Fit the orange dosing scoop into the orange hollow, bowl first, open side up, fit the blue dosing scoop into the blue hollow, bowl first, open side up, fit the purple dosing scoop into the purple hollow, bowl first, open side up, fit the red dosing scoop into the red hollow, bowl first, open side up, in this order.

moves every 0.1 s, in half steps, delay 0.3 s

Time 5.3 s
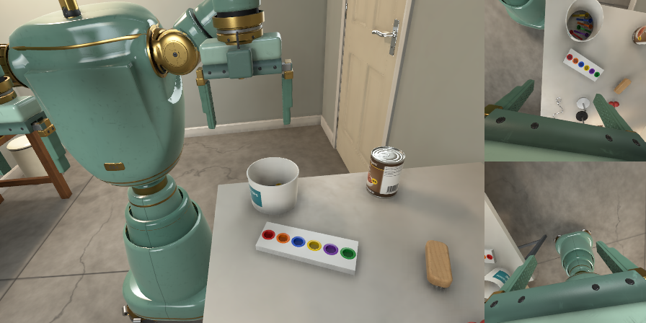C532 R400567361499600500400499509110e330513376 L499553361500600499600500491110e525492429

hold
R501494502e501488504 L499494503e494486502
R499480503e502464512 L499480503e485460506
R500464504e503442518 L501462504e479438508
R500450504e504432522 L501450504497500499500e478430509
R501444502498500501500e505430524 L501442502e478430509
R500450500e505440519 L501450502e484442504
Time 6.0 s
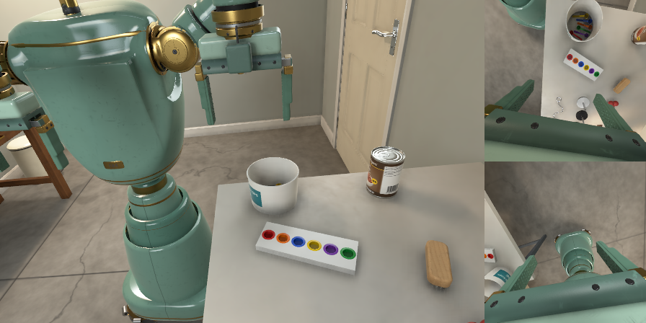C532 R400564361499600500400499509110e330510377 L499550361500600500600500491110e523488429

R500458500e504448516 L500458500e492450501
R500462500e503452514 L498462501e494452500
R500458500e503450514 L500458500e492450501
R498458501e503450514 L500458500e493452498
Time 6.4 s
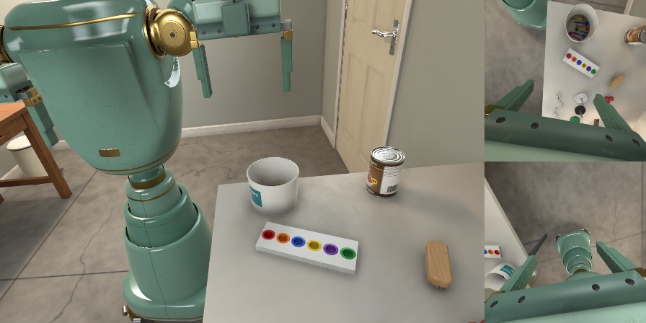C532 R400553362499600500400499509110e331495382 L499539361500600499600500491110e519473431

R500462500e503452514 L500460500e495454498
R502472499e504458509 L499472498e496458495
R500486500502500499500e502474506 L499486498e498474494
hold
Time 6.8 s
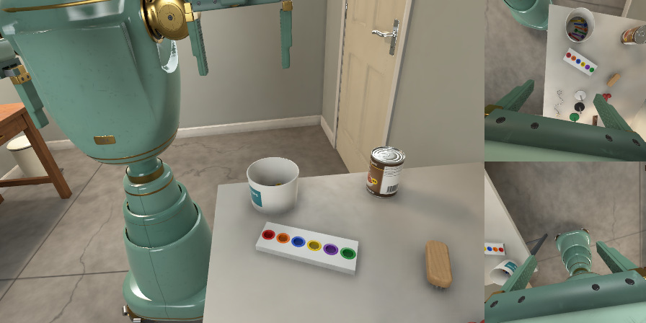C532 R400544362499600500400499509110e332485384 L499530361500600499600500491110e517463431

hold
R499498498 L500498500500500500500
hold
L499498503500500500460
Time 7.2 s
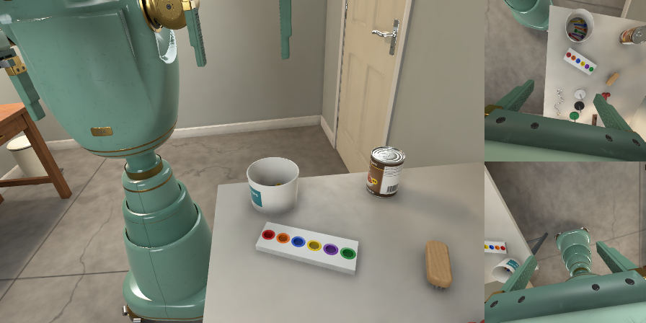C532 R400542362499600501400499509110e333479386 L499528361500600499600500491110e517457430

L500508506500504500460e513514501
L502520512500512500460e529532504
L506544521500524500460e542548510
L508566531502536499460e548560514
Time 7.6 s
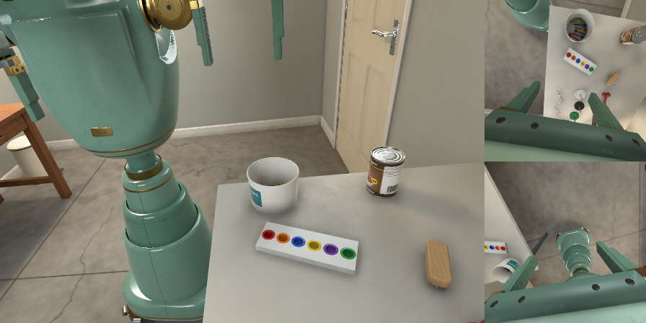C532 R400542361499600501400499509110e333479386 L499528361500600499600500491074e517457430

L508586544502548499477e554576522
L512598553500558500500
L511602558500564500500
L510604558502566499500
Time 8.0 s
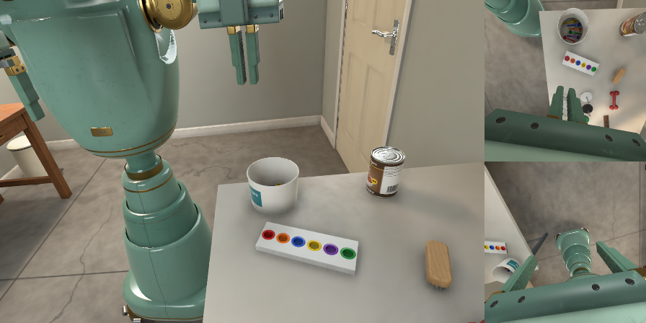C532 R400542361499600501400499509110e333479386 L500539366500600500595500470004e525467432

L509602557502564499500e518542530
L511602558502564499500e507514523
L514602559502564499500
L514602559500564500500
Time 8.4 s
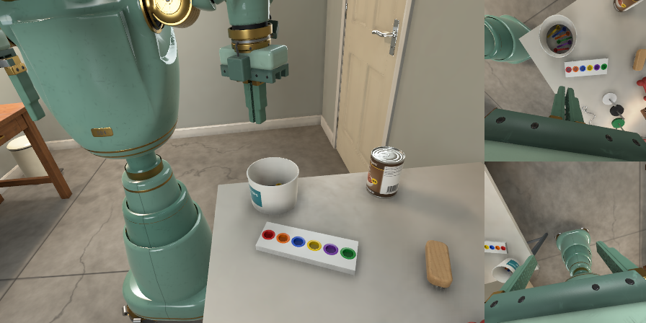C532 R400542361499600500400499509110e333479386 L503564379500600499567500426004e536488440

L514594559500564500500
L513586557502564499500
L511572551501558497500
L510556543499548498500
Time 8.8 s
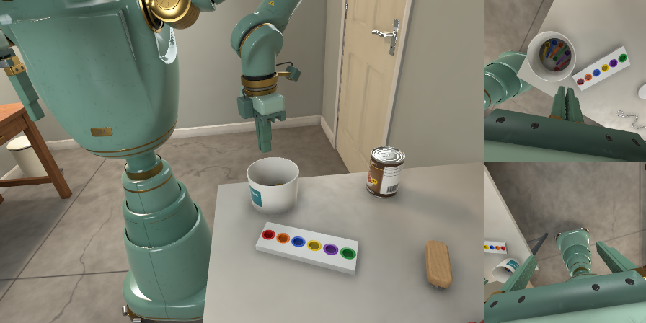C532 R400542361499600501400499509110e333479386 L505584390499600500531500405004e537490443

L508538531500534500500
L503522520500520500500
L502510510500510500500
hold
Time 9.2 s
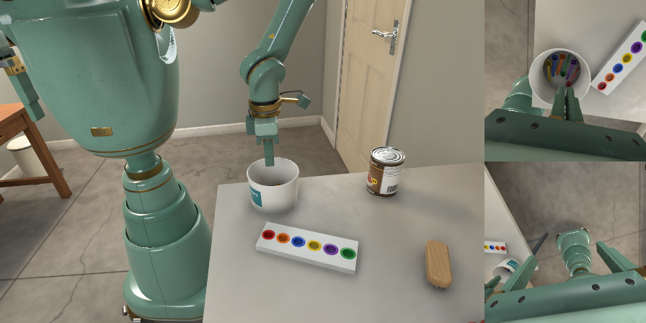C532 R400542361499600501400499509110e333479386 L507598399500600500491500400004e538493443

hold
L497516499
L497536499
L497560499498502501500
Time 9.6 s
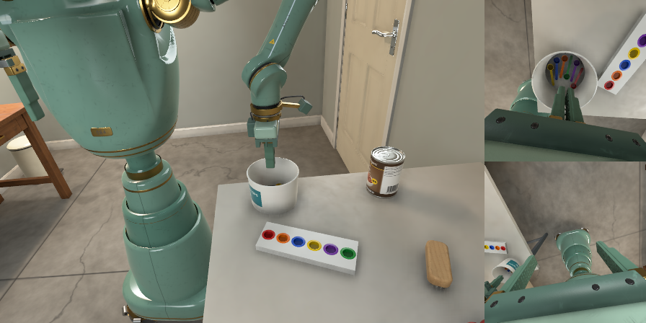C532 R400542361499600500400499509110e333479386 L508601401500600500484500401004e538493443

L497572499
L497570499
L498562501498500501500
L500544500
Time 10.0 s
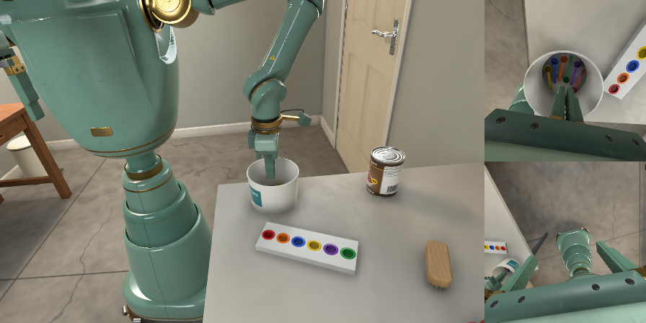C532 R400542361499600500400499509110e333479386 L507610401499600499484499401004e539500440

L500526500500500500500
hold
L500502500
hold
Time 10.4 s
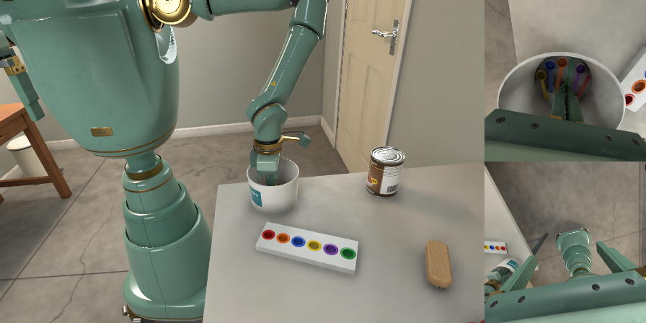C532 R400542361499600500400499509110e333479386 L507622400498600499484498401004e539512438

hold
L498502501
L496506501
L498508501
L500508500
L500508500
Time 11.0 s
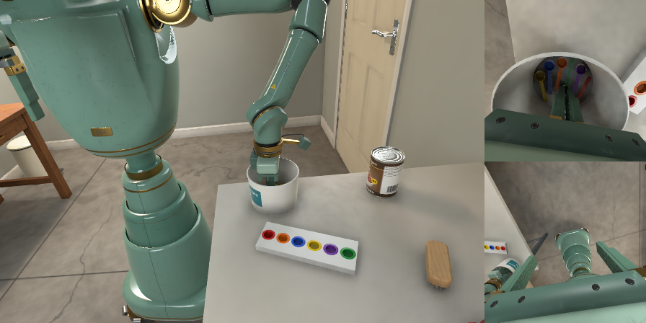C532 R400542361499600500400499509110e333479386 L507623400499600499484499401004e539513437

L500506500
L496504501
L494504500
L488506502
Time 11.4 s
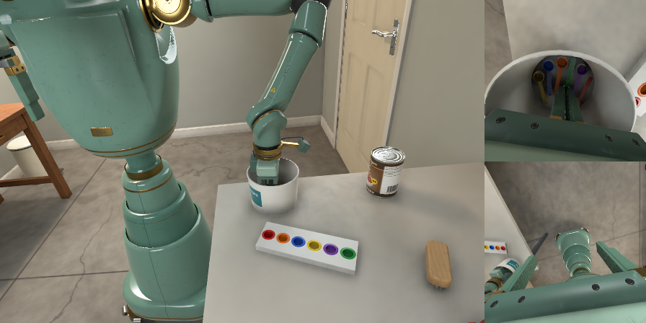C532 R400542361499600500400499509110e333479386 L507625400499600499484499401004e539515437

L480506503
L472506506
L470506505
L474506506
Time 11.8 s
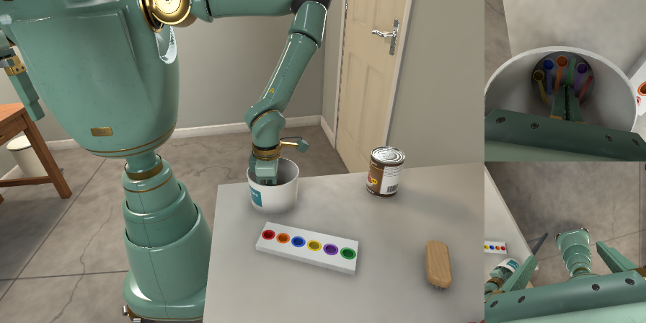C532 R400542361499600500400499509110e333479386 L506625400499600499484499401004e539515437

L476506505
L484506504
L488506502
hold
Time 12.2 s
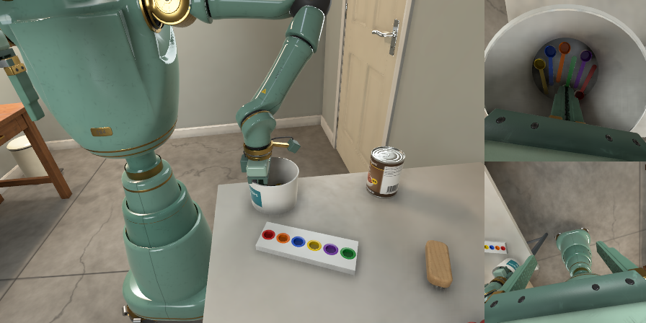C532 R400542361499600500400499509110e333479386 L500625401499600499484499401004e538518437

L496504501
L499498503
L501492502
L519490499
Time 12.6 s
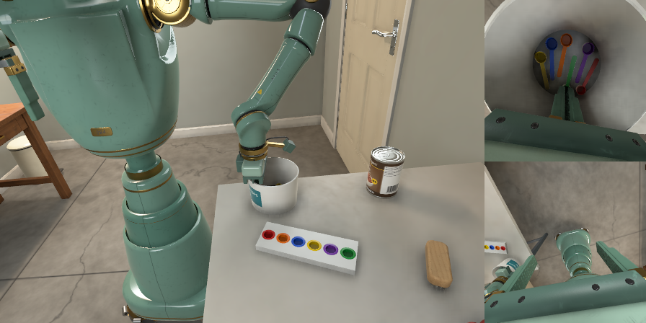C532 R400542361499600500400499509110e333479386 L498625402499600499484498401004e538519436

L536492495
L545494494
L541496495500498500500
L529496497
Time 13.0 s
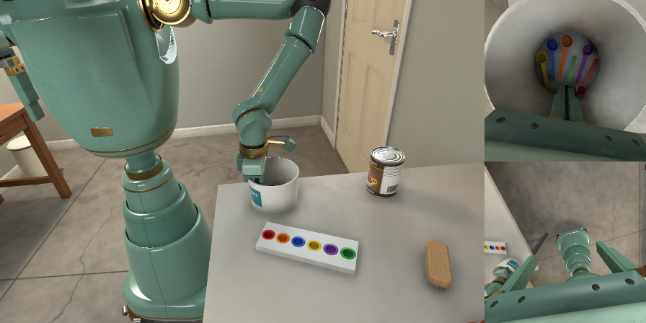C532 R400542361499600500400499509110e333479386 L500624402499600499484499401004e538517437

L519496499
L509498501
hold
hold
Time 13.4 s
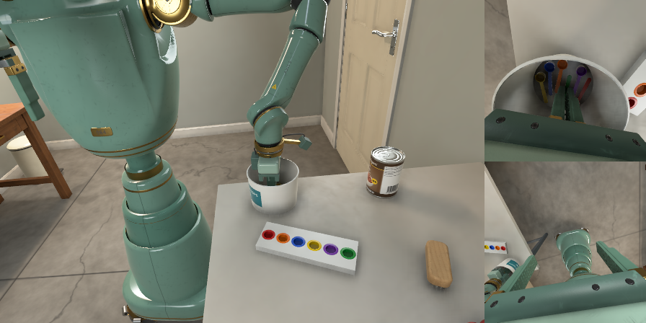C532 R400542361499600500400499509110e333479386 L508623400499600499485499401004e539513438

hold
hold
hold
hold
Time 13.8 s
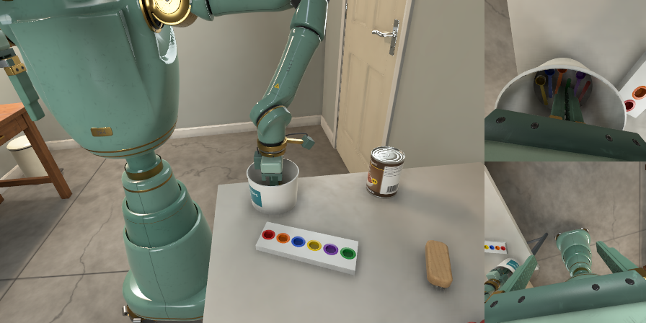C532 R400542361499600500400499509110e333479386 L509623400499600499485499401004e539512438

hold
hold
hold
hold
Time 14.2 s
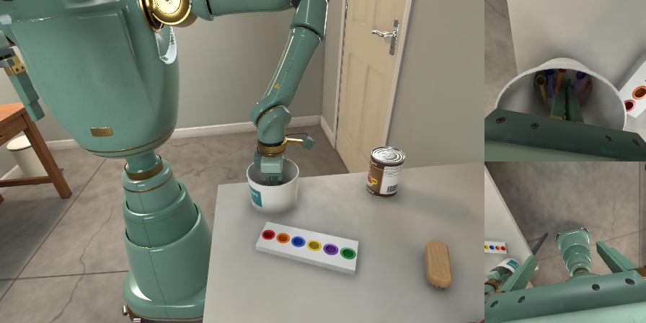C532 R400542361499600500400499509110e333479386 L509623400499600499485499401004e539512438

hold
hold
L516500502
L532502505
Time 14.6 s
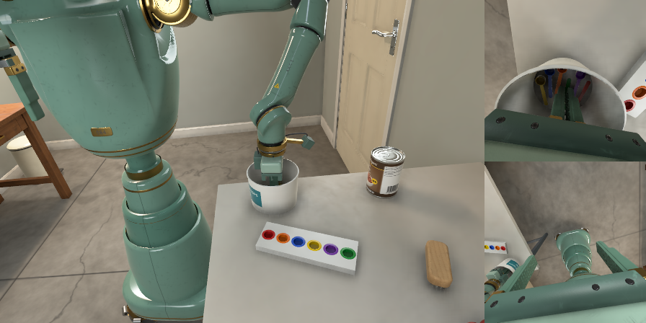C532 R400542361499600500400499509110e333479386 L509623400499600499485499401004e539512438

L536502505
L532502505
L523500504
L516500502
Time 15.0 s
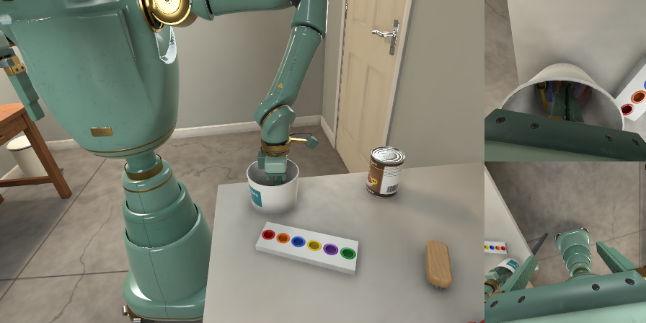C532 R400542361499600500400499509110e333479386 L512623401499600499485499401004e539511438

L507504502
L503508501
L500508500
L500506500
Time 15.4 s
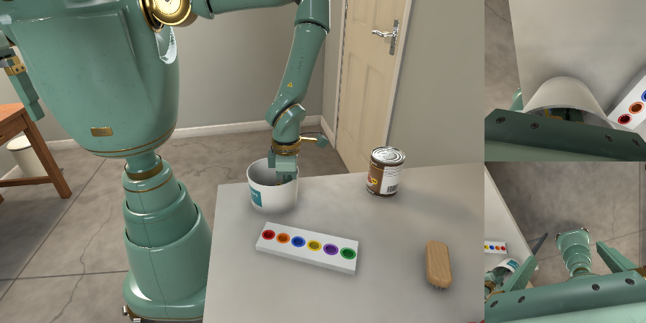C532 R400542361499600500400499509110e333479386 L518624401499600499485499401004e539509438

L497504497
L493504492
L489504489
L489504489
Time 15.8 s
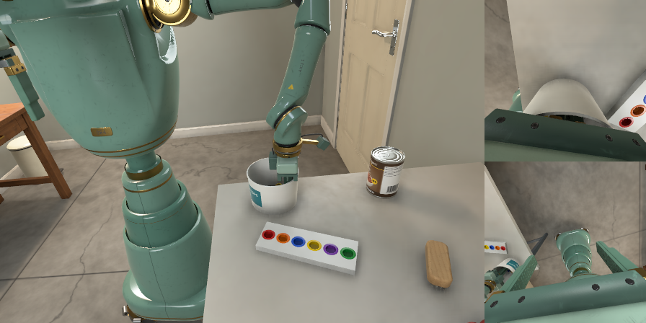C532 R400542361499600500400499509110e333479386 L518625401499600499485499401004e539510438

hold
L495502498
L497496499
L494490502498500501509
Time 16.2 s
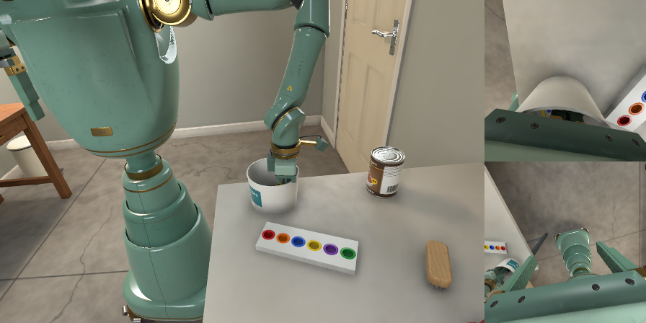C532 R400542361499600500400499509110e333479386 L517625400499600499485499401004e539511438

L479488508
L463492514
L464496512
L474498510
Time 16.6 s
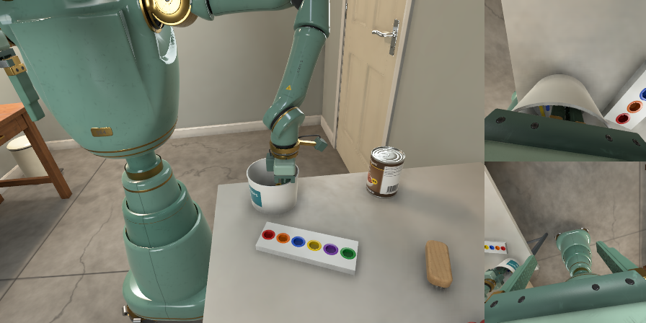C532 R400542361499600501400499509110e333479386 L516624399499600499485498401006e539511438

L485498506
hold
hold
hold
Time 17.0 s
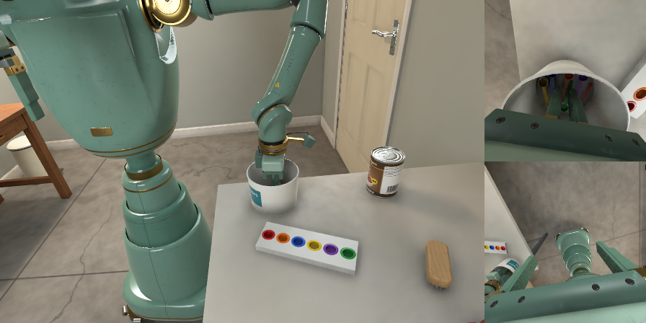C532 R400542361499600500400499509110e333479386 L509623402499600498485498401013e539511438

hold
hold
hold
hold
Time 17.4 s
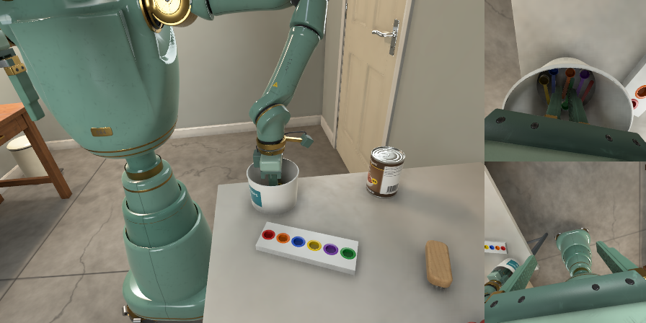C532 R400542361499600500400499509110e333479386 L509623402499600498485498401013e539511438

hold
hold
hold
hold
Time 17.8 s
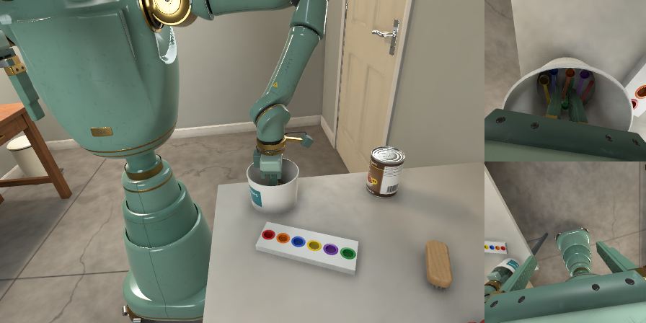C532 R400542361499600500400499509110e333479386 L509623402499600498485498401013e539511438

hold
hold
hold
L508502499
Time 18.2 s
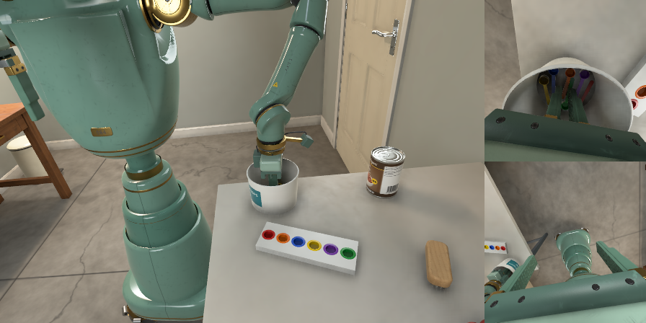C532 R400542361499600500400499509110e333479386 L509623402499600498485498401013e539511438

L516504496
L516504496
L509504496
L504508499
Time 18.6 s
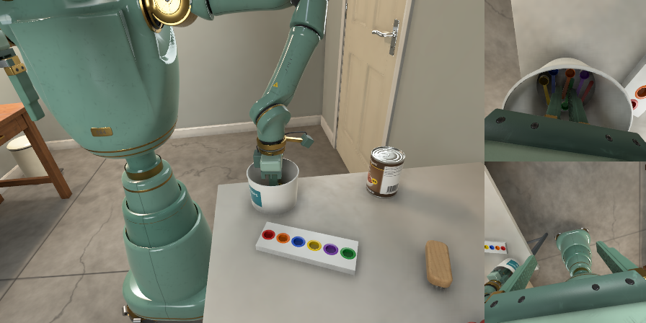C532 R400542361499600500400499509110e333479386 L509623402499600498485498401013e539511438

L503512501500502500500
L501512502
L500510500
hold
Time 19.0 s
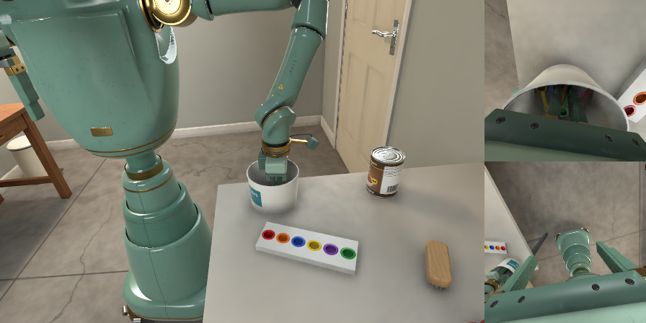C532 R400542361499600500400499509110e333479386 L512624401499600498485498401013e539512438

hold
L500504500500500500487
hold
hold
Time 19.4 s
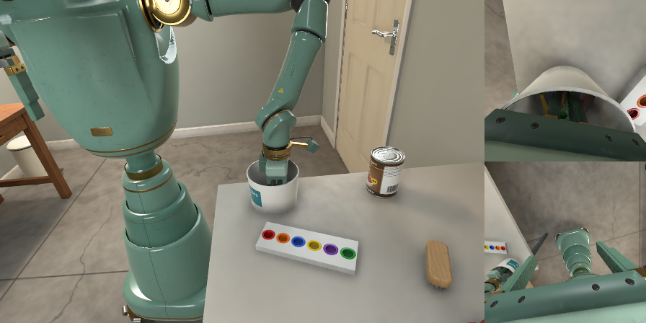C532 R400542361499600500400499509110e333479386 L512626401499600499484498401013e539513438

hold
hold
hold
hold
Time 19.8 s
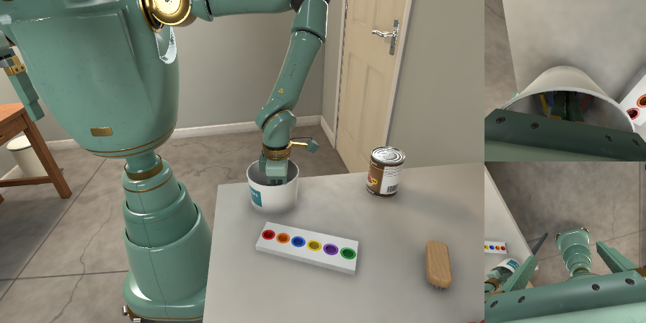C532 R400542361499600500400499509110e333479386 L512626401499600499484498401006e539513438

L498492501
L498474501500498500500
L499446498
L500420494500496500500
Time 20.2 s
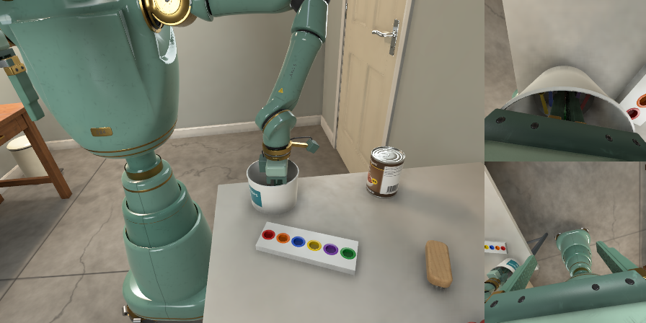C532 R400542361499600500400499509110e333479386 L512626401499600499484498401006e539513438

L497404480499486503500e496428519
L495398464498474505500e494438524
L490414442497458508500
L488438423497446508500
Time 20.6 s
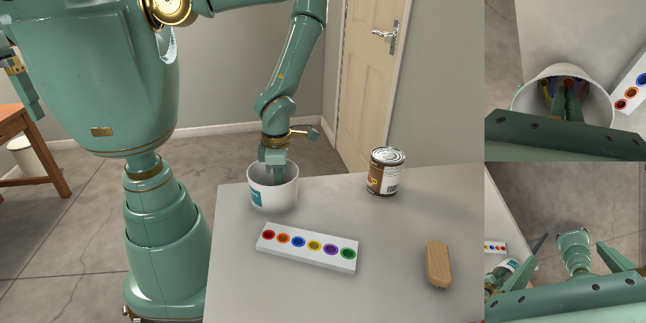C532 R400542361499600500400499509110e333479386 L512616401499600498485498401006e539504439

L486478409495438510500
L487518404495434510500
L488556406495434510500
L488574413497438510500
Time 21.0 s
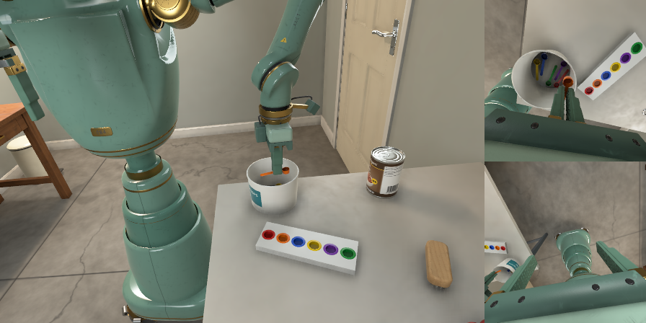C532 R400542361499600500400499509110e333479386 L510598389496600496514496401006e538497442

L489574427497448508500
L492560445498462505500
L496542467497476503500
L499526485
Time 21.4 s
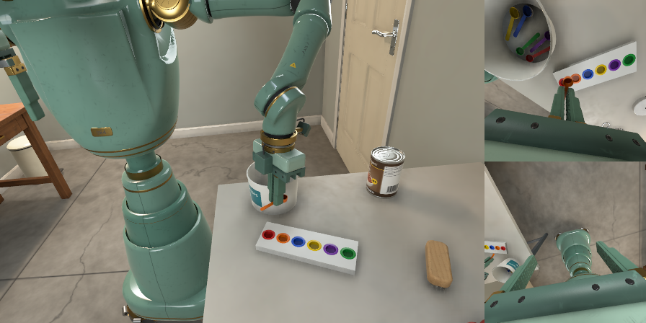C532 R400542361499600500400499509110e333479386 L508607370490599491558499418006e538517433

L499512496498496501500
hold
hold
hold
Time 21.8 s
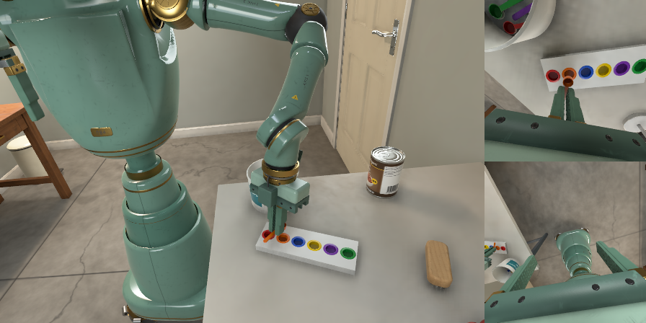C532 R400542361499600500400499509110e333479386 L507616361489599488573500431006e535529429

hold
hold
hold
hold
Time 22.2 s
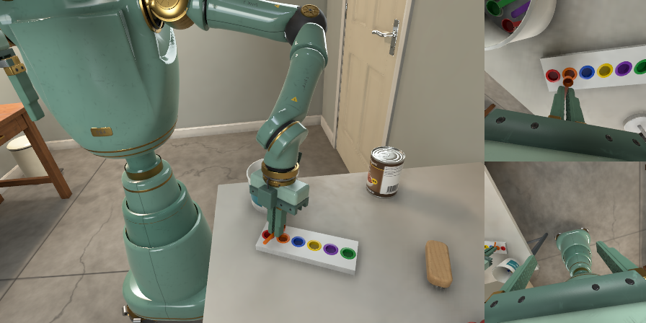C532 R400542361499600500400499509110e333479386 L506617361489599488573500432006e535529429

hold
L502508499501498497500
L503518497
L503522497501498497500
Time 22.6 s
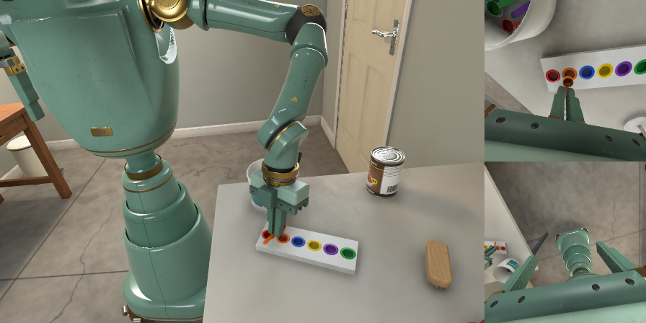C532 R400542361499600500400499509110e333479386 L506617361489599488573500432006e535529429

L500522500
L500518500
L500514500
L500510500
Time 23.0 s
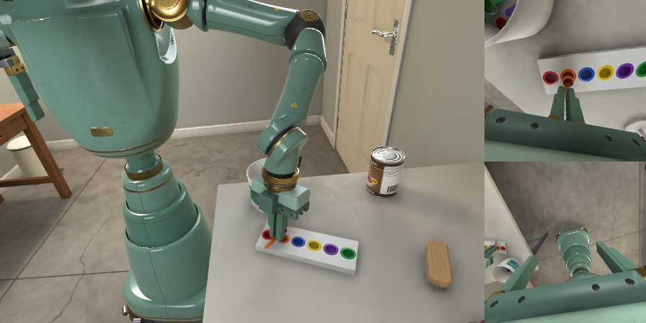C532 R400542361499600500400499509110e333479386 L507620361490599489574500433006e534532428

L500506500
hold
L498498501500500500510
hold
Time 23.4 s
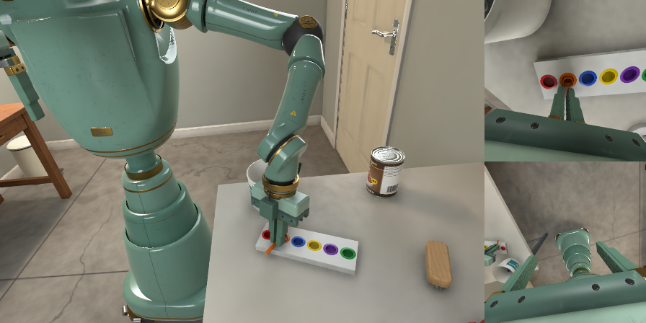C532 R400542361499600500400499509110e333479386 L507623361490599489574500433006e533534427

hold
L501500502
hold
hold
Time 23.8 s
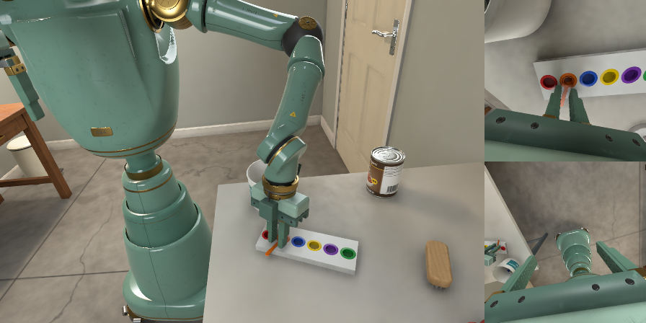C532 R400542361499600500400499509110e333479386 L507624361490599489574500433016e533535427

L500498500
hold
hold
hold
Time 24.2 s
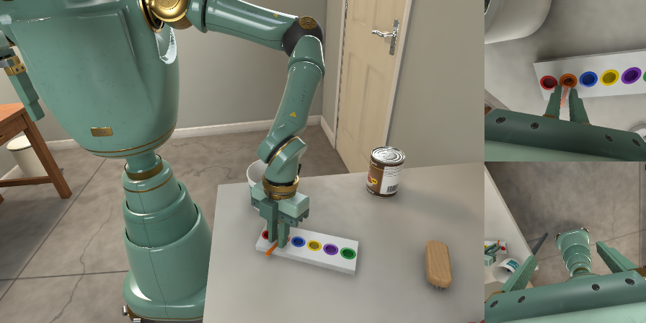C532 R400542361499600500400499509110e333479386 L507624361490599489574500433016e533534427

hold
hold
hold
hold
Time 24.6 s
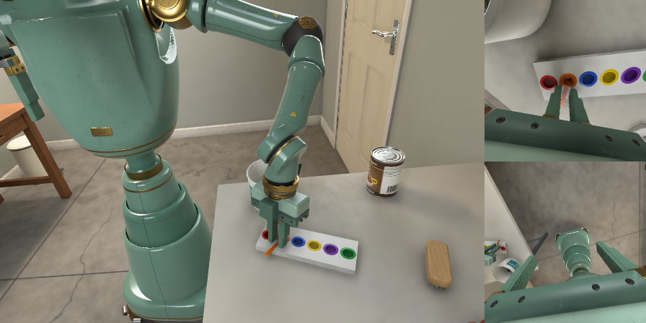C532 R400542361499600500400499509110e333479386 L507624361490599489574500433016e533534427

hold
hold
hold
hold
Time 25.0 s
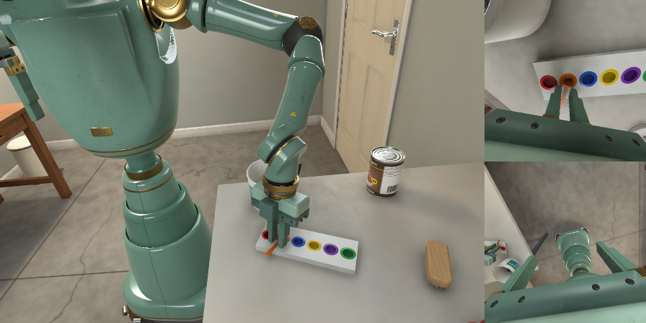C532 R400542361499600500400499509110e333479386 L507624361490599489574500433016e533534427

hold
hold
hold
hold
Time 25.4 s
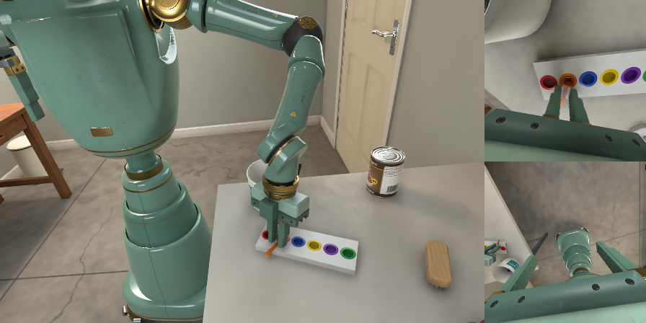C532 R400542361499600500400499509110e333479386 L507624361490599489574500433016e533534427

hold
hold
L501490502500502500500
L500476506500504500500
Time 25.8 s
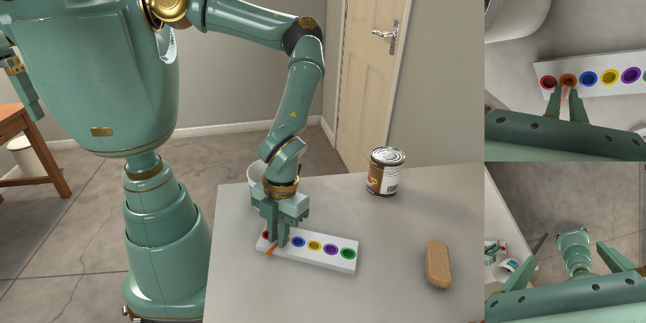C532 R400542361499600500400499509110e333479386 L507624361490599489574500433016e533534427

L500456517499510498500
L500438534500518496491
L502422555502528495500
L505414573504538494500
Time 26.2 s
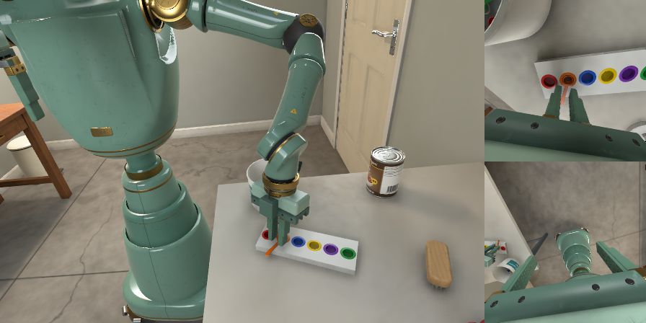C532 R400542361499600501400499509110e333479386 L507621361490599489573499432016e534533428

L504426588503546492500
L503446597505552492500
L504472599506554493500
L505496597506552493500
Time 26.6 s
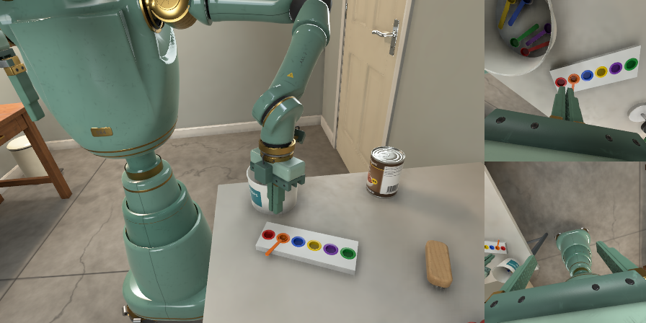C532 R400542361499600501400499509110e333479386 L508606372493599491558497419003e538515434

L504508584506546493500
L503510570505538496500e495474515
L502508549504526499500
L502504527504514499500
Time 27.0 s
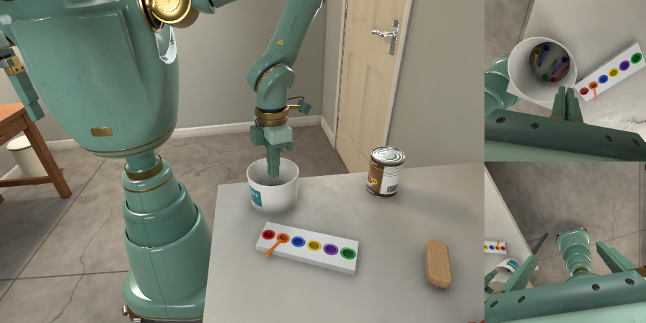C532 R400542361499600501400499509110e333479386 L508599392497600495523496403003e538496441

L501502515502506499500
hold
hold
hold
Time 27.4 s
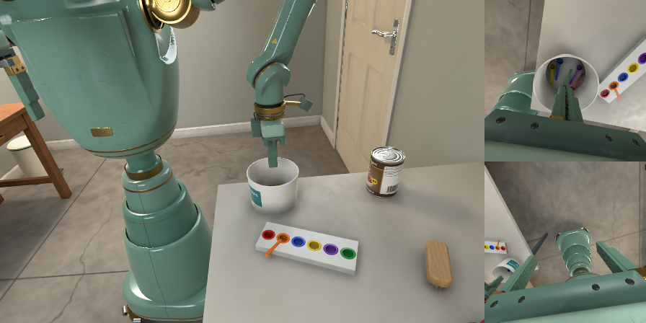C532 R400542361499600500400499509110e333479386 L509601403498600498502498400003e537491443

L498516501
L496536501
L494556502
L494568502
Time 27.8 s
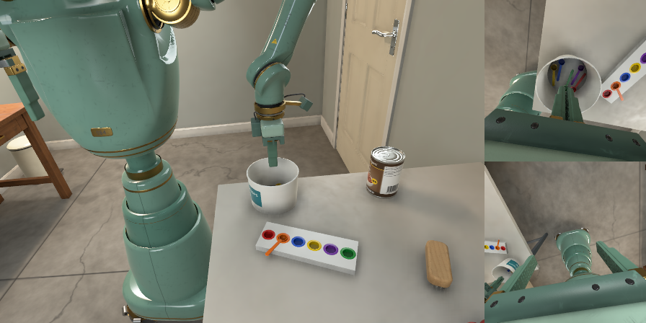C532 R400542361499600500400499509110e333479386 L509601404498600498502498400003e537491443

L495570504
L496560501
L498542501
L499524503
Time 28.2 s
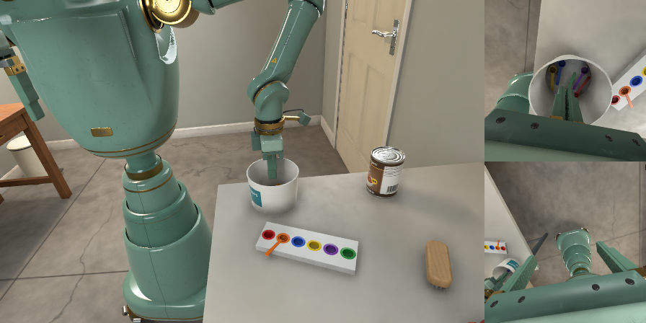C532 R400542361499600500400499509110e333479386 L508613404498600499502499400003e539501440

L501510502
L500502500
hold
hold
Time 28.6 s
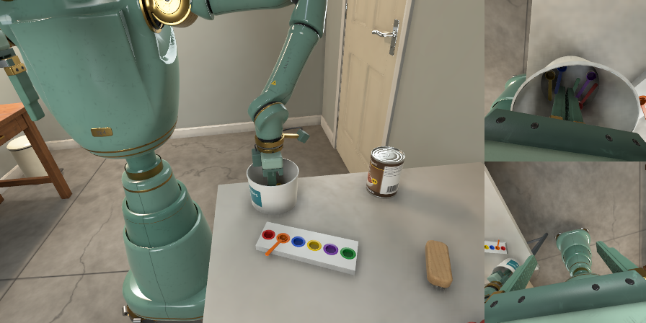C532 R400542361499600500400499509110e333479386 L508623404498600499502499400003e539510438

hold
L514500503
L529500508
L534500511
L531500509
L524502506
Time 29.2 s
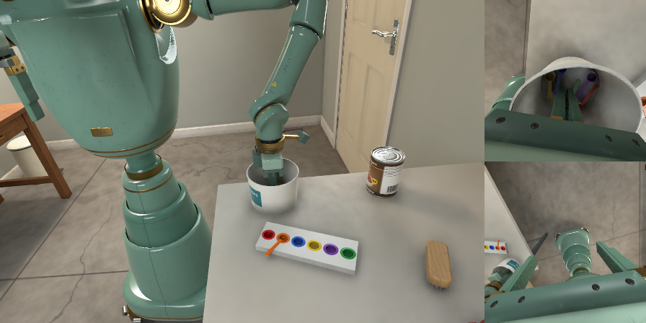C532 R400542361499600500400499509110e333479386 L509623404498600498502498400003e539510438

L515502505
L508504503
L503508501
L500508500
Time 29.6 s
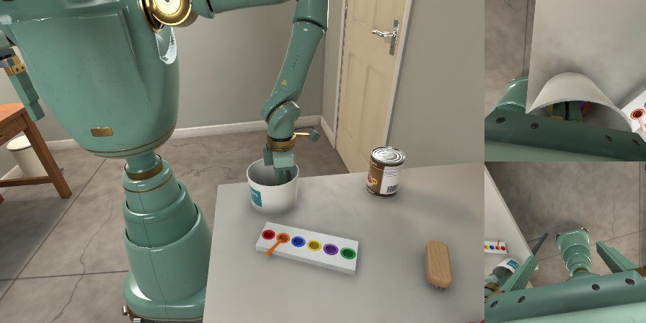C532 R400542361499600500400499509110e333479386 L515623406498600498502498400003e539507439

L500506500
L499502498
L500502494
L499502485
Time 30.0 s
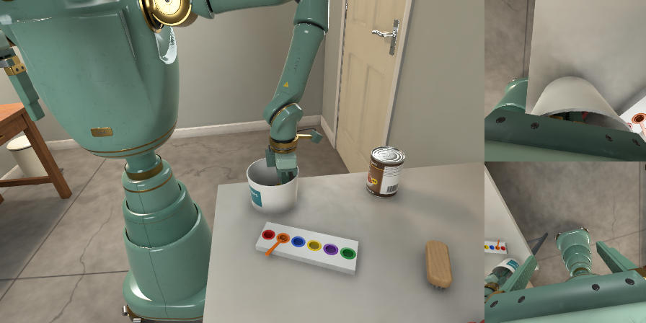C532 R400542361499600500400499509110e333479386 L516625406498600498502498400003e539508439

L499502481
L498502484
L500502489
L500502494
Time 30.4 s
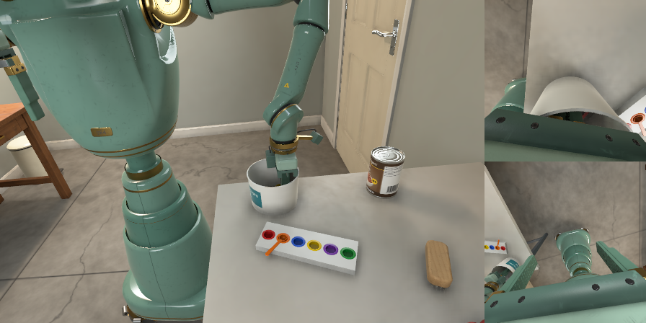C532 R400542361499600500400499509110e333479386 L516625405498600498502498400003e539509439

hold
L499494498
L496488500500500500510
L481490505
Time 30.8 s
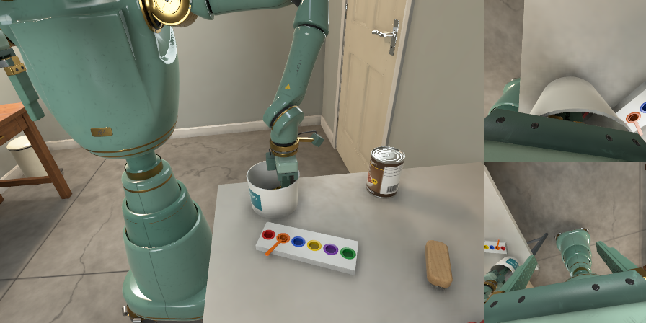C532 R400542361499600500400499509110e333479386 L516625402498600499502499400003e539510438

L463494510
L463496510
L473496508
hold
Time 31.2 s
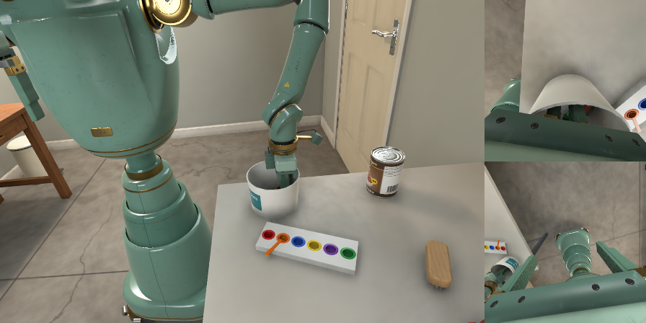C532 R400542361499600501400499509110e333479386 L515623402498600499502499400013e539509438

hold
hold
L511500500500500500494
L521502498
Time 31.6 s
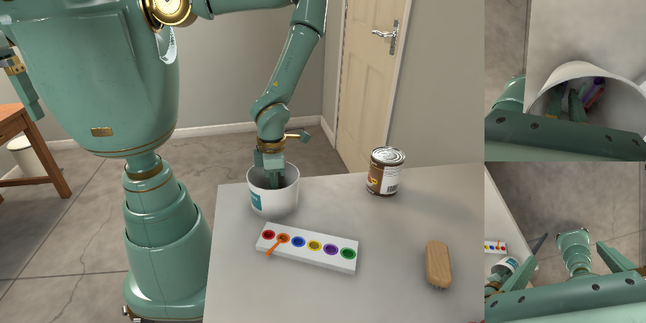C532 R400542361499600500400499509110e333479386 L509623404498600499502499400013e539510438

L525502497
L525502497
L518502497
L510502498
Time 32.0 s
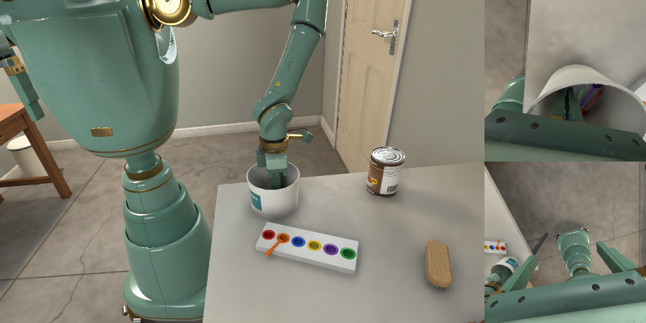C532 R400542361499600500400499509110e333479386 L512623404498600499502499400004e539509438

L504504500
L501506502
hold
L500504500
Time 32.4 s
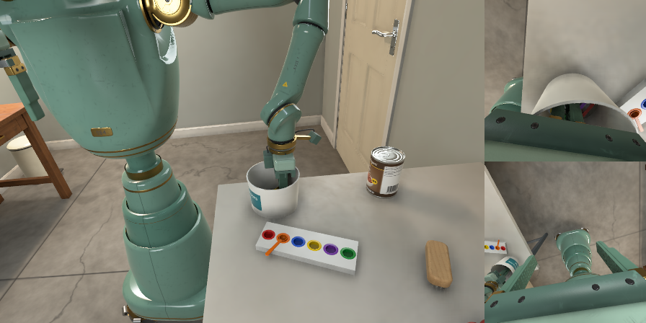C532 R400542361499600500400499509110e333479386 L515624403498600499502499400004e539509438

hold
hold
hold
hold
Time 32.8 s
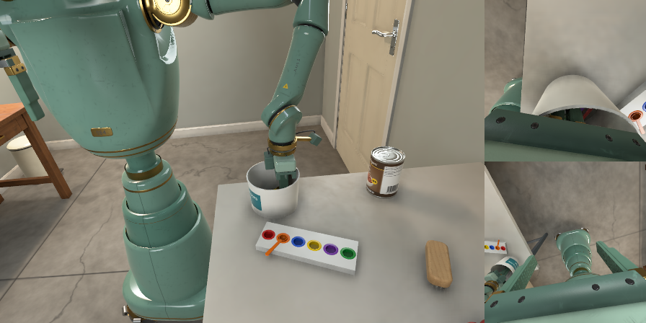C532 R400542361499600500400499509110e333479386 L515625403498600499502499400004e539510438

L500500500
L499500498
L500500494
L499500485
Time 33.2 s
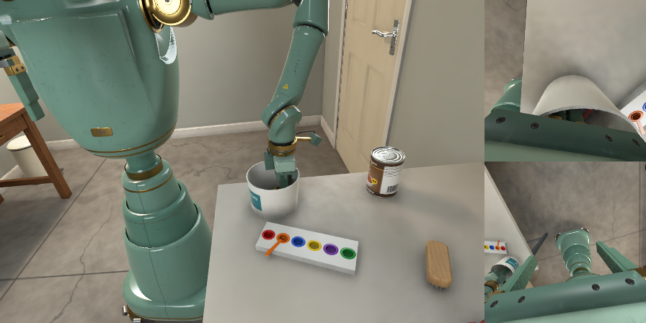C532 R400542361499600500400499509110e333479386 L515625403498600499502499400004e539510438

L500500483
L501500485
L500500489
hold
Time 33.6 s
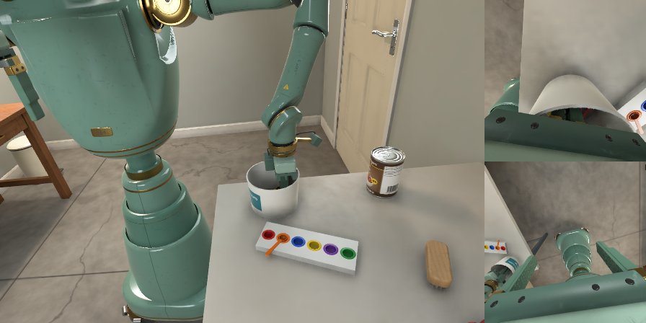C532 R400542361499600500400499509110e333479386 L515625402498600499502499400004e539511438

L499498498
L500494500
L496488501500500500509
L481490505
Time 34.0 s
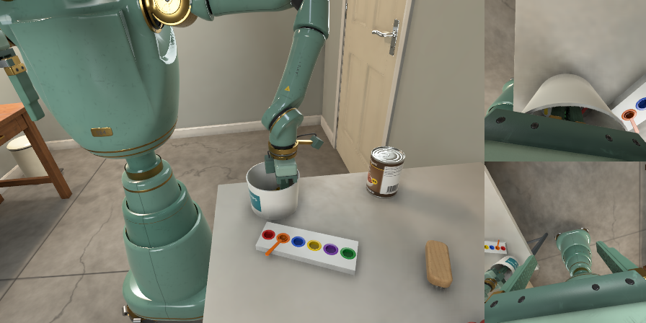C532 R400542361499600500400499509110e333479386 L515625399498600499502499400004e539512438

L462494508
L462498508
L474498506
L487498505
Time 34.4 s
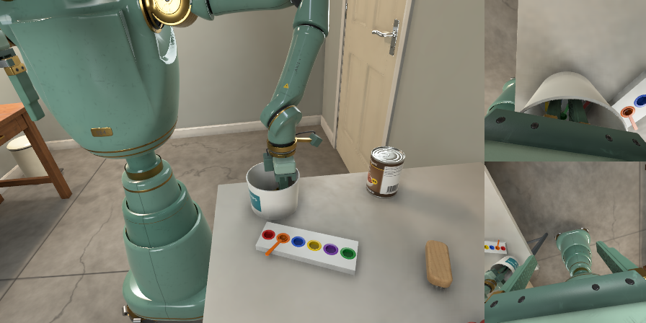C532 R400542361499600500400499509110e333479386 L514623400498600499502499400013e539511438

hold
hold
hold
L511502500500494500500
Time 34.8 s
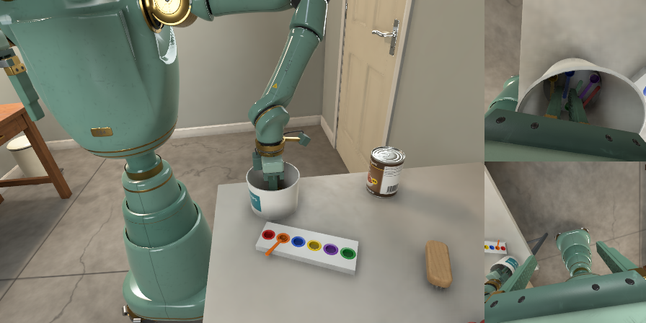C532 R400542361499600500400499509110e333479386 L508623401498600499502499400013e539512438

L519504499500490500500
L517502500500490500500
L513502499
L506506500500498500500
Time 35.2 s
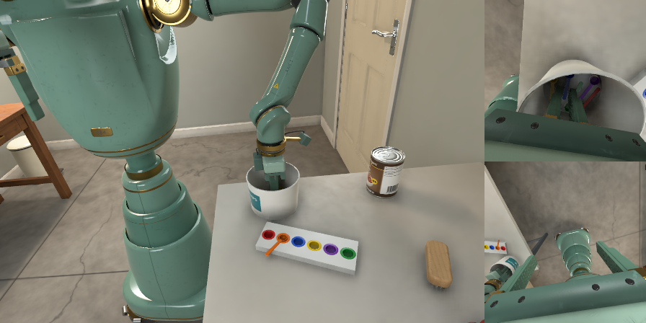C532 R400542361499600500400499509110e333479386 L509623401498600499505499400013e539512438

L501512502
L501512502
L500508500
hold
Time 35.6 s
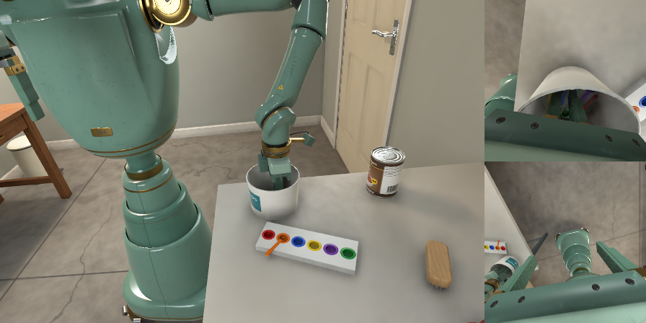C532 R400542361499600500400499509110e333479386 L511624401498600499508499400013e539512438

hold
L500500500500500500487
hold
hold
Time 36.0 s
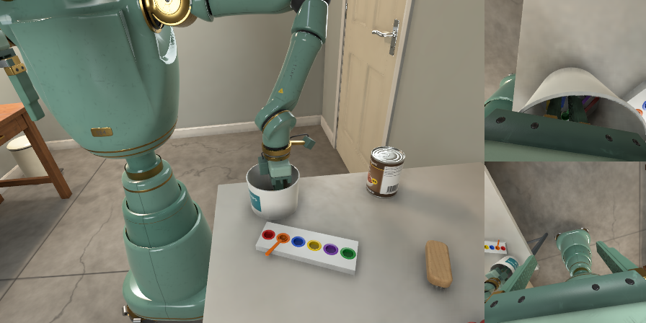C532 R400542361499600500400499509110e333479386 L511626401498600499509499400013e539514437

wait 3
L498486501
L498470501
L499444498500498500500
L500422494500496500500
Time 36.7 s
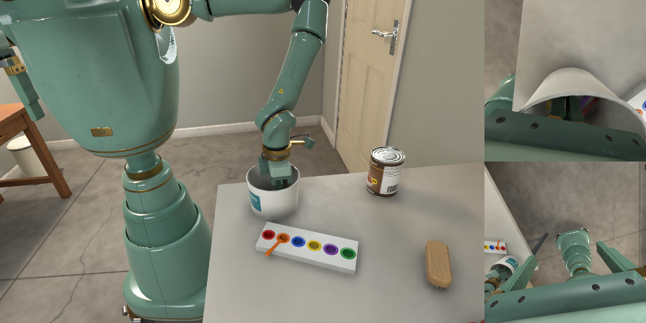C532 R400542361499600500400499509110e333479386 L511626401498600499509499400006e539514437

L502408478498488501500
L503406458498478505500e495444519
L504422432497466508500
L504448411495456508500
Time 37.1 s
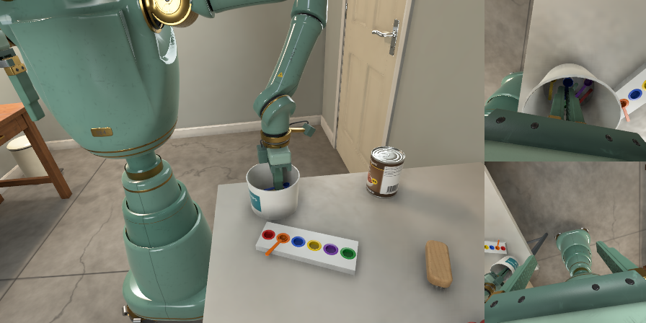C532 R400542361499600501400499509110e333479386 L511615400499600498510499400006e539504439

L507484395495450510500
L508514388494446511500
L509546394495448510500
L507564407495454508500
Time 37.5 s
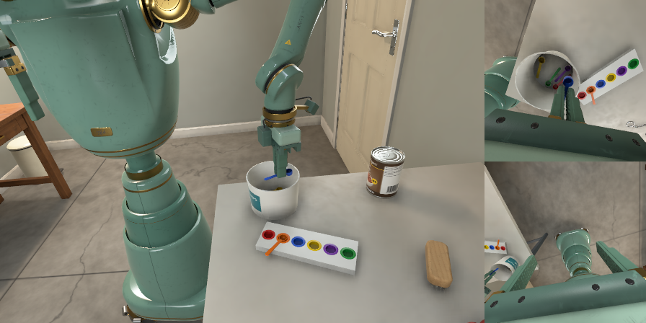C532 R400542361499600500400499509110e333479386 L512599387495600496532497405006e538498441

L504566428496464506500
L504558449497476503500
L503542473498488501500
L500524489498494501500
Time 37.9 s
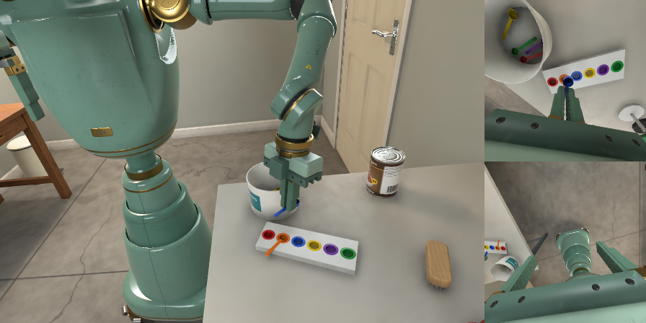C532 R400542361499600500400499509110e333479386 L514607365489599491565500424006e538519432

L499510498
L501504502
hold
hold
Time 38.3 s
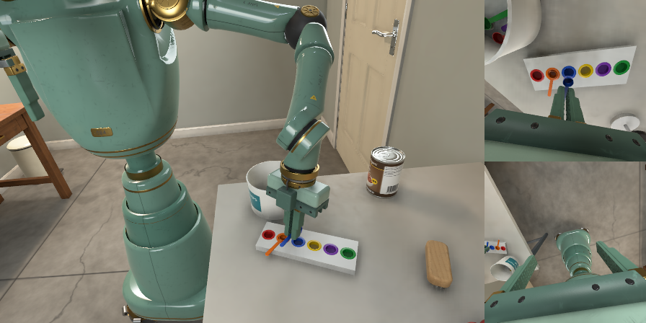C532 R400542361499600500400499509110e333479386 L515616357488599488574501432006e534530428

L500510500501500497500
L500520500502500495500
L500526500
L501524502
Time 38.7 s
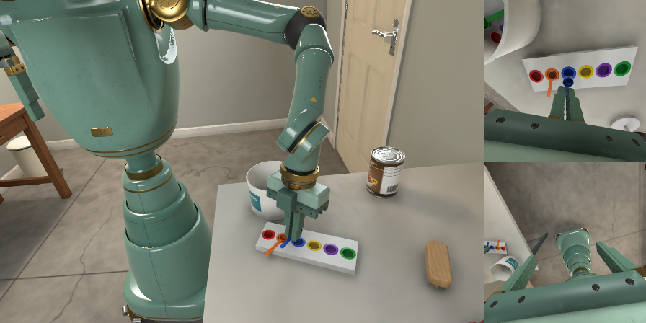C532 R400542361499600500400499509110e333479386 L515616357488599488574501433006e534530428

L499520503
L500514500
L500508500
L500504500
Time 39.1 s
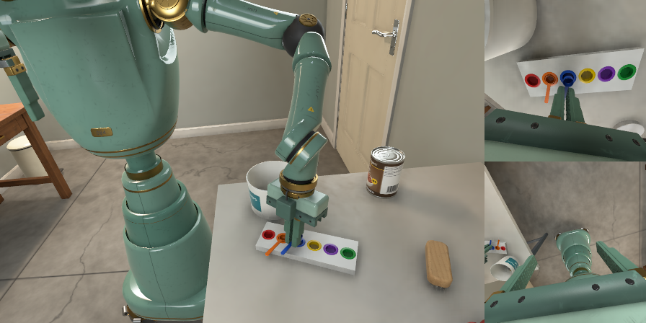C532 R400542361499600501400499509110e333479386 L515621357490599489574500433006e533534427

L498502501
L498500501500500500510
hold
hold
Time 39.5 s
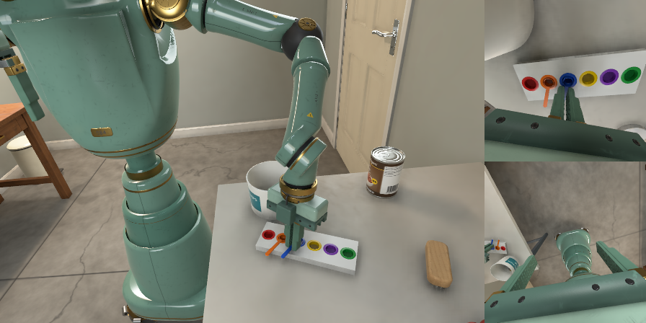C532 R400542361499600500400499509110e333479386 L515624357490599489574500433006e532535426

hold
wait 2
L500486504500502500500
L499470509500506500500
L495444521501514497500
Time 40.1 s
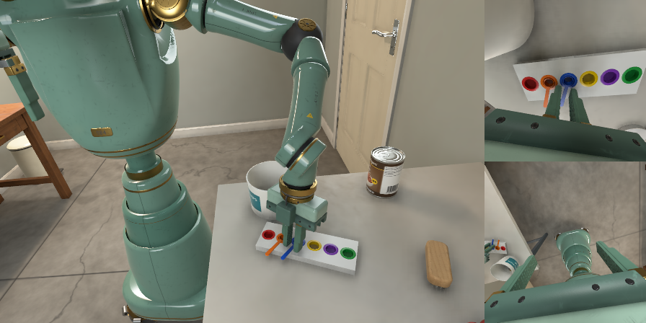C532 R400542361499600500400499509110e333479386 L515624357490599489574500433016e532535426

L491422538500526496500
L488412558502542493500
L484420577503556490500
L482444586505564490500
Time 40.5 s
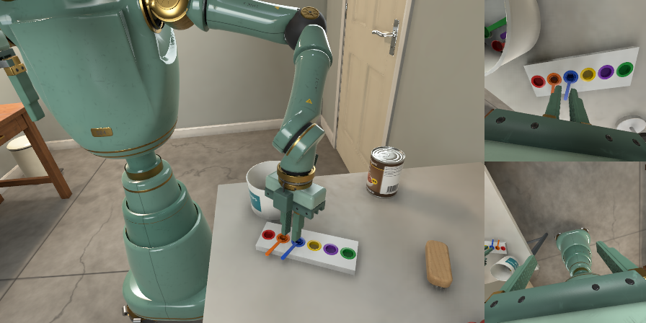C532 R400542361499600501400499509110e333479386 L514615360491599490569499427016e534530428

L481470591507566491500
L482490582506560493500
L484502570507552495500
L487504550505536496500
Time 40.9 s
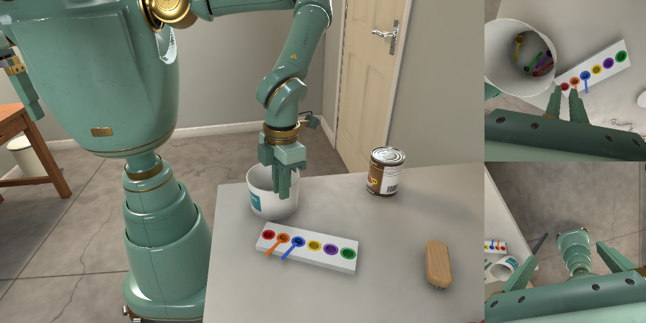C532 R400542361499600501400499509110e333479386 L511601377495600494533496406016e539510436

L493504531503522497500
L497502514502510499500
hold
L501498502
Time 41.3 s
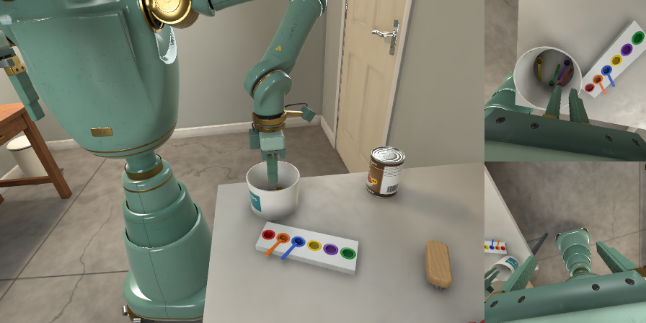C532 R400542361499600501400499509110e333479386 L508601389498600498500498400016e539501439

hold
L500502500
L500516500500502500500
L501534502500504500500
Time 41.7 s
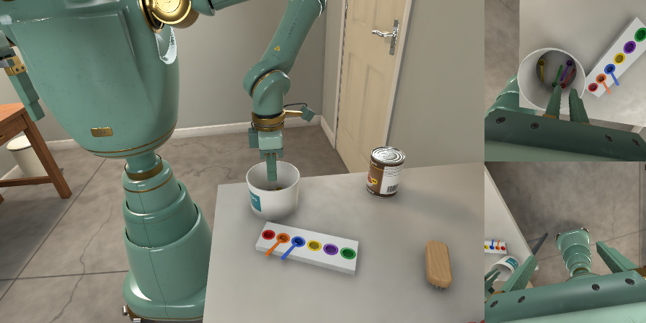C532 R400542361499600500400499509110e333479386 L508601391498600499498499400016e539500439

L501556502500504500500
L501570502500504500500
L501568504
L503558503499502498500
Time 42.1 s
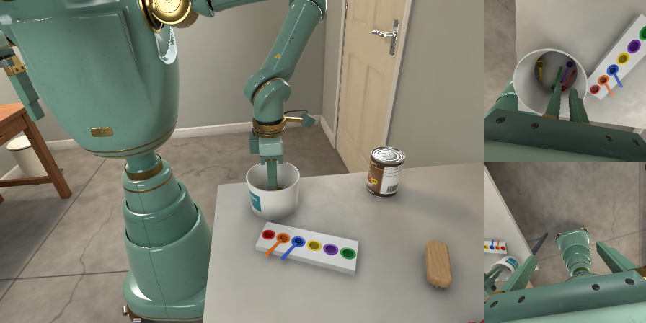C532 R400542361499600500400499509110e333479386 L508606391498600499496499400016e539503438

L501542502
L500524500
L500510500
hold
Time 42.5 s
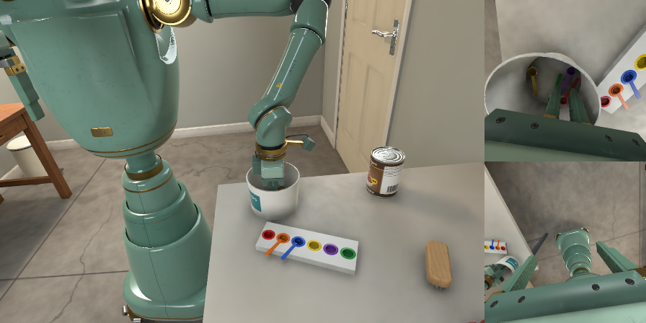C532 R400542361499600500400499509110e333479386 L508620391498600499494499400016e539515436

hold
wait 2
L509500501
L517502500
L516502498
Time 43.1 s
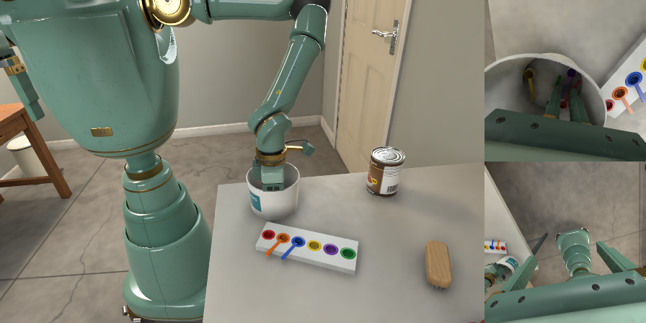C532 R400542361499600500400499509110e333479386 L508623391499600499494499400016e538518436

L512502498
L506506500
L501512502
L501512502
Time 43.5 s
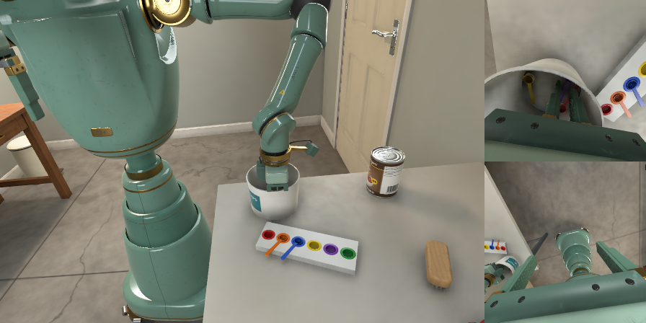C532 R400542361499600500400499509110e333479386 L511623391499600499494499400016e538517436

L500508500
hold
hold
L500498500500502500485
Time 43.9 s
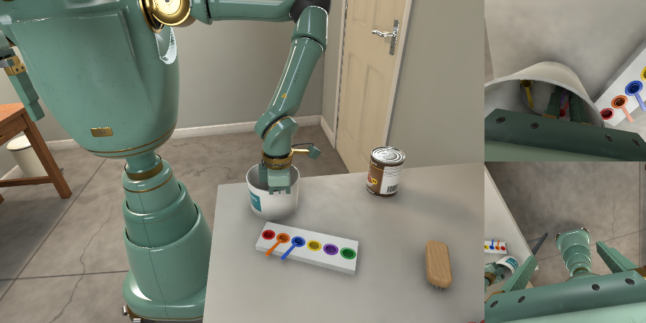C532 R400542361499600500400499509110e333479386 L511625390499600499494499400016e538519436

hold
L500500500500500500500
hold
hold
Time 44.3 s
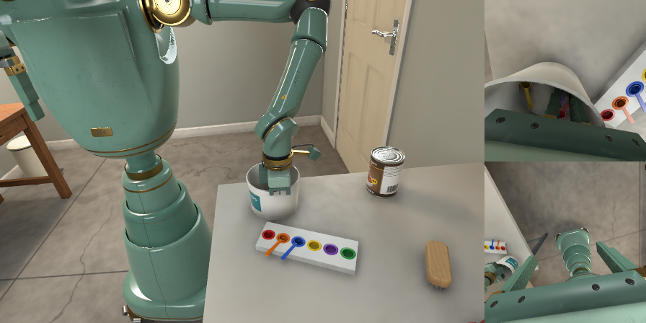C532 R400542361499600500400499509110e333479386 L511626390499600499494499400006e538519436

hold
L498488501
L498472501
L500450500
L501430502
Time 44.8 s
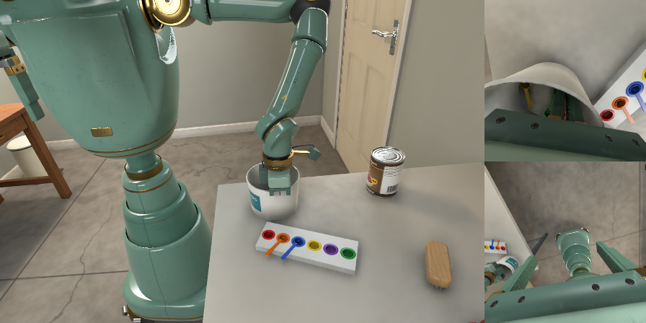C532 R400542361499600500400499509110e333479386 L511626390499600499494499400006e538519436

L501414502
L499406498501498502500e500428522
L504414488499490503500
L512436474499482503500
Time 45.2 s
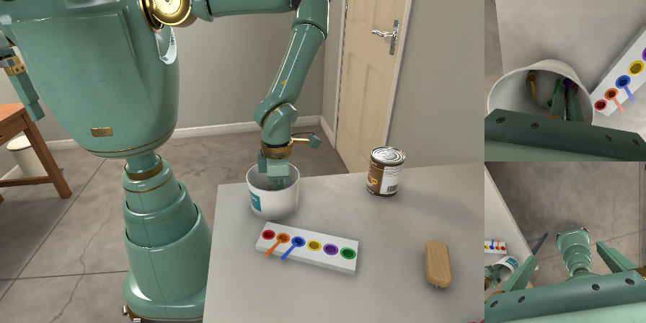C532 R400542361499600501400499509110e333479386 L511616390499600498494498400006e539511437

L521474455498472505500
L531506437496460506500
L538536421496450506500
L544554413495444508500
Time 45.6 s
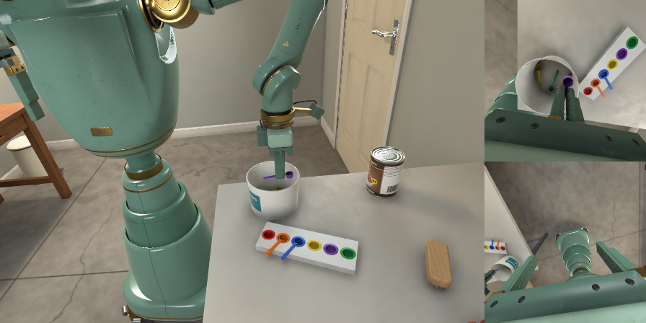C532 R400542361499600500400499509110e333479386 L513599388498600498500498400006e538499440

L546560407495440508500
L544554408495440508500
L538544419497448508500
L532536434496458506500
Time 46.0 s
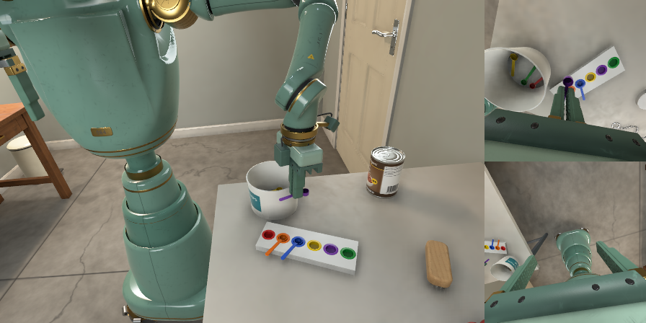C532 R400542361499600500400499509110e333479386 L522606369492600494540498408006e538518433

L521524455497470503500
L513514473498480501500
L506506487
hold
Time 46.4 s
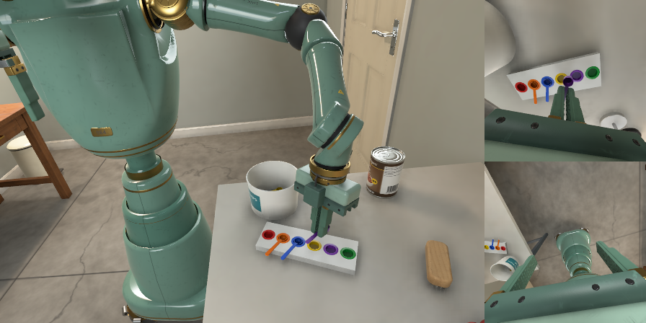C532 R400542361499600500400499509110e333479386 L529615355489599490567500426006e534530427

hold
hold
hold
L500508500502500499500
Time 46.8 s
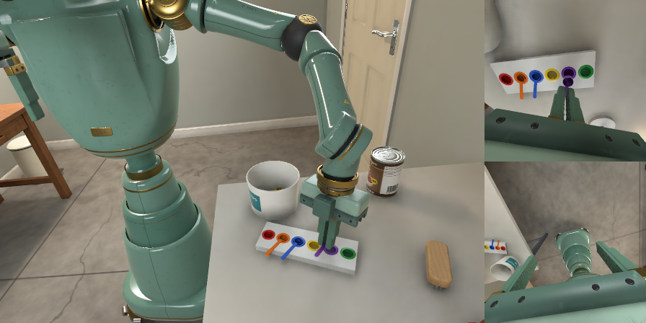C532 R400542361499600500400499509110e333479386 L530617351489599488574500432006e532534424

L502518499503500497500
L502524499
L500524500
L500520500
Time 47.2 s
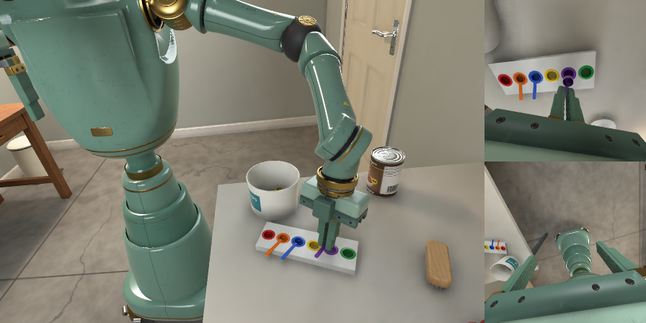C532 R400542361499600500400499509110e333479386 L530618351489599489574500432006e532534424

L500514500
L498508501
L498504501
L501502502
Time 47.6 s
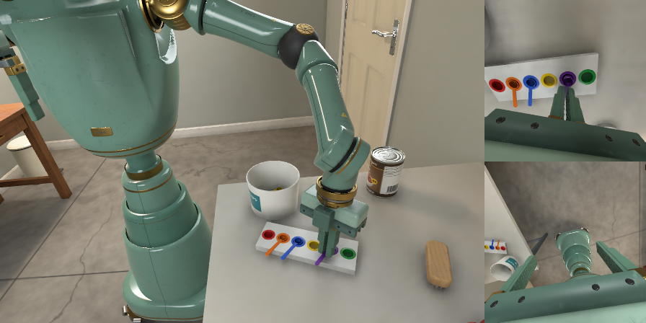C532 R400542361499600500400499509110e333479386 L531623351490599490574500432006e530538422

L501500502500500500510
hold
hold
hold
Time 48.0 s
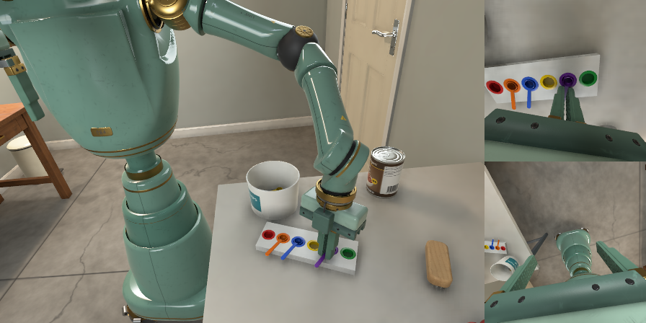C532 R400542361499600500400499509110e333479386 L531624351490599489574500432014e529538422

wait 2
L499486503
L496468506500504500500
L486438520497518499500
L475416535494532496497
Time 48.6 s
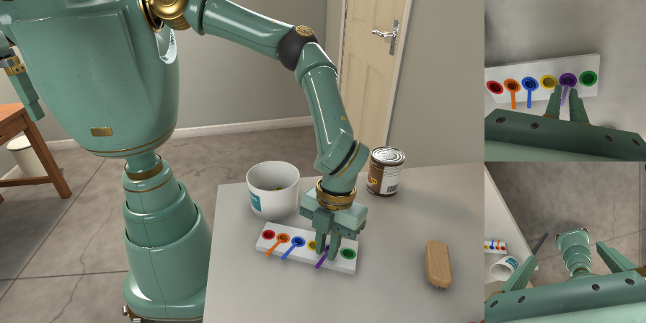C532 R400542361499600501400499509110e333479386 L531624351490599489574500432016e529538422

L463410555493548494500
L452420570495560493500
L446446577495568491500
L443474580493572492500
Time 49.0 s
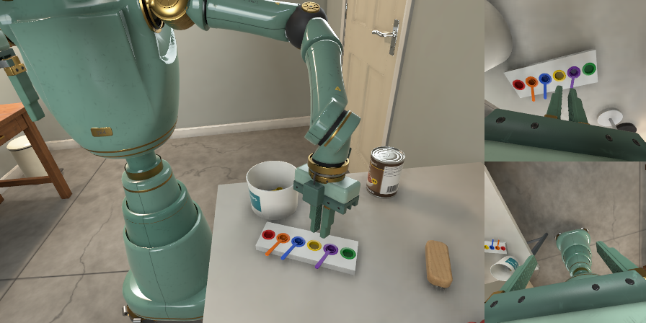C532 R400542361499600501400499509110e333479386 L527610356492599488561495421013e535528428

L444494582493574492500
L445502581495572491500
L449504573495564491500e498462516
L455504562495554493500e498478516
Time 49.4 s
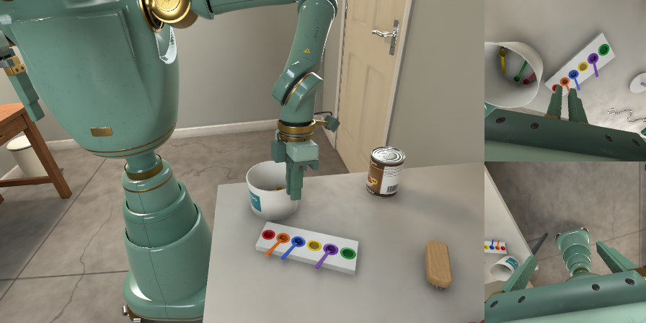C532 R400542361499600501400499509110e333479386 L516600372493599486515487402013e539507437

L467504543496540495500e499484509
L478502528499524496500e499492503
L491500514499512498500
hold
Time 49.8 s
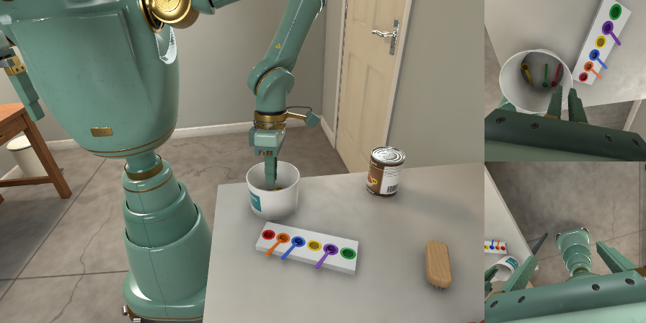C532 R400542361499600501400499509110e333479386 L506601387493599484471483406013e538498441

hold
hold
L500516500
L501536502
L499556503500502500500
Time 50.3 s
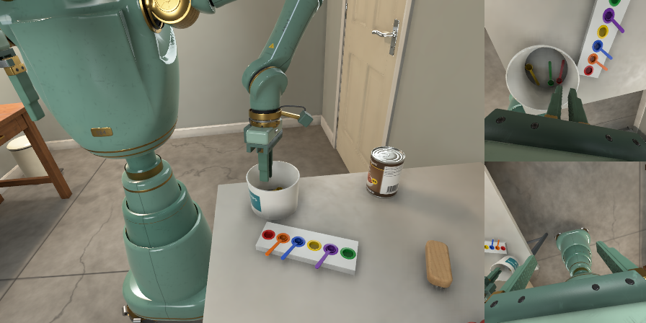C532 R400542361499600501400499509110e333479386 L504601389493598484463483409013e538497441

L499570503
L501570502
L501560502499502498500
L500540500
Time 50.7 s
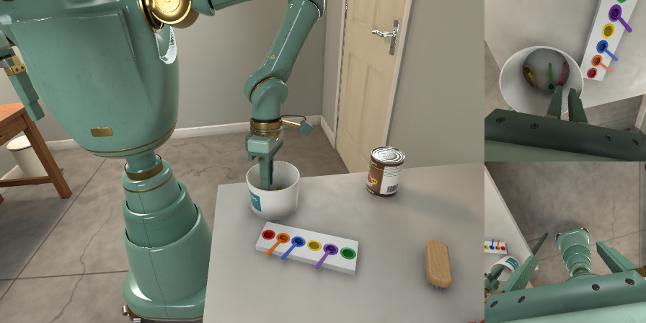C532 R400542361499600500400499509110e333479386 L504608389492598484463483409013e539503439

L498524501
L499510503
L501502502
hold
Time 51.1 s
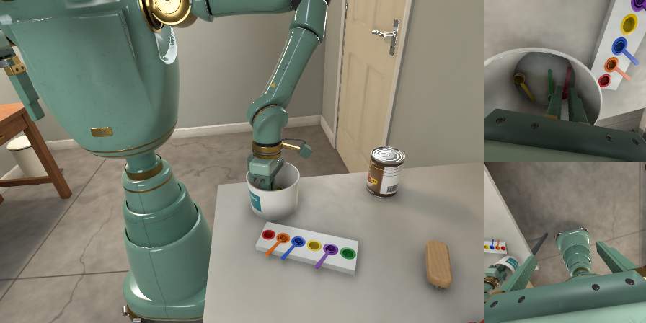C532 R400542361499600500400499509110e333479386 L504621389493598484462482409013e539514437

hold
L499502496
L497506493
L496510495
L499512498
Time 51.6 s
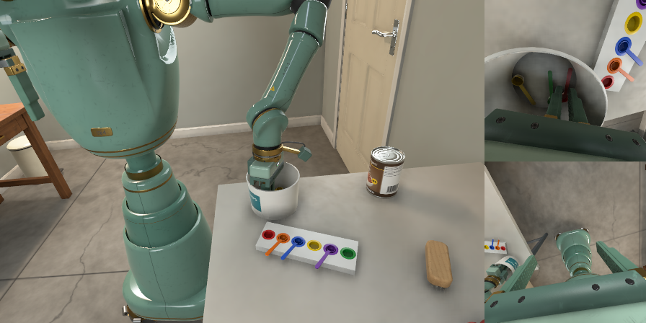C532 R400542361499600500400499509110e333479386 L504623389493598484462482409013e539515437

L500512500
L500508500
hold
hold
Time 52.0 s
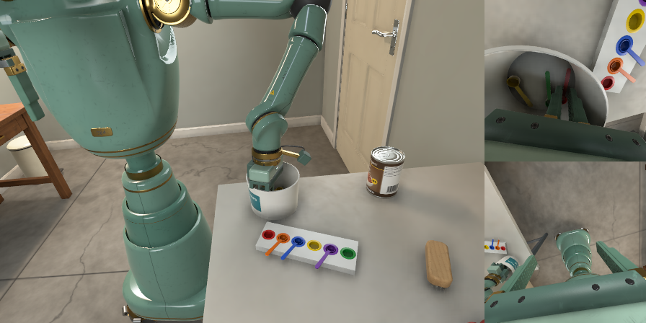C532 R400542361499600500400499509110e333479386 L503625388493598484462482409013e538517436

L499500503500500500488
hold
hold
L500500500
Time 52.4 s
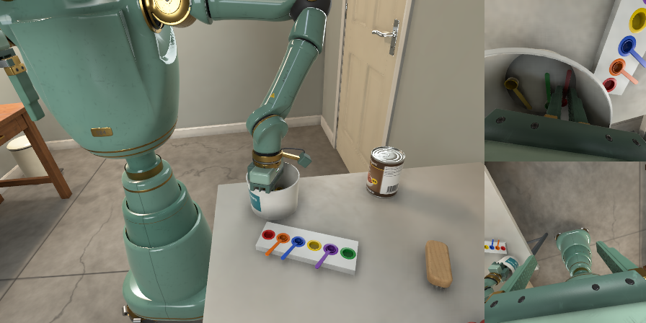C532 R400542361499600500400499509110e333479386 L503626388493598484462482409013e538518436

hold
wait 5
Le500508506
L498500501
L499500503
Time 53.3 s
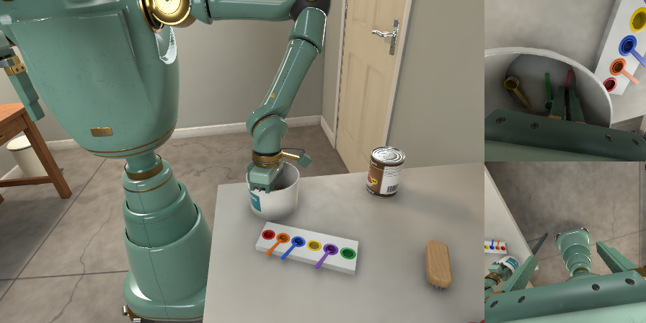C532 R400542361499600500400499509110e333479386 L503626388493598484462483409006e538518436

L499500498500500500500e501512513
Le499516515
L499502503
L498496501e501504508
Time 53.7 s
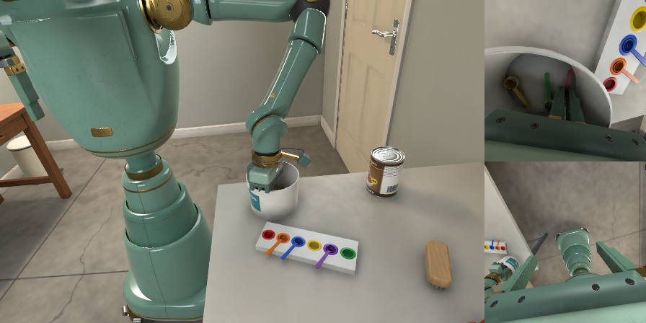C532 R400542361499600500400499509110e333479386 L503626388493598484462482409006e538519437

L500484500e502482495
L502464499e502442471
L501438497e495392438
L499416498500502500500e480362426
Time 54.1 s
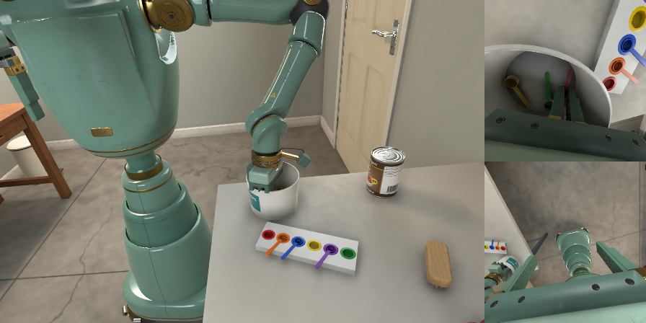C532 R400542361499600501400499509110e333479386 L503625388493598484462483409006e538521439

L501402497500506500500
L502404493499514498500
L499422487499526496500
L499446481498540494500
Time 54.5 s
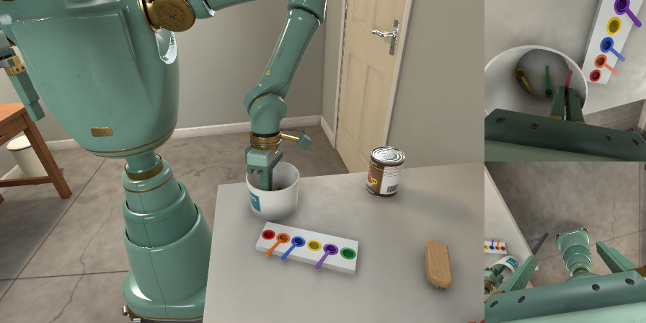C532 R400542361499600501400499509110e333479386 L503611388493598484461482410006e537501429

L497472475497554493500
L496488472499564492500
L496496467497566493500
L496496467495566491500
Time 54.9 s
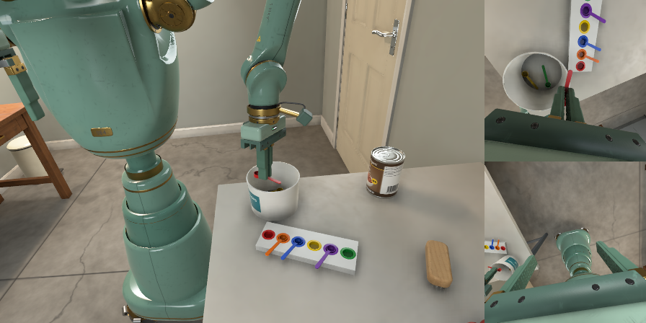C532 R400542361499600500400499509110e333479386 L503597385492598484440483422006e527478420

L495496470495566491500
L495502470496568491500
L495512470496568491500
L497526469495566493500
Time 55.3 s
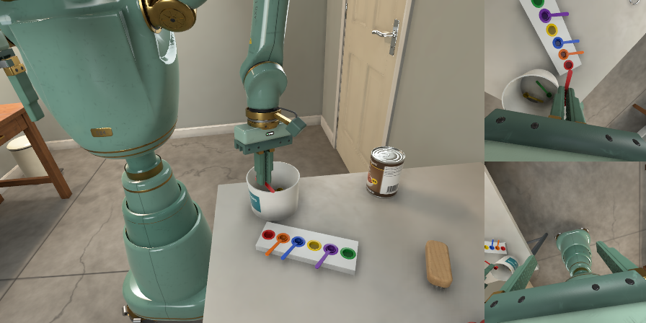C532 R400542361499600500400499509110e333479386 L502596379491599486410486460006e516472406

L497542469495566493500
L496552472495566493500
L496554472495566491500
L496550472493562494500
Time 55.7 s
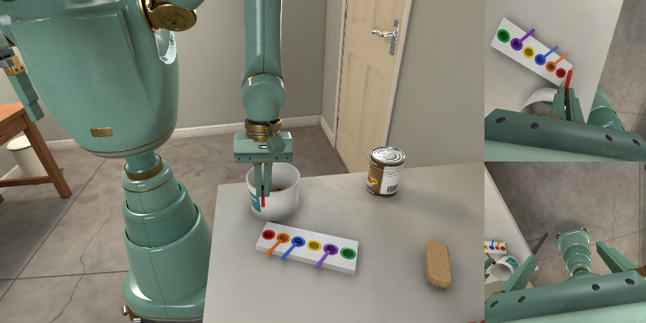C532 R400542361499600500400499509110e333479386 L500601372490599487401491509006e508474396

L494542474493554494500
L497532480496544495500
L498520488497530497500
L498510494497516499500
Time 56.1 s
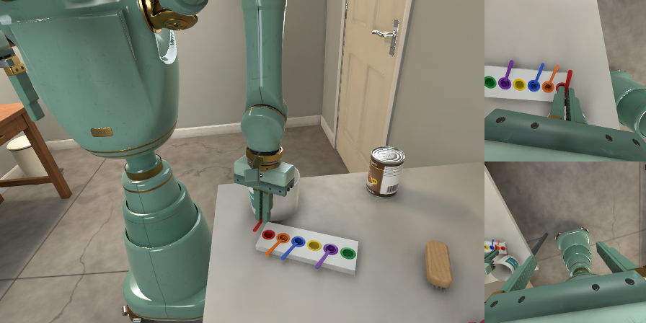C532 R400542361499600500400499509110e333479386 L499612366489599488416497554006e507486389

L499502498499506498500
L500500500500502500500
hold
hold
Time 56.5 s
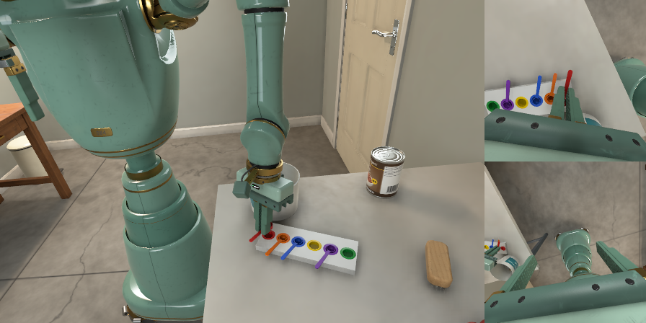C532 R400542361499600500400499509110e333479386 L499616364488599488428500569006e507491386

R501502502 L500502500
R498512501e500506500 L500512500e504512499
R498524501e500514500 L500522500e506524500
R500526500 L500524500e510524503
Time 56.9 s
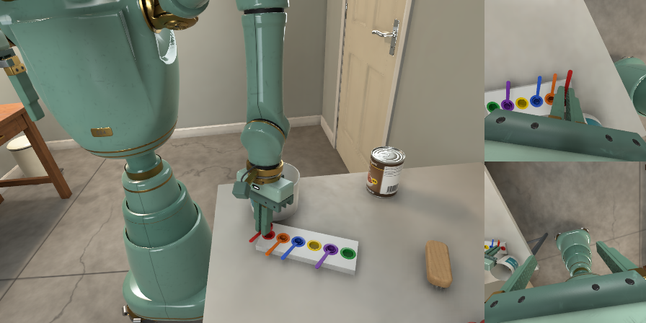C532 R400542361499600500400499509110e333479386 L499617364488599488428500570006e506491386

L500512500e508512503
Le503504501
R500498504
hold
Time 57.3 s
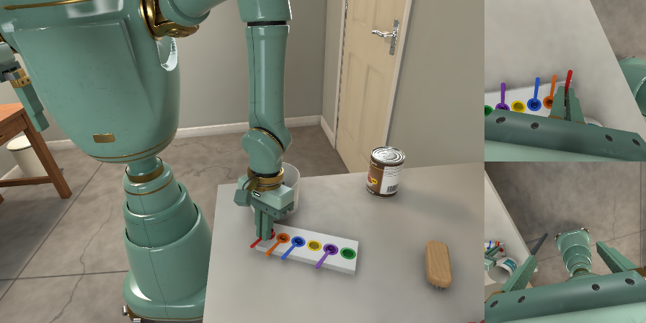C532 R400546361499600501400499509110e333482385 L499621364488599488428500569006e508495386

hold
L498502507501498502500
L496504512500496504500
L496504512500496504500
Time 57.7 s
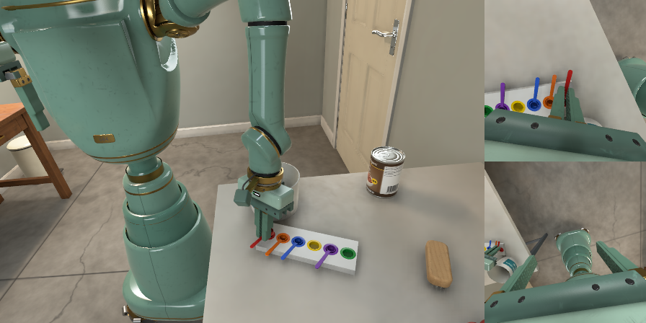C532 R400546361499600500400499509110e333482385 L499621364488599488428500569006e508496386

L497504508
L500506504501498502500
L501508502
L500510500
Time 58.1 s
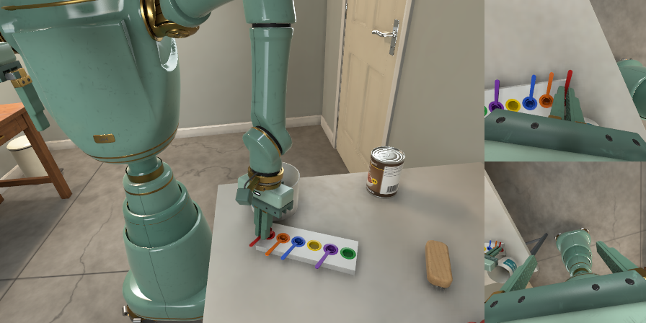C532 R400546361499600500400499509110e333482385 L498622366486598488426498568006e510496388

L498510501
L499508503
L500504500
L500502500
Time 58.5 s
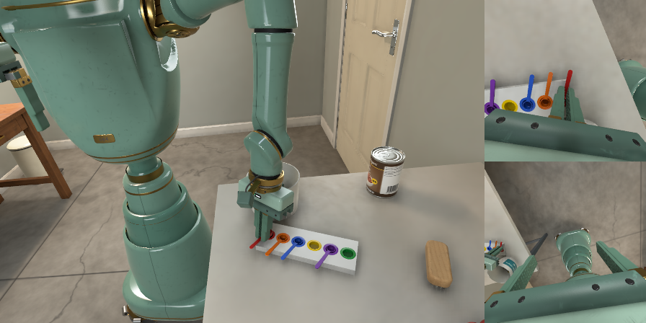C532 R400546361499600500400499509110e333482385 L498624366486598488426497567006e511499388

L501500502499500498510
hold
L500498500500500500500
hold
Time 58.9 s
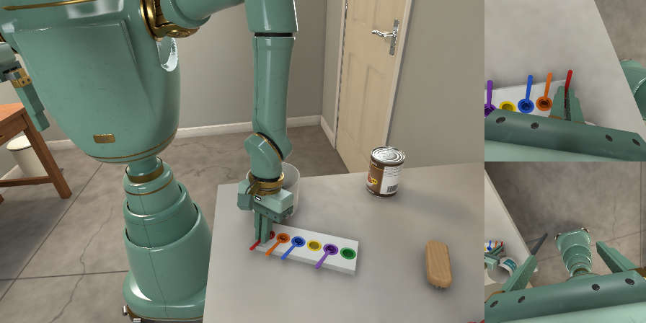C532 R400546361499600500400499509110e333482385 L498625366486598488426497567006e511500388

hold
hold
L501484502
L501466502
L504448500
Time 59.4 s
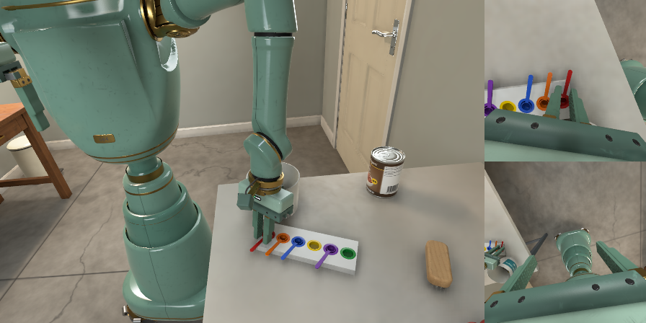C532 R400546361499600500400499509110e333482385 L498625366486598488426498567016e511499388

L511434500500500500540
L517426500500500500540
L522428500500500500540
L523434500500500500516
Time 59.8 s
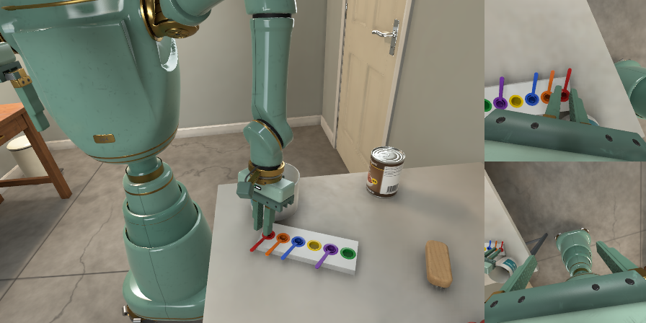C532 R400546361499600501400499509110e333482385 L499616366486598488426498567016e510493389

L523442498
L517460500e502472523
L511476500e504484516
L504488500
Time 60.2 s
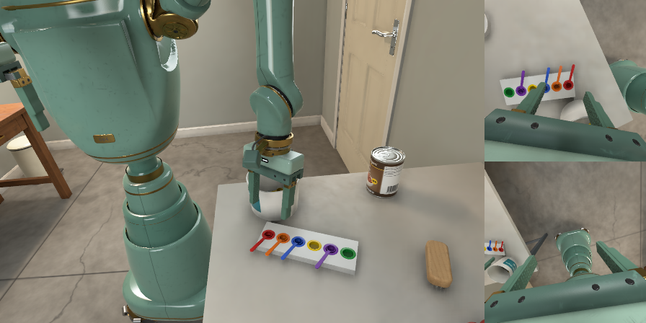C532 R400546361499600501400499509110e333482385 L504602366486598487426498567070e510480396

L503496501
hold
hold
hold
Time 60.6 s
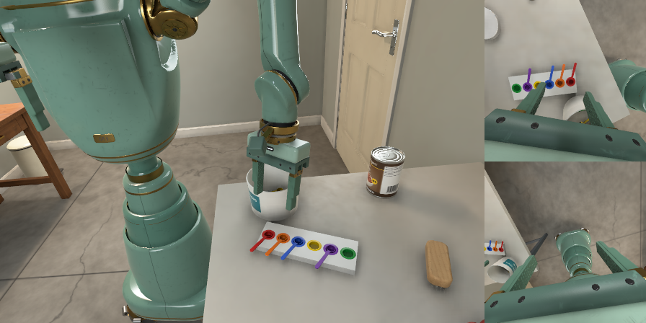C532 R400546361499600501400499509110e333482385 L506597365486598488426498567070e511476399

hold
hold
hold
hold
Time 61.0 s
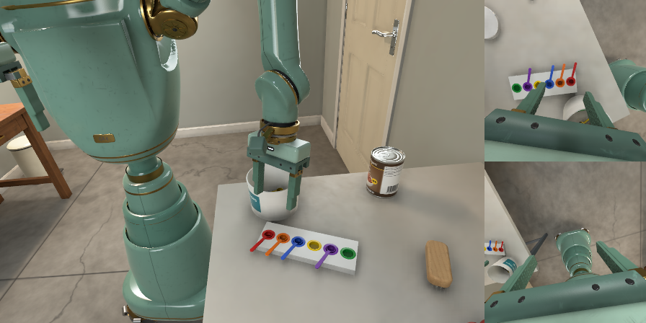C532 R400546361499600501400499509110e333482385 L506597365486598488426498567070e511476399

hold
hold
hold
hold
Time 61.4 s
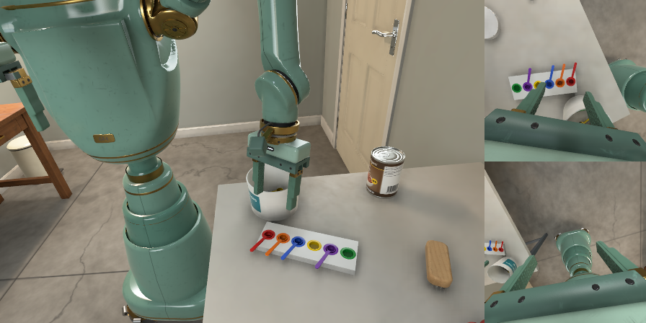C532 R400546361499600500400499509110e333482385 L506597365486598488426498567070e511476399

done
